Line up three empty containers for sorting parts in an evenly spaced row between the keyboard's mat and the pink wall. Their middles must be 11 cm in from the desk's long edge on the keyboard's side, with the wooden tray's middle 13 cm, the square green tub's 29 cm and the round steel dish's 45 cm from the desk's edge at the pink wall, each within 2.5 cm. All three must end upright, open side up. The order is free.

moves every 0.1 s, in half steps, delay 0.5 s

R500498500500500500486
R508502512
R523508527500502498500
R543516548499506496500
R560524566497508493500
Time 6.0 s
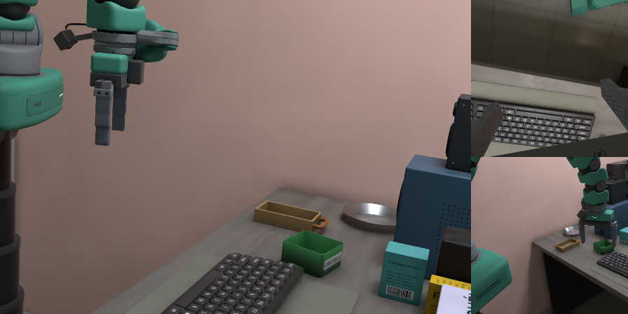C514 R456552473500600500500500600110e425440498

R570526576498510489500
R571528580500510490500
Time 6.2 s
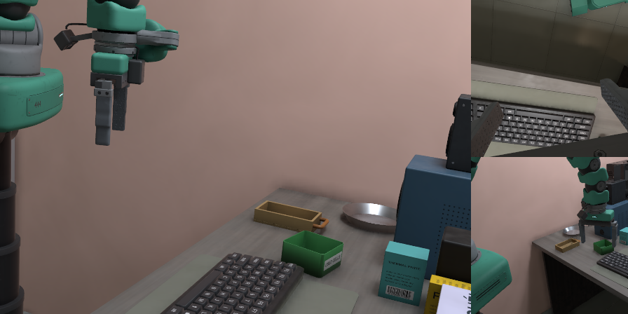C514 R456552473500600500501500600110e426440498

R571528580498510489500
R571526578498510489500
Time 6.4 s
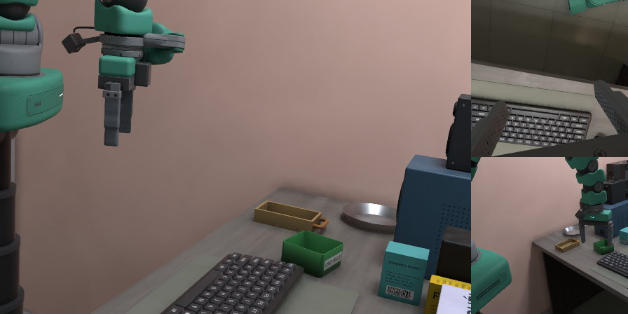C514 R459553477500600500502500600096e427440499

R573524579499512487500
R571526578501512488500
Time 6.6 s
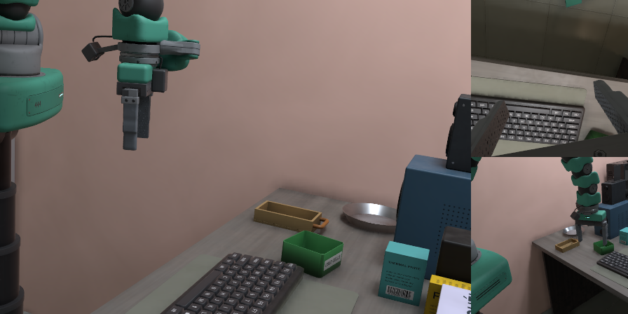C514 R468557486504600499506501600096e436442507

R571526578499510487500
R571526578498510489500
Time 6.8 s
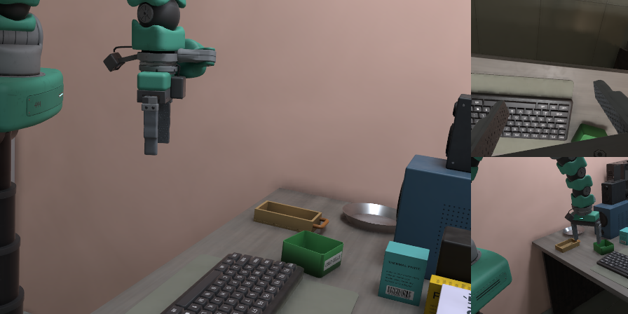C514 R474560493506600498509501600096e440443509

R571526580498510489500
R571526580501510488500
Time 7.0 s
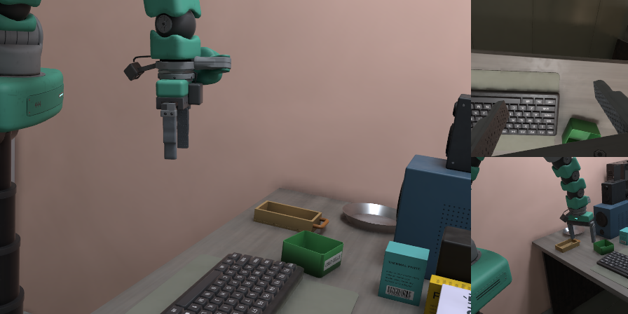C514 R484564504510599496515502599096e450446520

R571526580501510488500
R573526579499512487500
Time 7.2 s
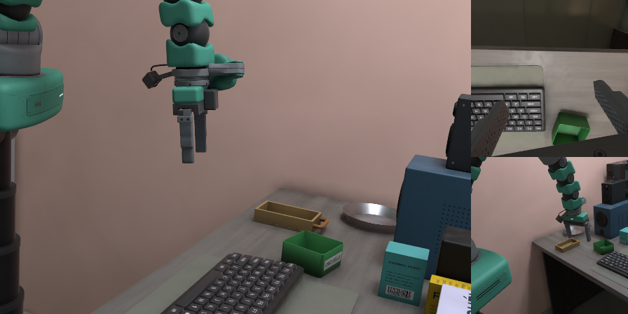C514 R492567512514599495519502598096e456448527

R574526577498512489500
R571530578498510489500
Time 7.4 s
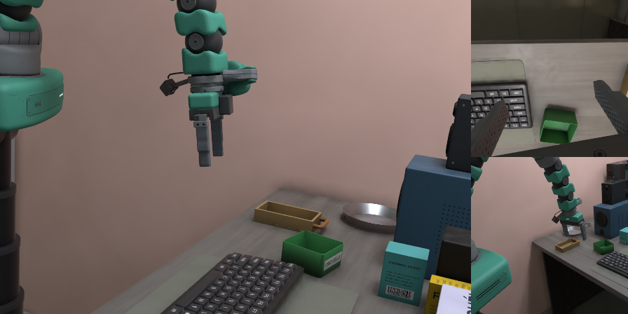C514 R498569518516599494522503598096e460450531

R570534574498510489500
R571536572499510487500
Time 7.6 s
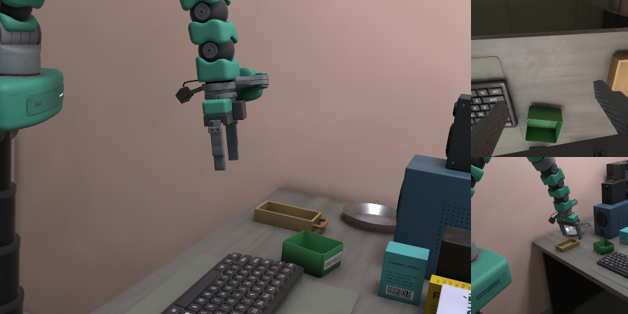C514 R505573527519598493526502597096e466453539

R570540564499510487500
R563546552500508490500
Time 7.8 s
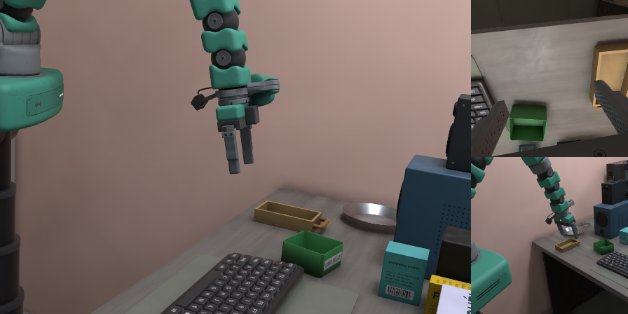C514 R514576535522597491530502595096e472457548

R546542534500506492500
R529534516
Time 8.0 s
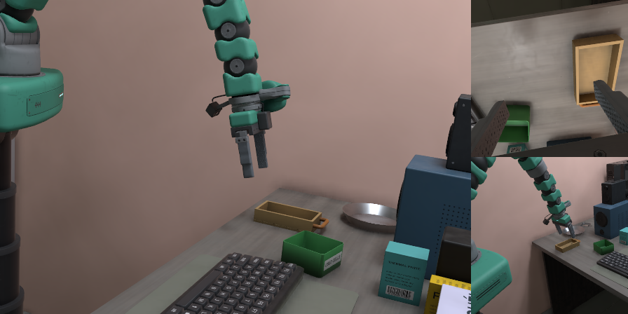C514 R523581545525596488535502594096e479464562

R515520505
R508506502
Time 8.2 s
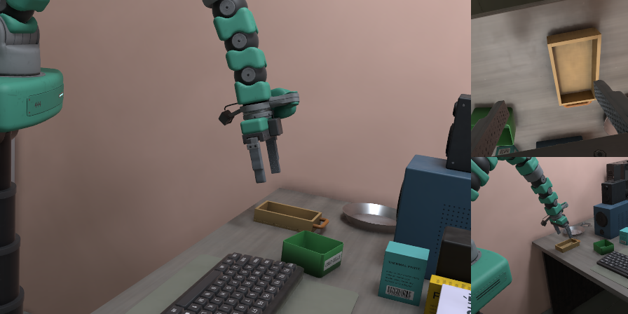C514 R531586552528595486539502592096e483471571

hold
hold
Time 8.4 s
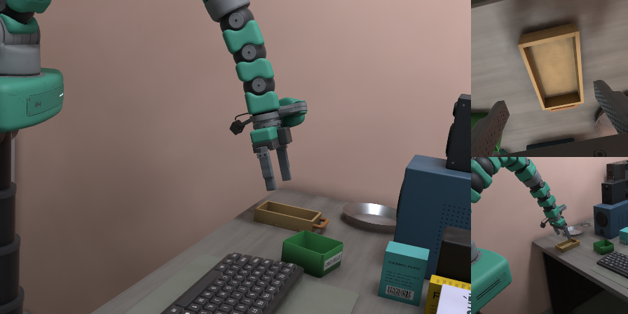C514 R536590556530594486540501591096e485474573

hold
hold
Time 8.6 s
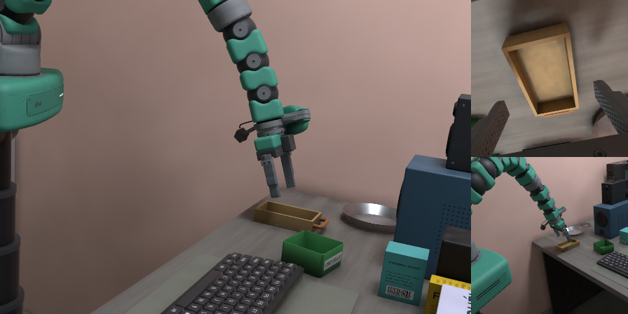C514 R538594557531594485541501591096e486480575

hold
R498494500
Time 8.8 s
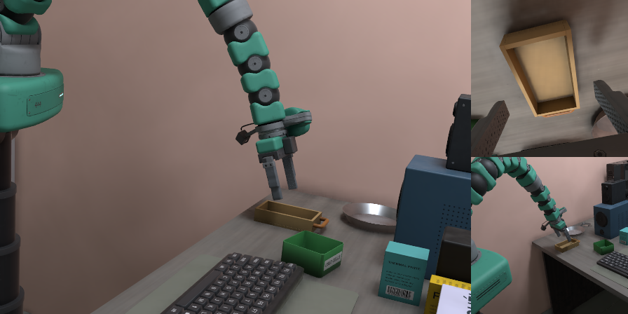C514 R539594557531594485541501591096e486481575

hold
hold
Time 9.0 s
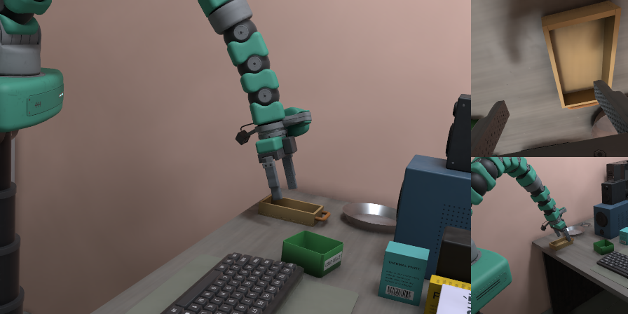C514 R539594557531594485541500591096e486481575

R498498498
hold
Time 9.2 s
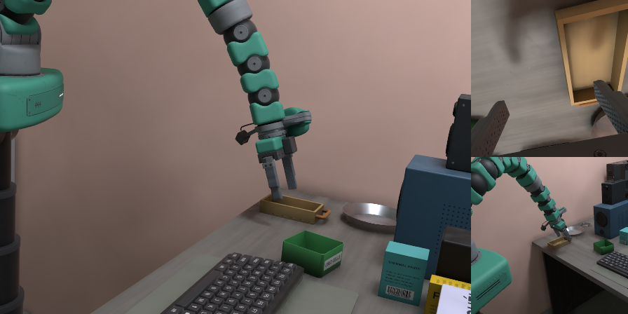C514 R539594557531594485541500591096e486481575

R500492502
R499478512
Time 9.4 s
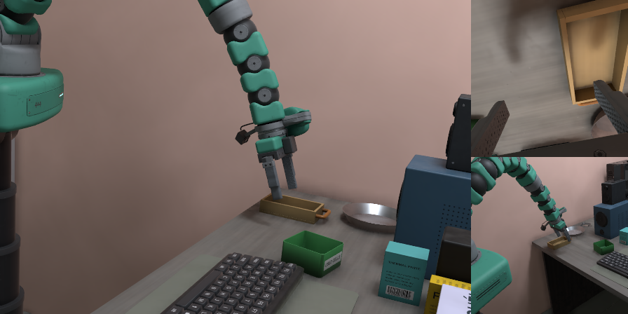C514 R538594557531594485541500591096e486481575

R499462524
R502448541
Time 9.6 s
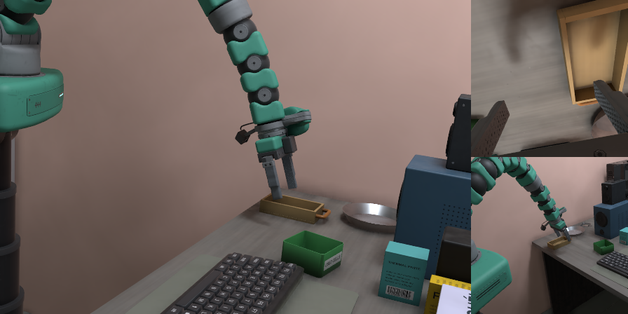C514 R538594557531594485541500591096e486481575

R505448556500502500500
R507488563
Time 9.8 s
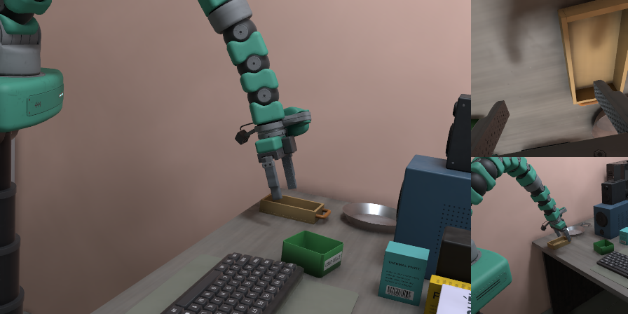C514 R538594557531594485541500591096e486481575

R511538555
R514566530
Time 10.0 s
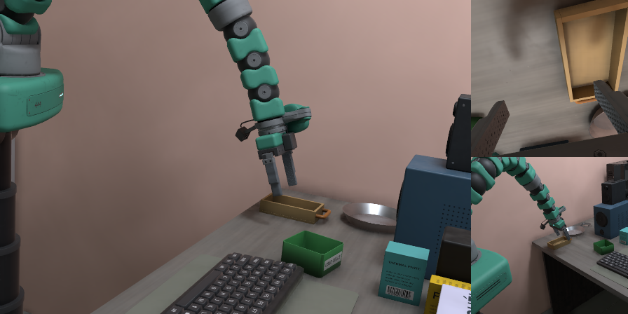C514 R538591559531594486541500591096e486479576

R517568506
R520560494
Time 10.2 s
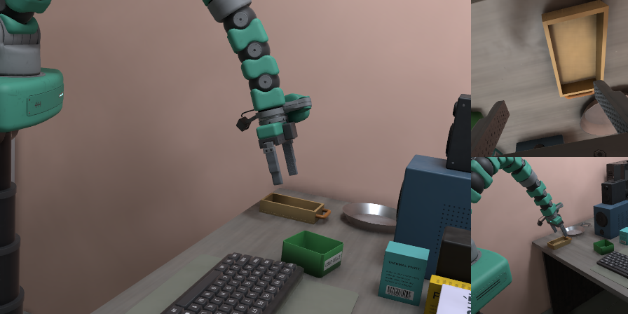C514 R539584566532594485542500591096e484473583

R516552491502500498500
R516542491
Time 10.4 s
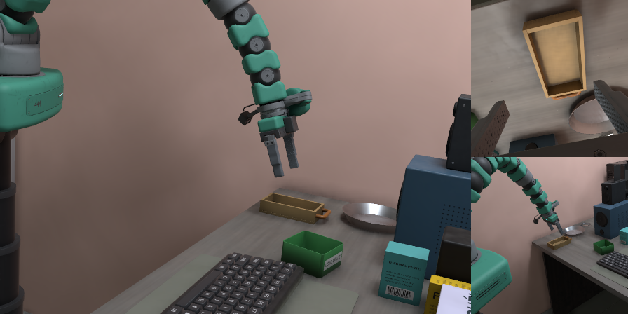C514 R540586571532594485542501591096e483474586

R510536492
R508522493
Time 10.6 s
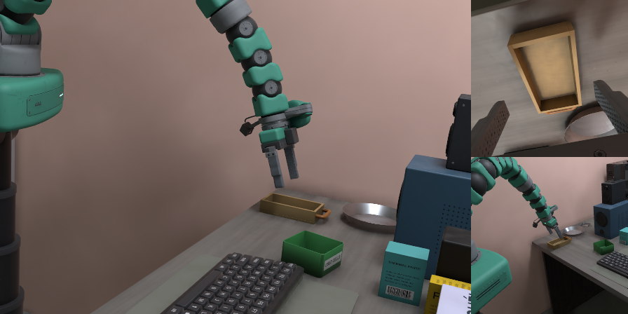C514 R542595573531594485542501591096e485485585

R503510496
R500504498
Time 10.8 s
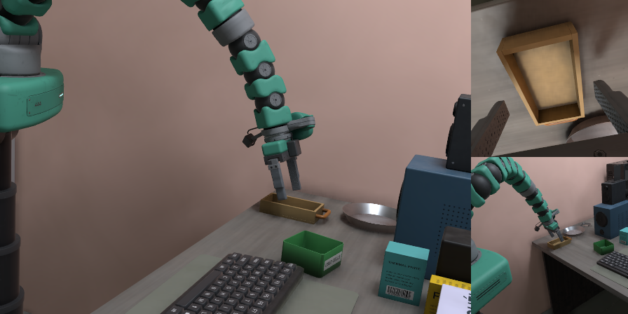C514 R544601572531594485542501591096e487491582

hold
hold
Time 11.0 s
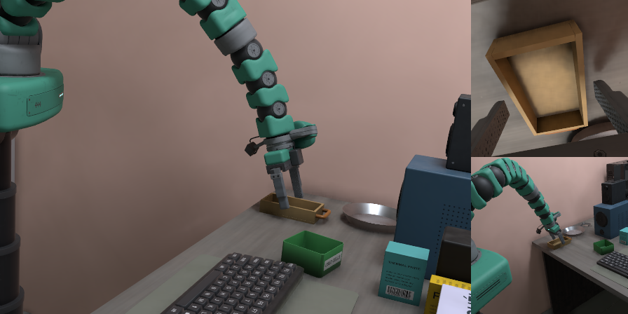C514 R546606572531594485542500591096e488495580

R498496500500500500471
hold
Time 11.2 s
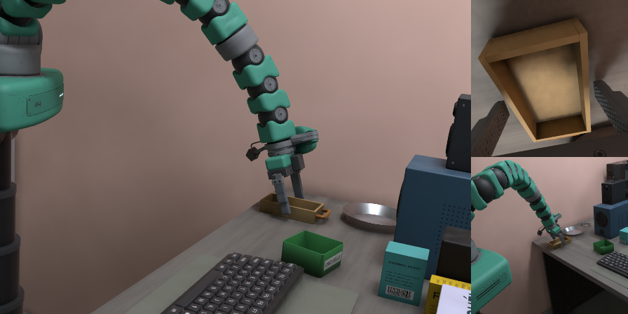C514 R546607571531594485542500591096e489497579

hold
hold
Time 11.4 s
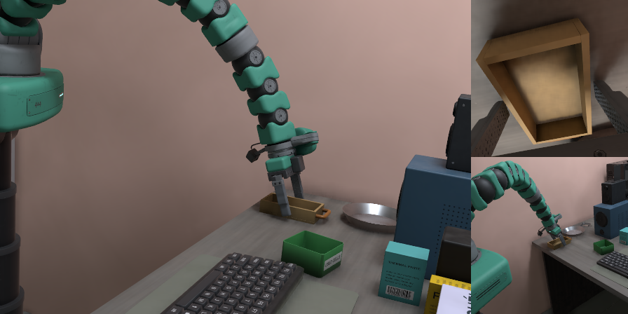C514 R546608571531594486542500591096e489497578

hold
hold
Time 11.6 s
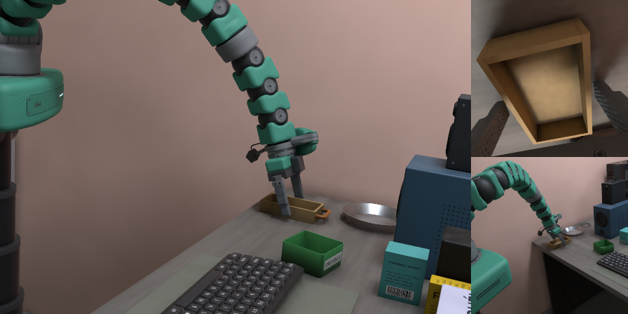C514 R546607571531594486542500591096e489497578

hold
hold
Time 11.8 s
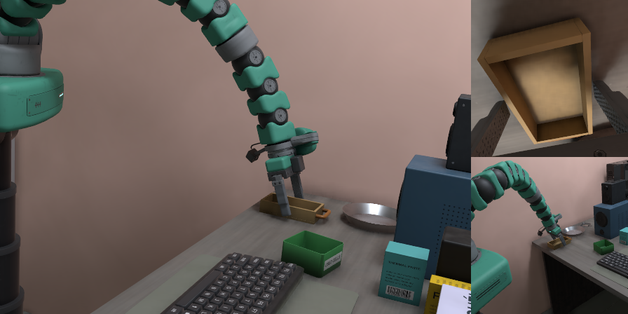C514 R546607571531594486542500591075e489497578

R500476502
R504456509
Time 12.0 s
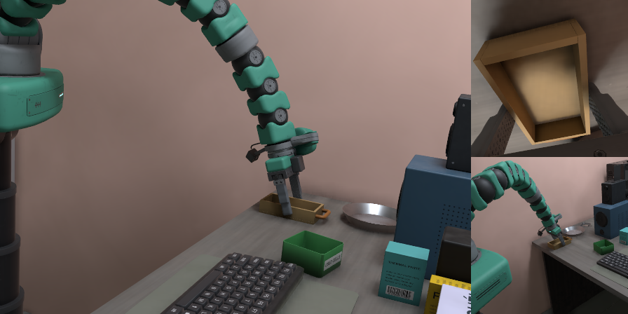C514 R546607571531594486542500591076e489497578

R515446534
R527450557
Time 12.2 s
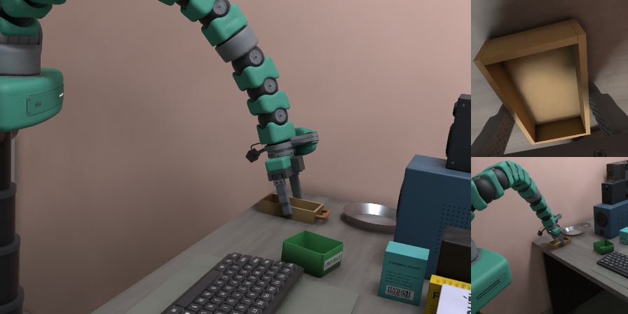C514 R546607571531594486542500591076e489497578

R533478568
R530512561
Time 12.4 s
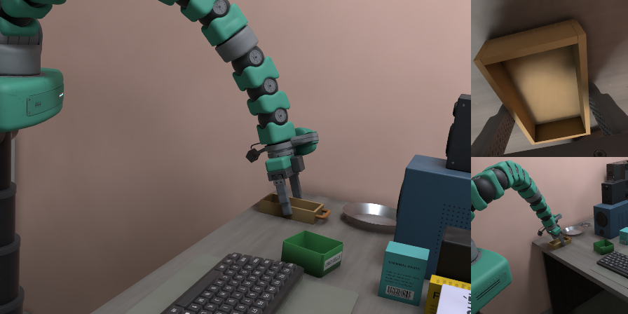C514 R546606571531594486542500591076e489495579

R522530541
R506532518
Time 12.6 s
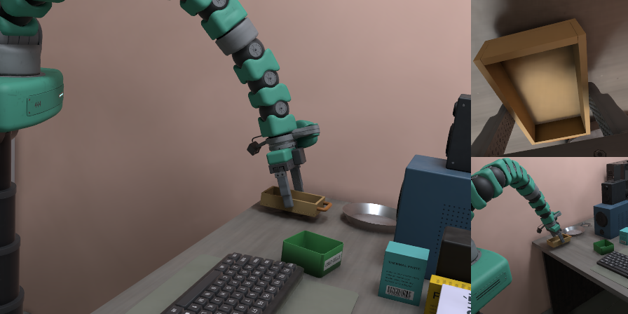C514 R547602573531594486542500591076e488493580

R501516504
hold
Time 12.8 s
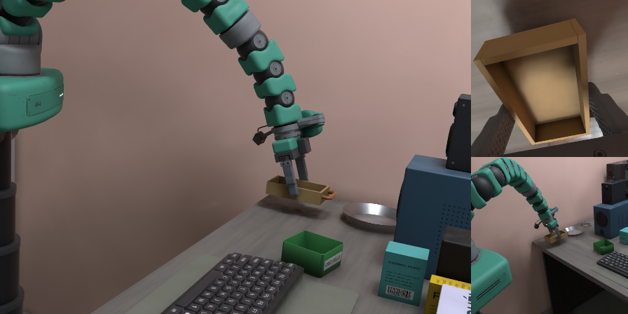C514 R551597581531594485542501591076e489492585

hold
hold
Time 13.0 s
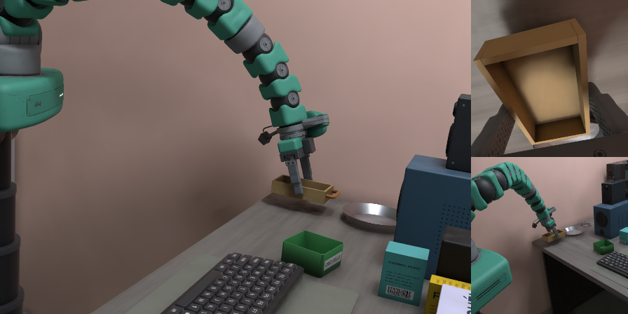C514 R554601587530594485542501591076e491497586

R498508502
R498518502
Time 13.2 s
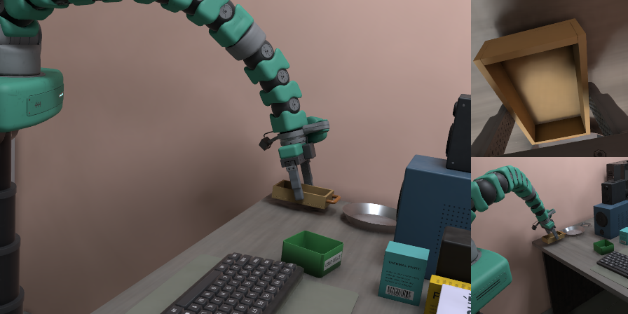C514 R555604587531594485542500591076e492499586

R500518502
R500508500
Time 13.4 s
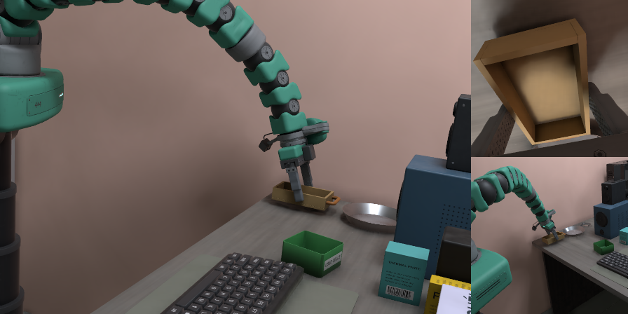C514 R554604587531594486542500591076e492499586

hold
R498498500
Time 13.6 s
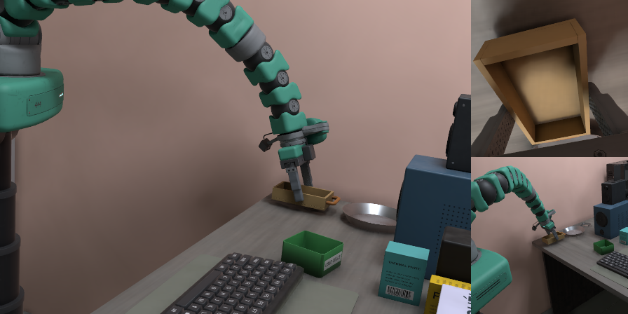C514 R555604587531594486542500591076e492499586

hold
hold
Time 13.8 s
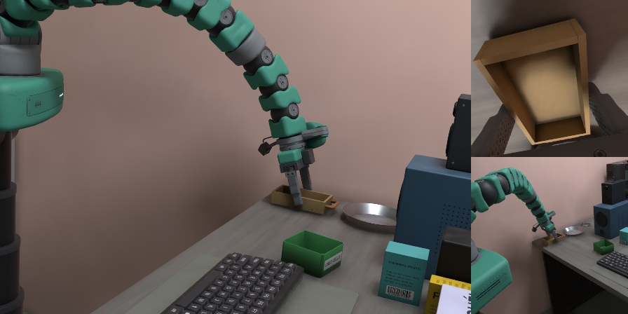C514 R554607587531594486542500591076e492501586

R498500500498500500520
hold
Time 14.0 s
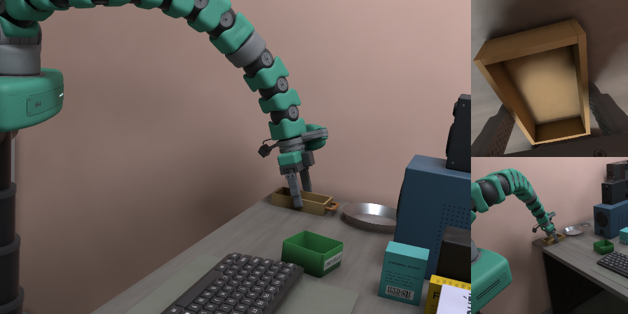C514 R554608587531594486542500591076e493502586

hold
R500496500
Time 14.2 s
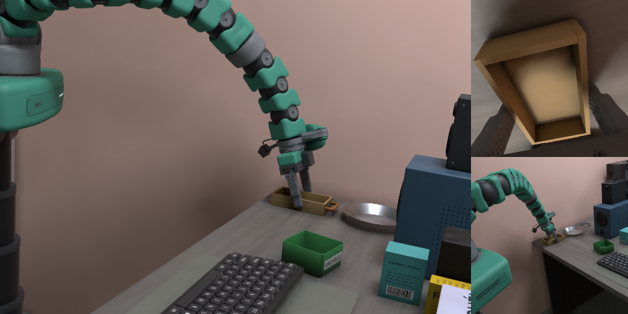C514 R554608587531594486542500591076e493502586

hold
hold
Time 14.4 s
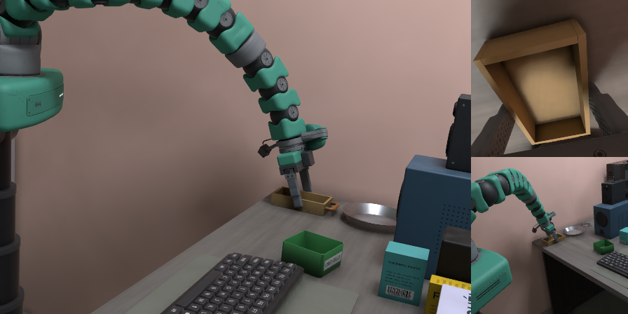C514 R554608588531594485542500591076e493502586

hold
R491476502
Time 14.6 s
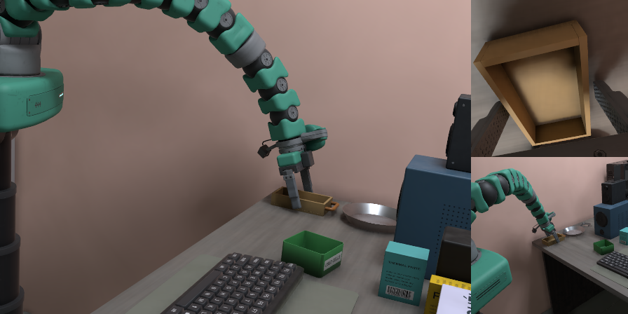C514 R554608587531594485542500591096e493502586

R484452501e480458508
R477432483500502500500e473438502
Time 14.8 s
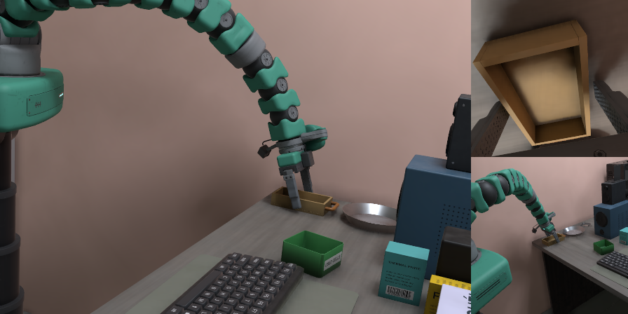C514 R554608588531594485542500591096e493502586

R470428459502504500503
R474440431500506500500
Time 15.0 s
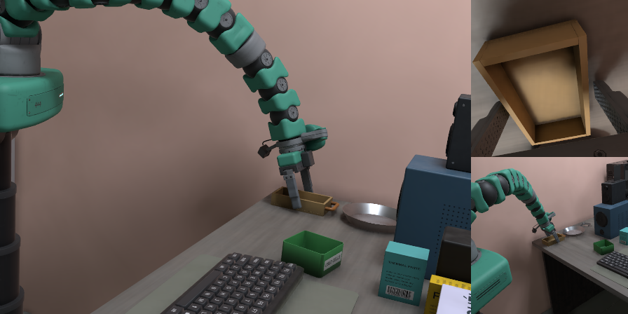C514 R554608588531594485542501591096e493502586

R482460408500508500500
R485484397500508502500
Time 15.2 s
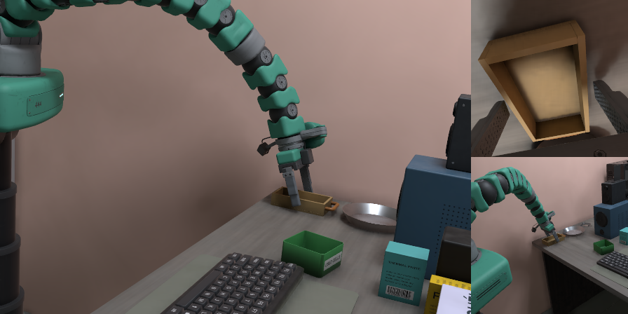C514 R553603588532594485542500591096e491498588

R489490398500506500500
R489494396498508500500
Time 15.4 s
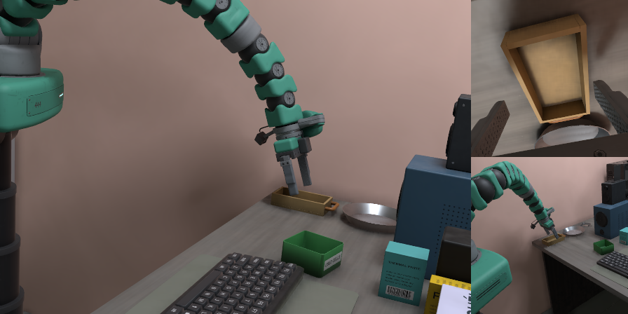C514 R550595584532594485543500590099e487489588

R490494392498508500500
R492494394498508500500
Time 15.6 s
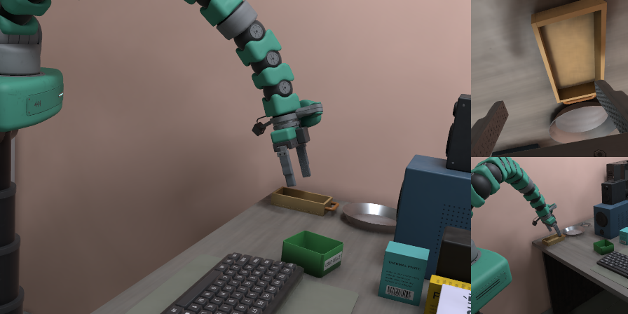C514 R548591573531594484546500589099e486484584

R492494394498508500500
R492494394498508500500
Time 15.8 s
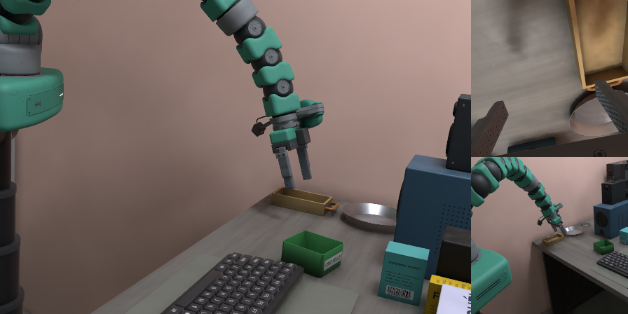C514 R547590565531594484547500588099e486483580

R492494394498506498500
R492496394498506498500
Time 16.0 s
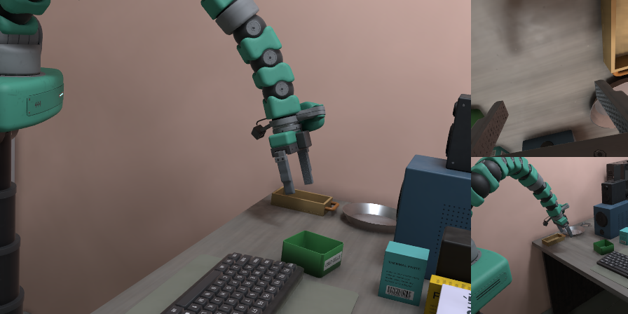C514 R546590554531593482550500587099e487482573

R493496396498508500500
R494498403498508500500
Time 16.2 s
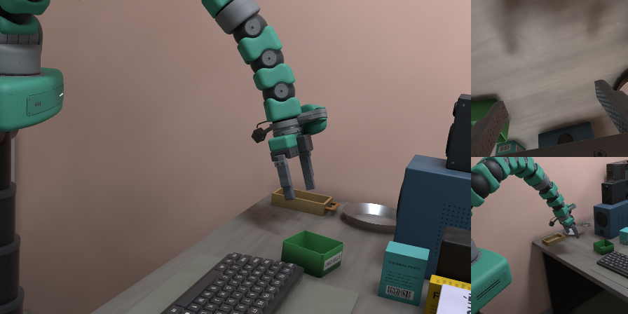C514 R545590539530593481553500585099e487481561

R493504417500506500500
R494510441500504500500
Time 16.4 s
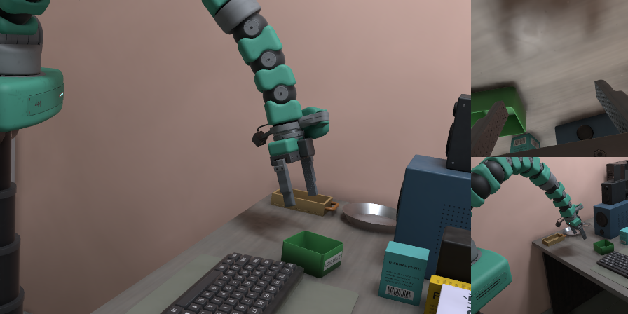C514 R544590530530593480555500584099e487481556

R500508463
R500502482
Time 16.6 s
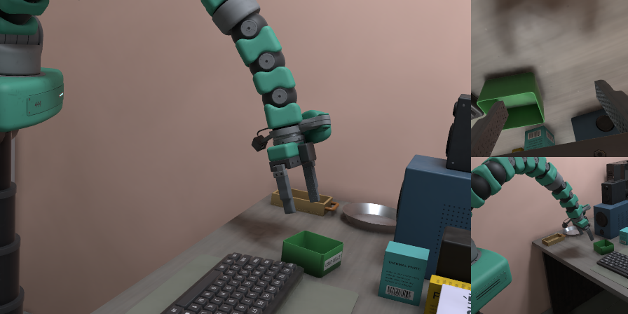C514 R543590516530593479557500582099e486482543

hold
hold
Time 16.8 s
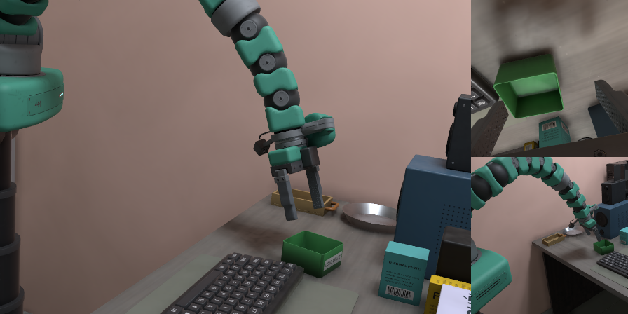C514 R543590508529593478559500581099e486483539

R500496500
R500498498
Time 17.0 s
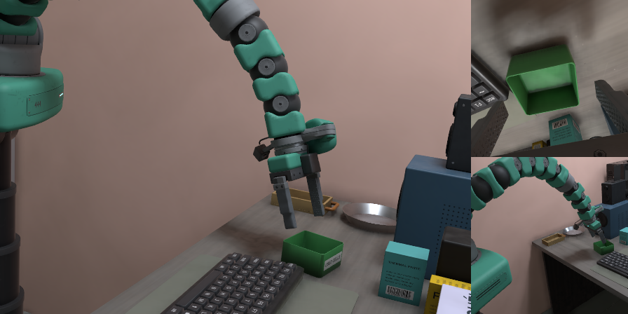C514 R543592502529593478560500580099e486485532

R507512495
R512528490
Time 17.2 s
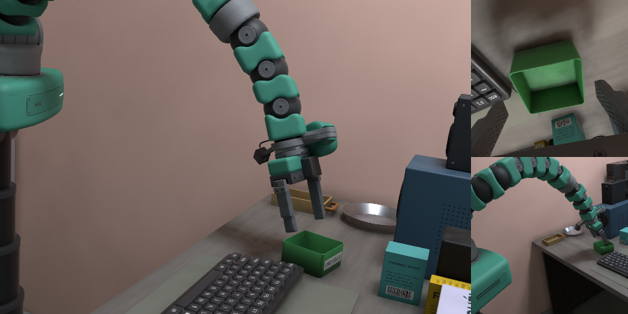C514 R543592502529593478560500580099e485486531

R515542489
R512544490500502498500e503556478
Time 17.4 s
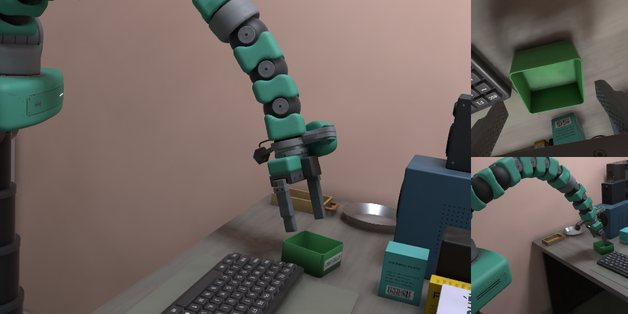C514 R543592502529593478560500580099e485486531

R514538491
R510528492500500498496
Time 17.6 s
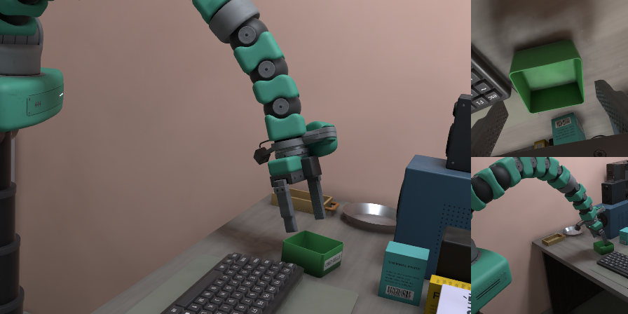C514 R543593501529593478560500580099e486487531

R505522497
R503510496
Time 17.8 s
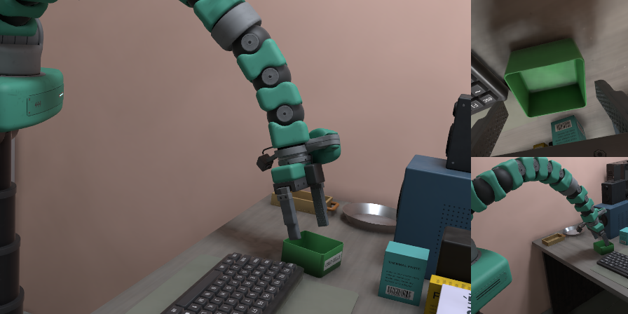C514 R545598500528593478560501580099e487492528

R502502500498500500496
R500498500
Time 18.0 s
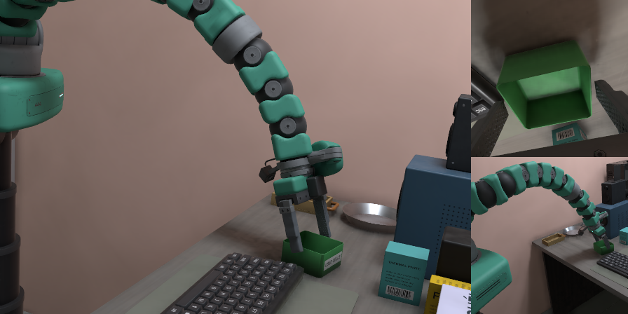C514 R547602498529593478561500580099e487498526

R498496500500500500496
hold
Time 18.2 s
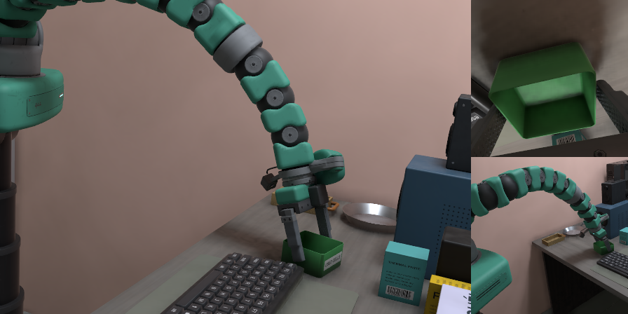C514 R548605498529593478561500580096e487501525

R500496500500500500496
hold
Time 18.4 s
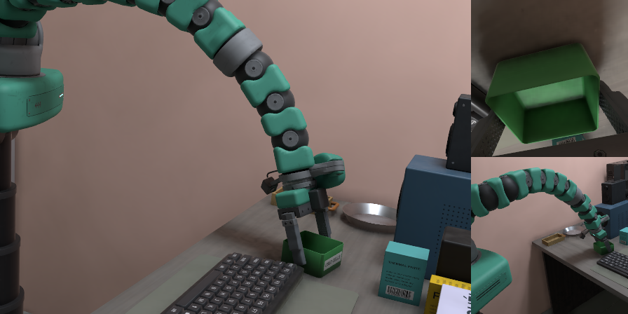C514 R548606498529593478561500580092e487502525

hold
hold
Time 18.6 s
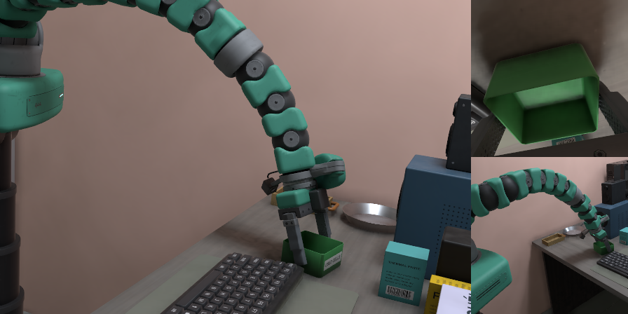C514 R548606498529593478561500580088e487502525

R497480504500500500496
R495460513
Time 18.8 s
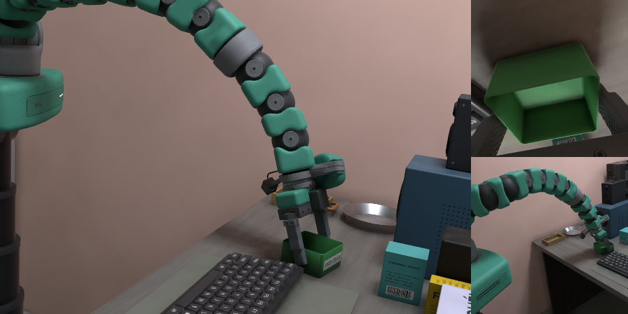C514 R548606498529593478561500580086e487502525

R494450540500496500500
R488454567500492500500
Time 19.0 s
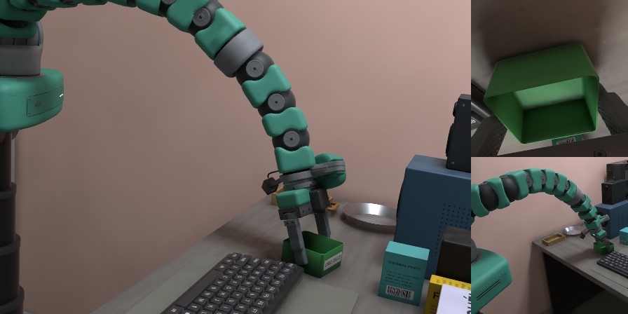C514 R548606498529593478561500580087e487502525

R484468587500490500500
R485476599502488500500
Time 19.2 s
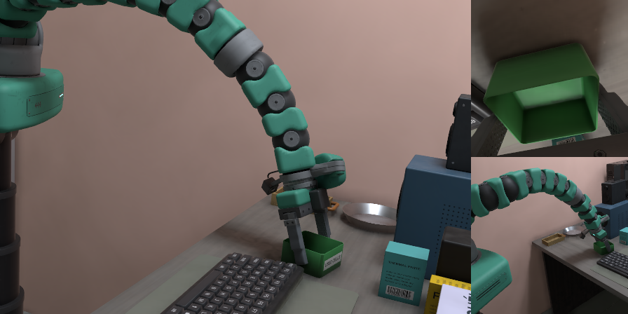C514 R548605498529593478561500580087e487501526

R481492602502486502500
R485494601500486500500
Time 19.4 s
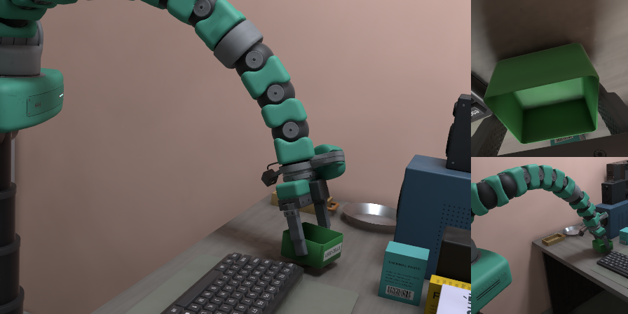C514 R548600500529593478560500580086e487498527

R483504603500486502500
R483508599502488502500
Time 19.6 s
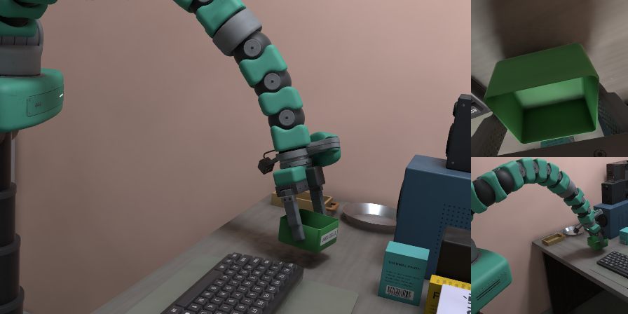C514 R546595511531593479556500583086e487489537

R484516587502490500500
R489522573500492500500
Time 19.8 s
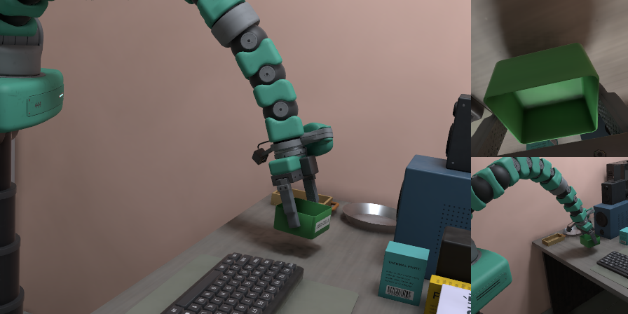C514 R545595519532593480553500585086e487487542

R492524547500494500500
R495522523
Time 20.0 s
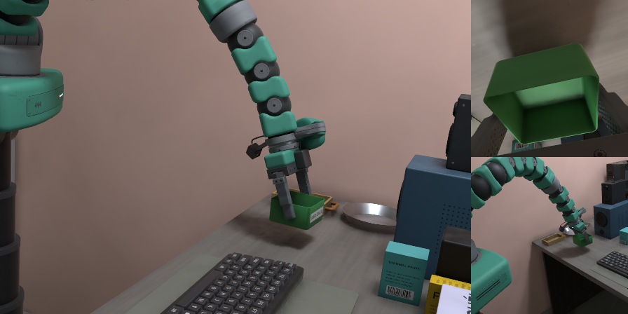C514 R542595533532593482548501588086e487485556

R498512508
hold
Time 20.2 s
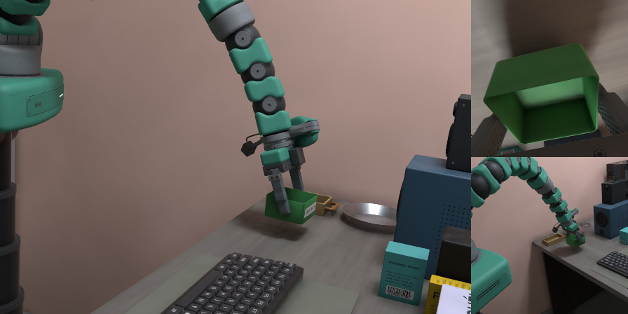C514 R541597543533593484544500590086e487485563

hold
hold
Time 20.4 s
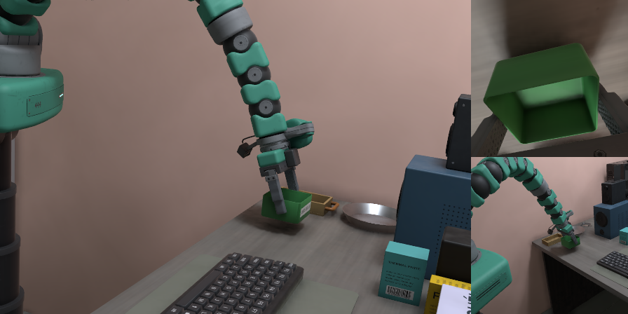C514 R540600549533593484542501591086e486487568

R500508500
R498518500
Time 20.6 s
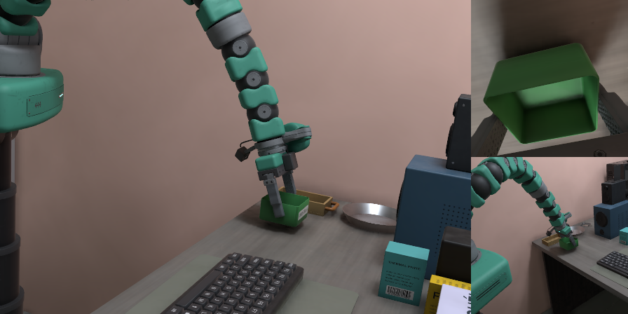C514 R539602549533593484542500591086e487488568

R498516498
R498510500
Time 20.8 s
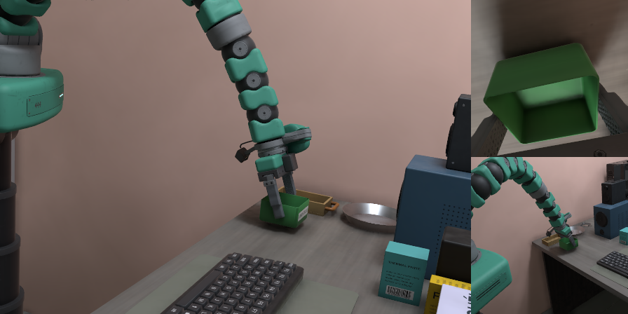C514 R540602550533593485542500591086e487489568

R498504500
hold
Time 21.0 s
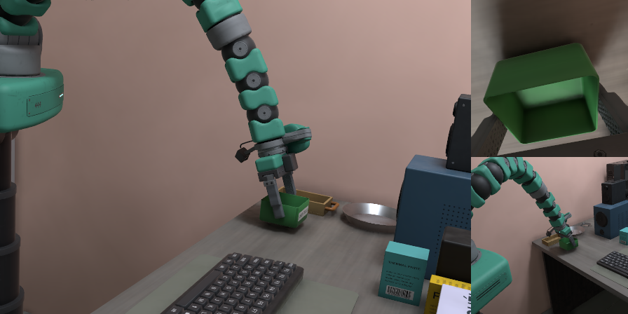C514 R540603550533593484542500591086e487490568

hold
R498500500500500500512
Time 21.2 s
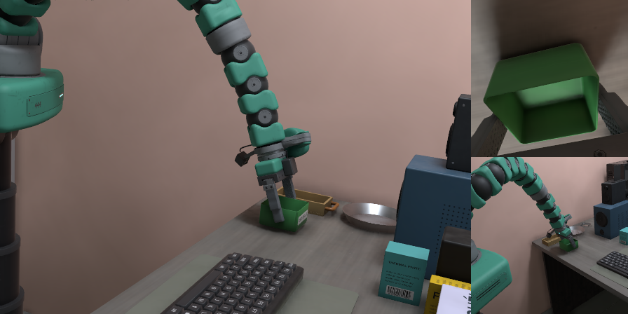C514 R540605550533593484542500591086e486491567

hold
hold
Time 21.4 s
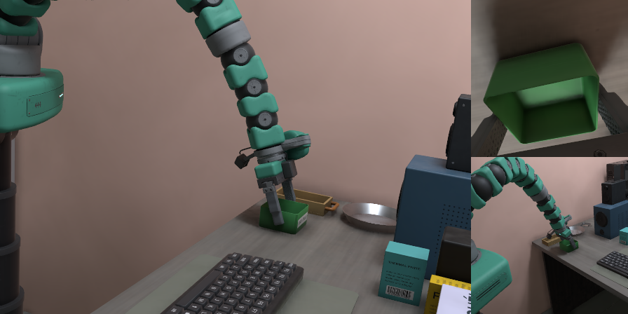C514 R540606550533593485542500591087e486493567

hold
hold
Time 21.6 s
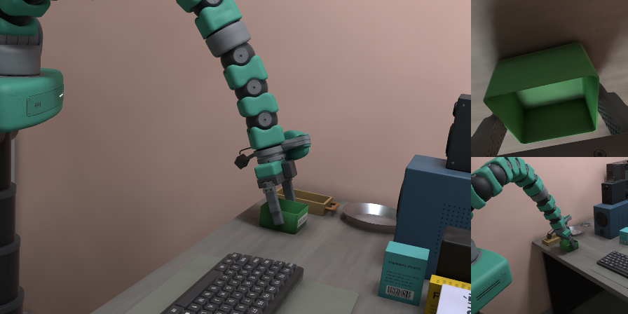C514 R540606550533593484542500591087e486493567

hold
R491474504
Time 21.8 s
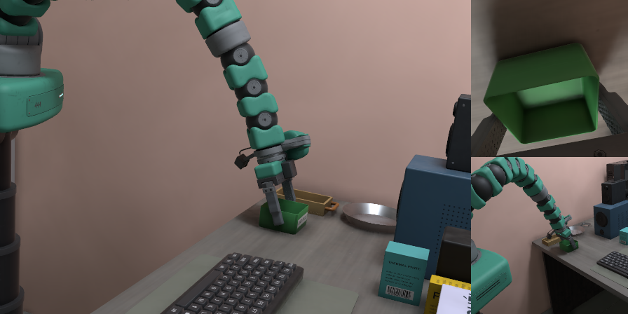C514 R540606550533593485542500591099e486493567

R484448507502502500500e491450523
R491426512509504498500e493432513
R504422511517508497500
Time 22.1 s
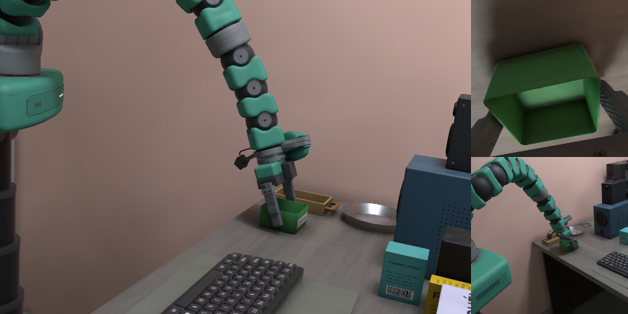C514 R540606550533593485542500591099e486493567

R526440512526514495500
R546464506532516494460
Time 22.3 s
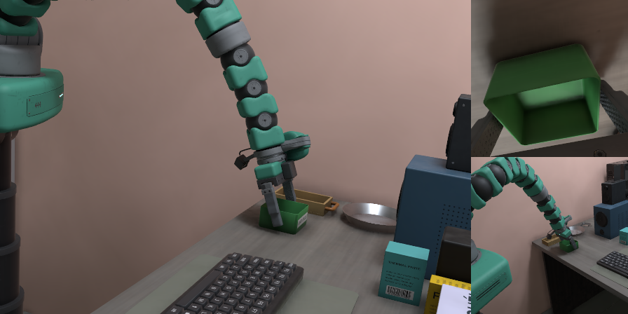C514 R539605550533593485542500591099e486491568

R555486499534516495460
R560494498534516495460
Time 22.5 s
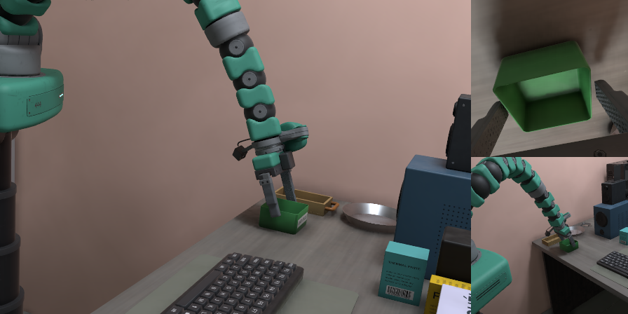C514 R538597551534593487543497590099e486484569

R556502495534516493460
R560502496534516493460
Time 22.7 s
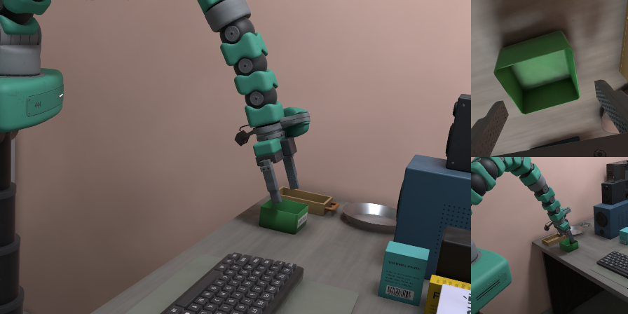C514 R540590552535593494547488587099e486477565

R558506498534516493500
R559508500535516491500
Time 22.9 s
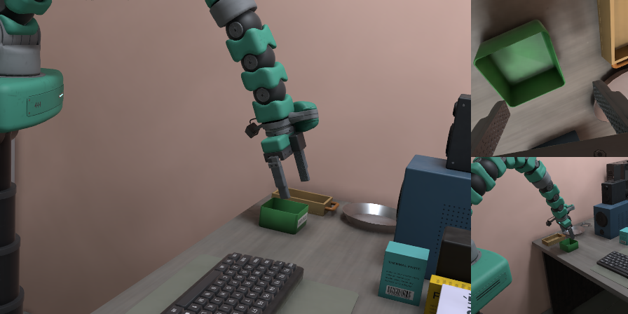C514 R547589553537593504552476582063e488478557

R559510502533518491500e513562458
R554514505530516492500
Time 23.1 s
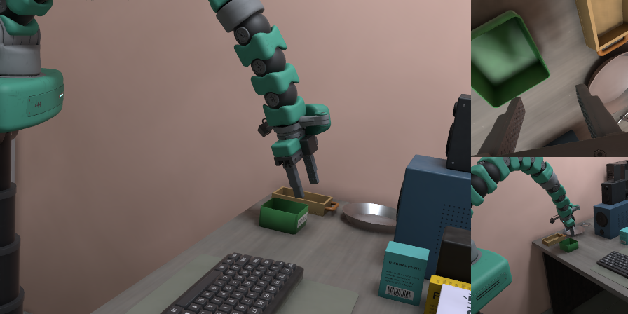C514 R553589552539591513557465575054e491481550

R547518510526512493500
R534520511515506495500
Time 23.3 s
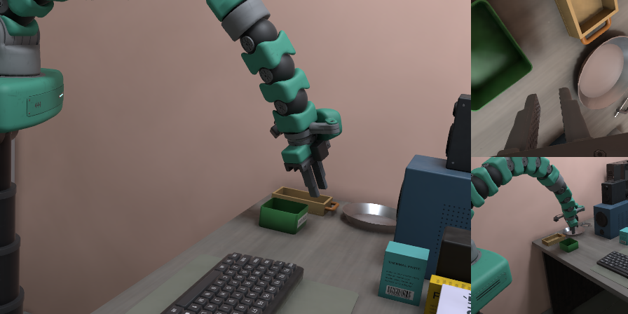C514 R558590552541589519560458569018e492484547

R517510508
hold
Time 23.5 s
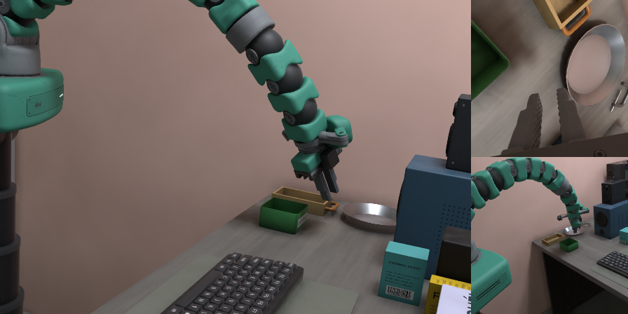C514 R565591552545585527562448559019e493490543

hold
hold
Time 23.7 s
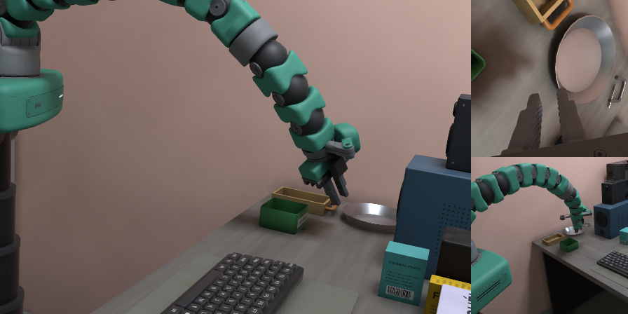C514 R571594552549580534565441548019e495500538

hold
hold
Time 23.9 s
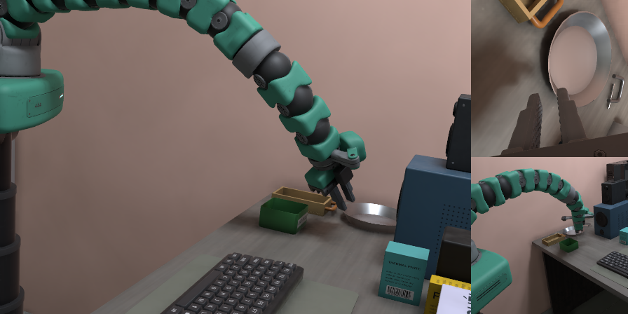C514 R574596553550579536564439546019e496503538

R498498502
hold
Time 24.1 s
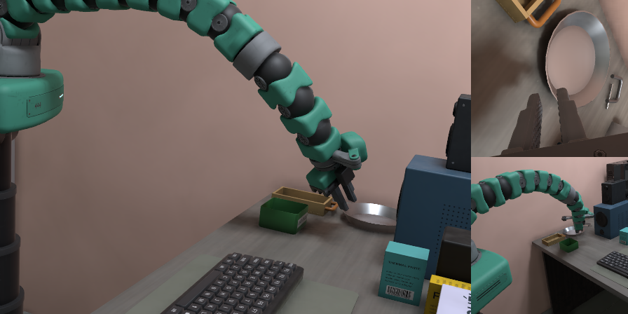C514 R574596553550579536564439546019e496503538

hold
hold
R509510508497500504500
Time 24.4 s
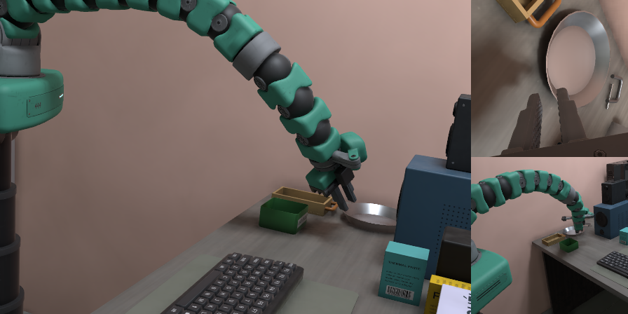C514 R574596553550579536564438546019e496503538

R519524514497500505500
R525534519495500505500
R526530514495500503500
R519530514
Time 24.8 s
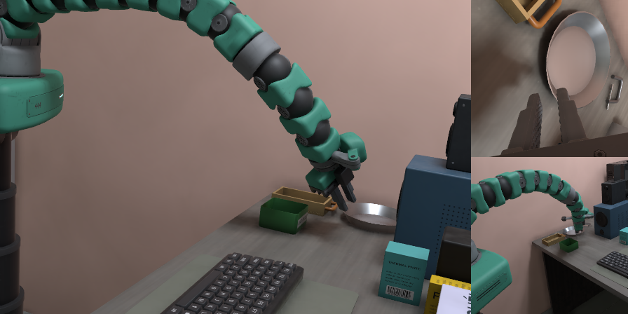C514 R573596553550579536564438546019e496503538

R514524511
R510512510
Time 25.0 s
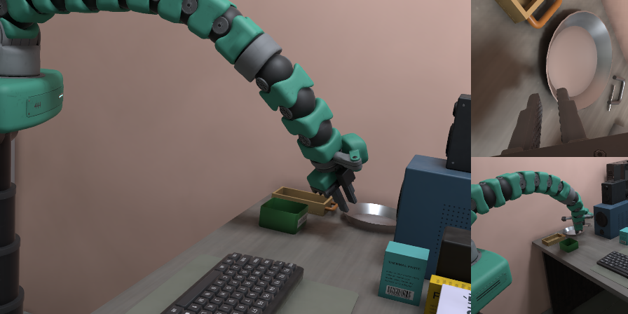C514 R575599555548581535566441547019e498507540

R507508506
R502504500
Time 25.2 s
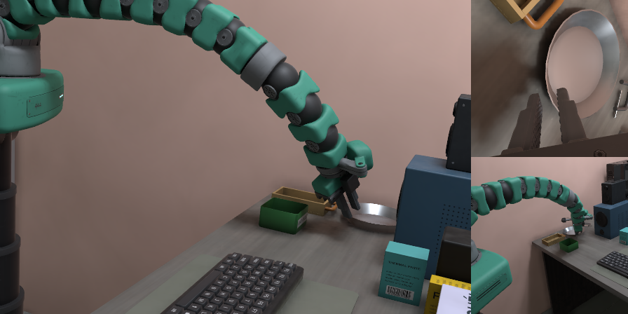C514 R578602557547582534566442548019e499510541

hold
hold
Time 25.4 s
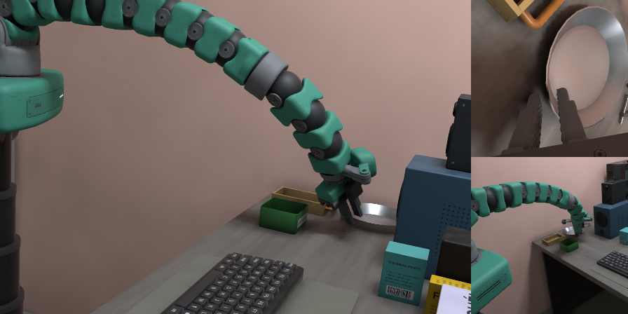C514 R580606558546582534567443548019e500517544

R500498500500502500482
hold
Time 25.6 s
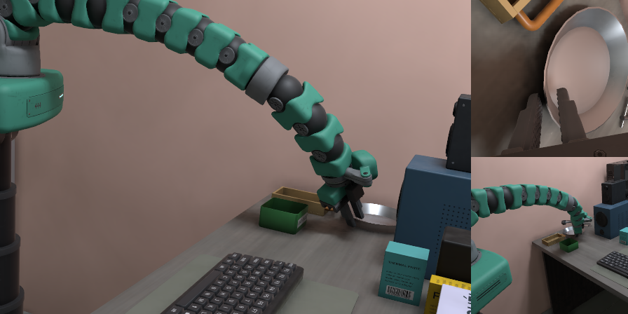C514 R581608559546582534567443548019e501519545

hold
hold
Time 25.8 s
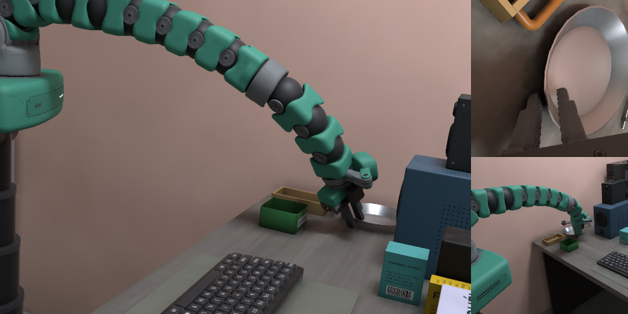C514 R581608559546582533567443548018e501520545

hold
hold
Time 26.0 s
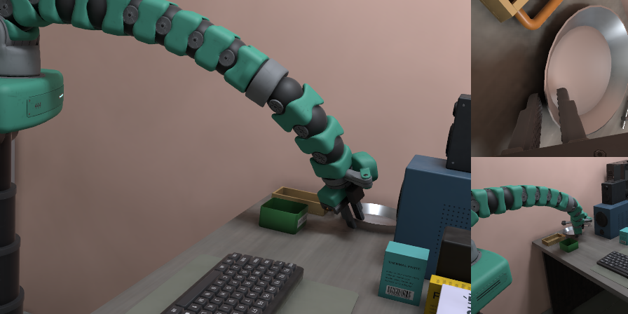C514 R581608559547582533567443548017e501520545

R496478499
R491458494
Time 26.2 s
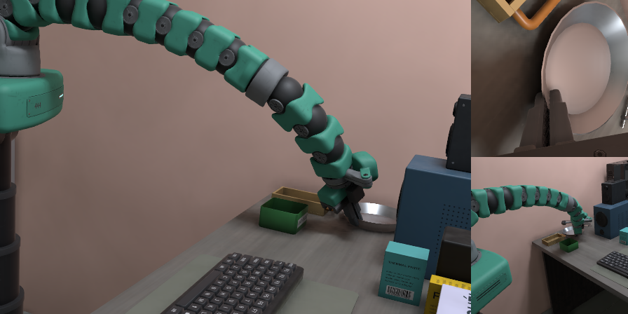C514 R581608559547582533567443547003e501519545

R473438482
R454430466
R435438452502502500500
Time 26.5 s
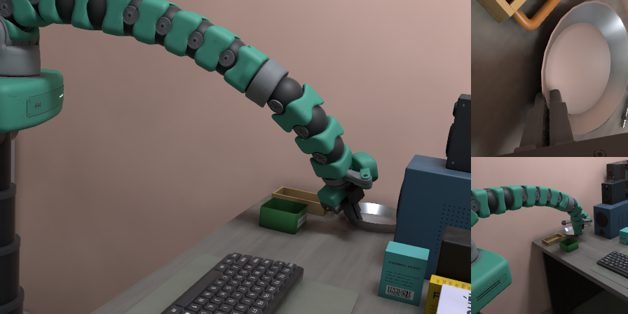C514 R581608559547582534567442547003e501520544

R426454444
R419470440502502500500
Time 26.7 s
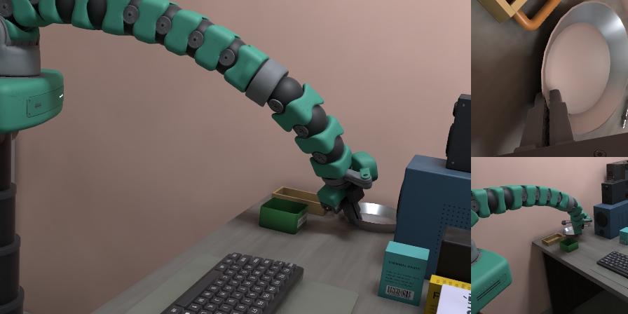C514 R581607559547582533567443547003e501518545

R415478437500502500500
R415482437500502502500
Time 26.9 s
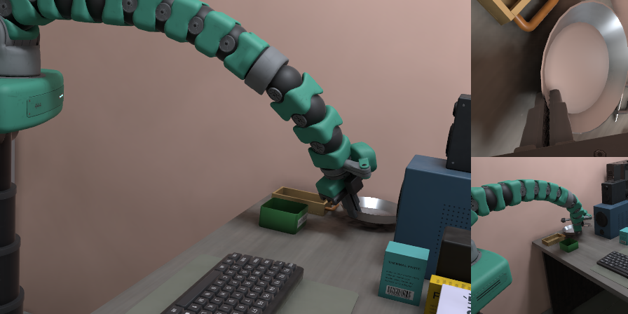C514 R577599556547582533567443548003e498504541

R415486435500502502500
R415486435500504500500
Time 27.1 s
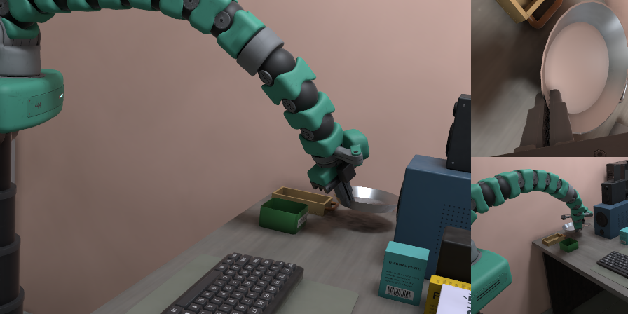C514 R570593551547582532567443547003e494496537

R415486435
R415488437502502500500
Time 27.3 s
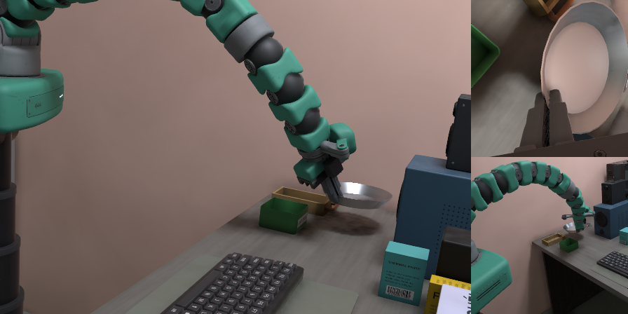C514 R561591544548582532568442546003e489490532

R415488435502502500500
R414492435502502500500
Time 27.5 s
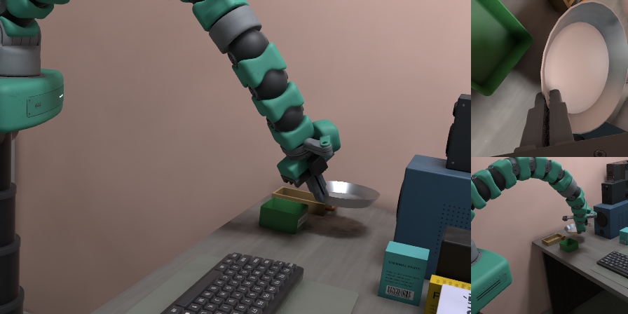C514 R554590539548582531568443546003e486488529

R415502435502504502500
R419520440
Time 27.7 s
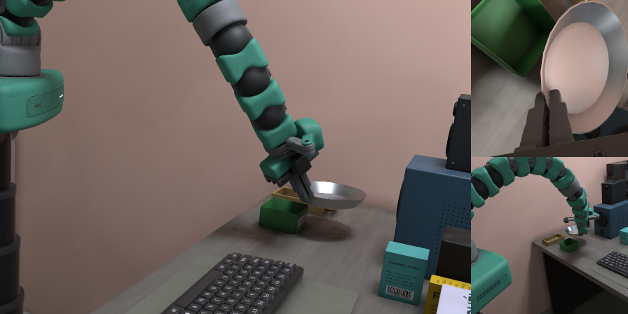C514 R545588532549582530569443545003e480484522

R426538444500502500500
R446554456
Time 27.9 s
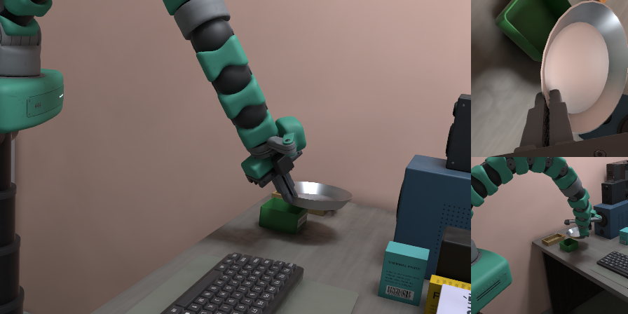C514 R533587524549582530569443544003e469481511

R463564470500502500500
R483556484
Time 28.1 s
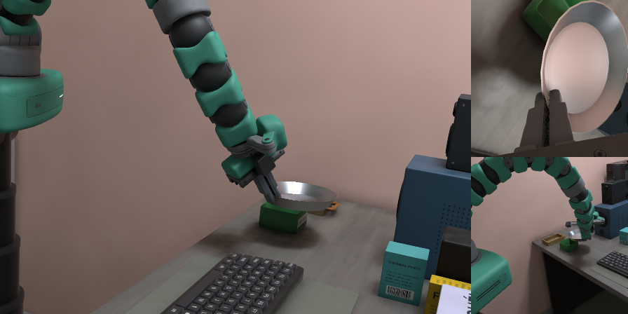C514 R524587517549582530570443543003e461480505

R493538494
R496514499
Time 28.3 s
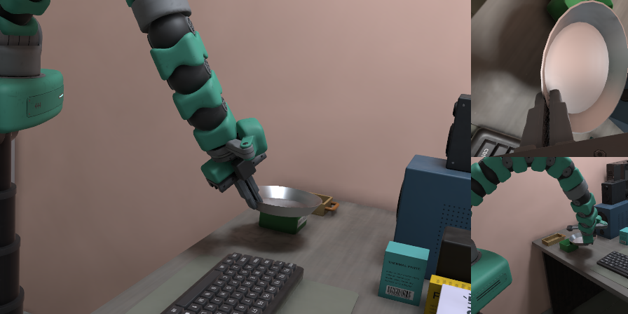C514 R517589512549582530570443542003e458481501

R498502502
hold
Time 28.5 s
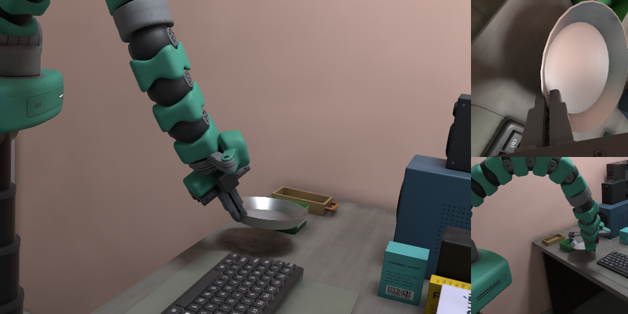C514 R510597507549582530570443542003e453489495

hold
R498506500500502498500
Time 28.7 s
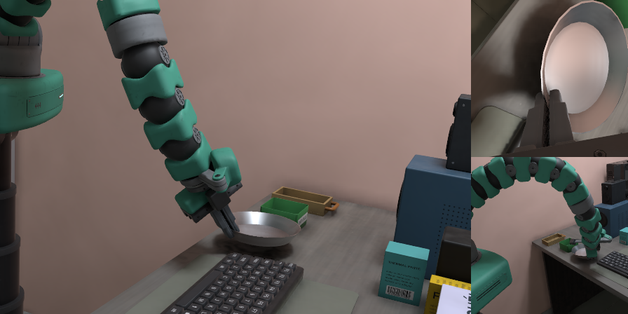C514 R509602505549582529571443542003e453492494

R498516500
R498516500
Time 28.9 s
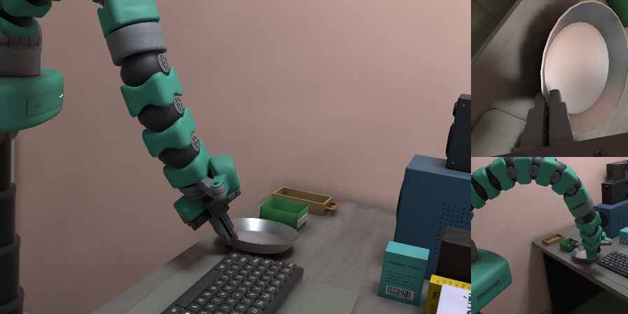C514 R509604505549582529571443542003e453494495

R498508500
hold
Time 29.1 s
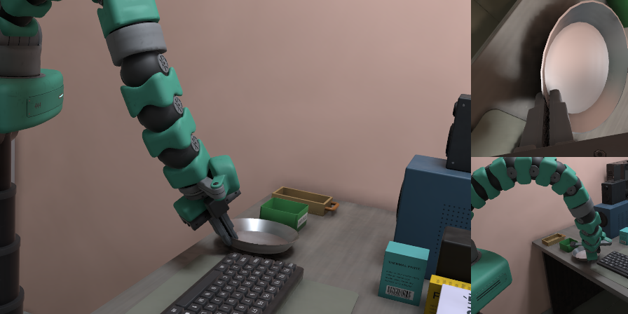C514 R509604506549582529571443542003e453494495

hold
R502498498
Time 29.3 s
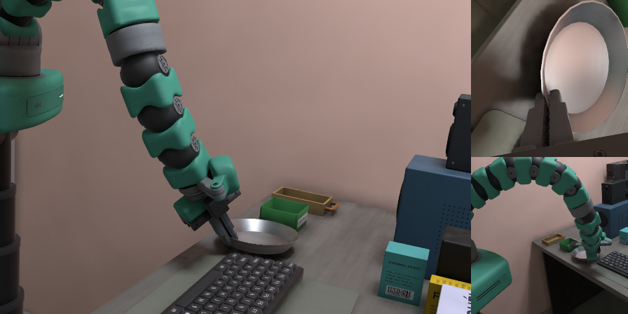C514 R509605506549582529571443541003e453495495

hold
R498496500500500500500
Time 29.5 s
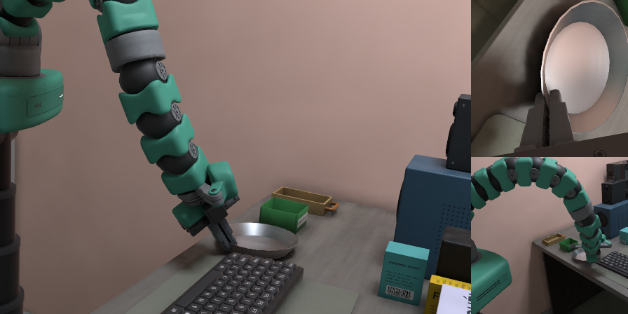C514 R509607506550582529571443541003e453497495

hold
hold
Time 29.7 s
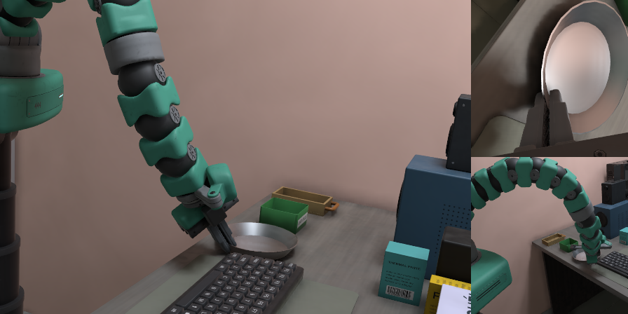C514 R508607506550582529571442540003e453498494

hold
hold
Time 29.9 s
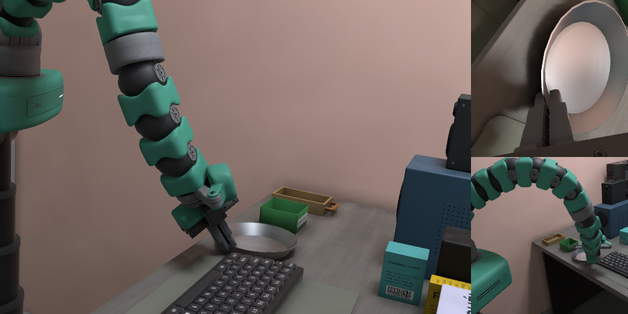C514 R508608506550582529571442540003e453498494

R500496500500500500512
R500498500
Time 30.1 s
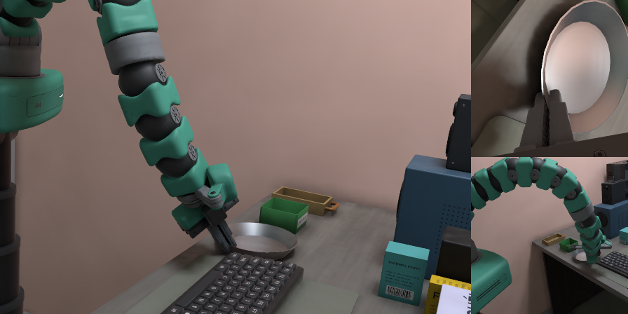C514 R508608505550582530571442540003e453498494

hold
hold
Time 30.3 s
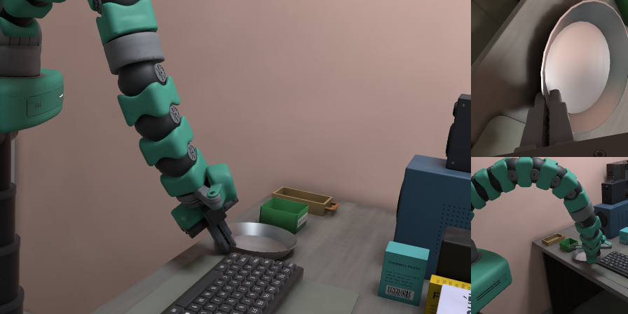C514 R508607506549582530571442540003e453498494

hold
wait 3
R489480494498500500500
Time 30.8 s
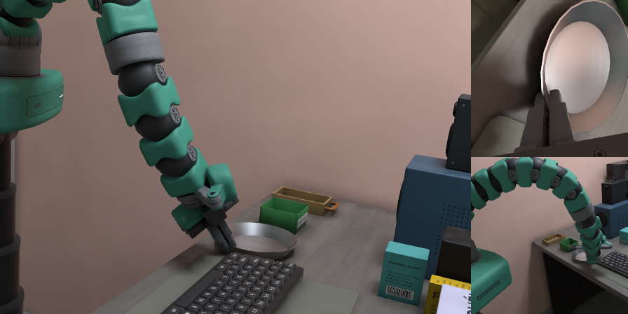C514 R508608506550582530571442540003e453498494

R480462488
R477436485498500500500
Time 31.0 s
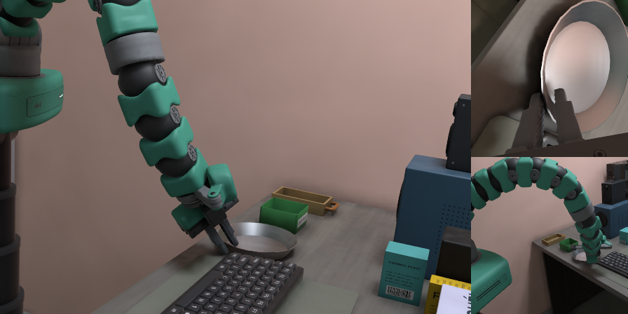C514 R508608506550582530571442540015e453498494

R478420489500498502540
R486412491500500500540
R493424494500500500540
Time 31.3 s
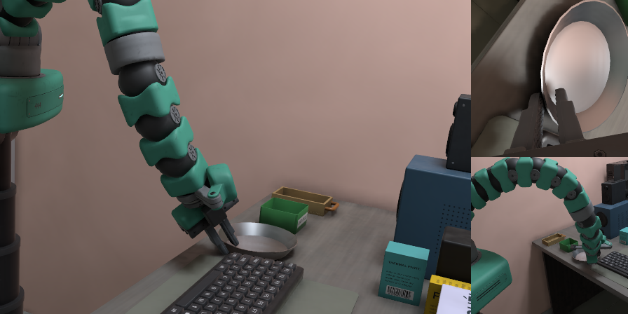C514 R508608506550582530571442540015e453498494

R498442500502500500540
R498462500502498502540
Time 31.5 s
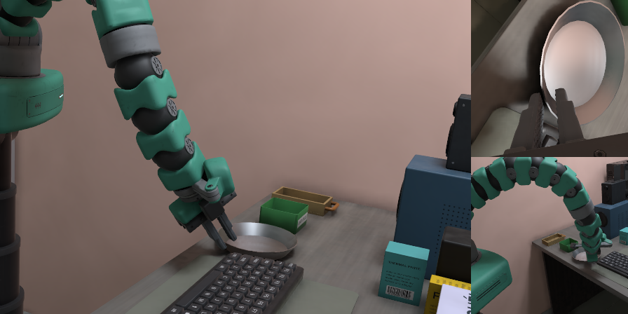C514 R506603504550582529571442541015e450494493

R500480498500500500540
R500490500500500500514
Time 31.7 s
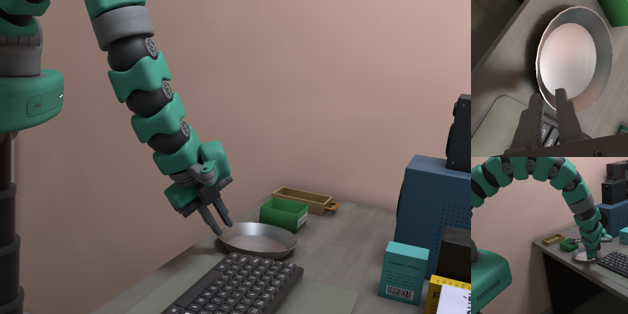C514 R504592503550582528571443541016e445482492

hold
hold
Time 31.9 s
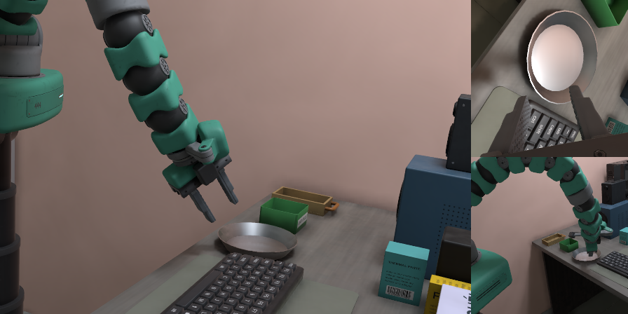C514 R503585502550582528571443541068e444476492

hold
hold
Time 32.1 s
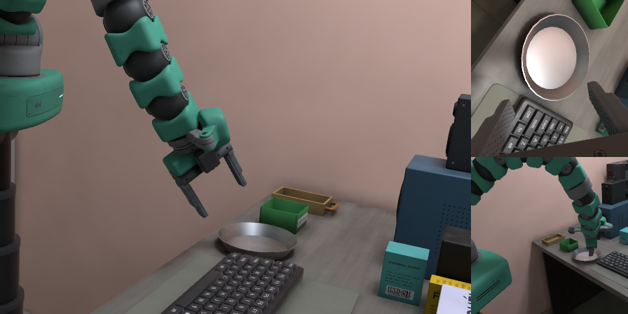C514 R503582502549582528571443542108e444474493

hold
hold
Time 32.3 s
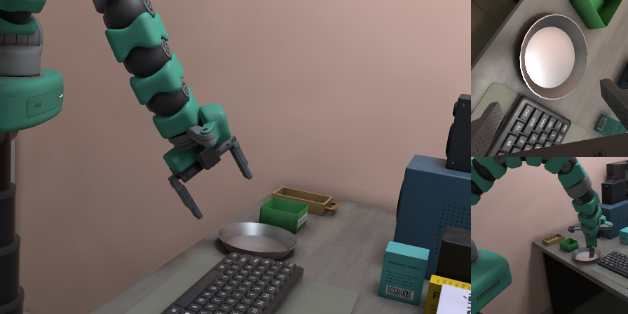C514 R503581502549582528571443541110e444473493

hold
hold
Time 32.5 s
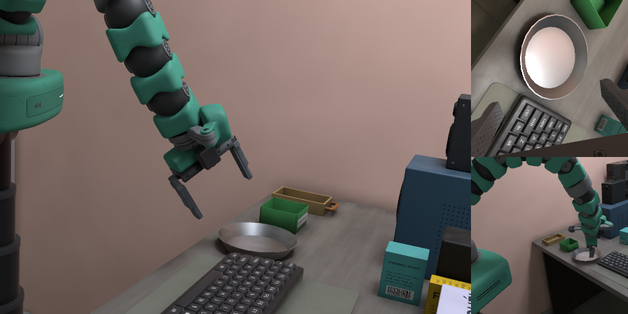C514 R503581502549582528571443541110e444473493

hold
hold
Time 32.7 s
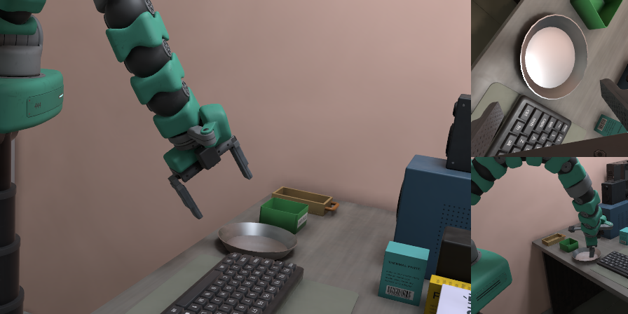C514 R503581502549582528571443541110e444473493

hold
hold
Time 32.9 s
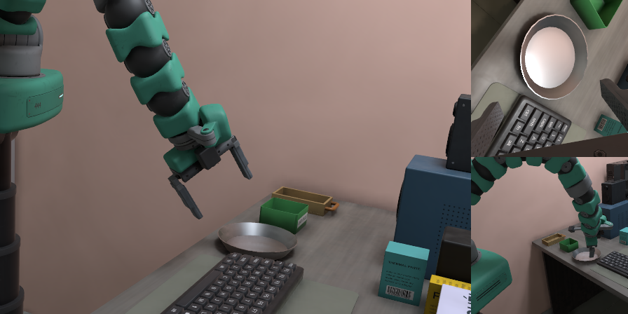C514 R503581502549582528571443541110e444473493

R500498500
hold
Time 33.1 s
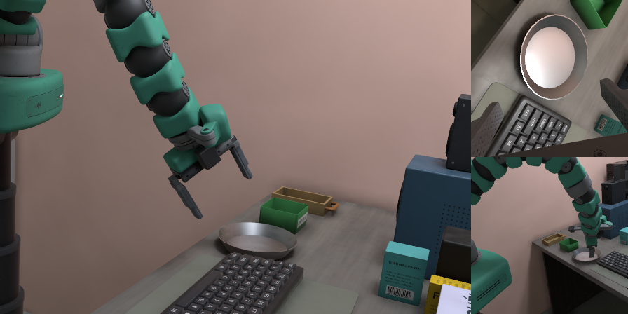C514 R503581502549582528571443541110e444473493

done
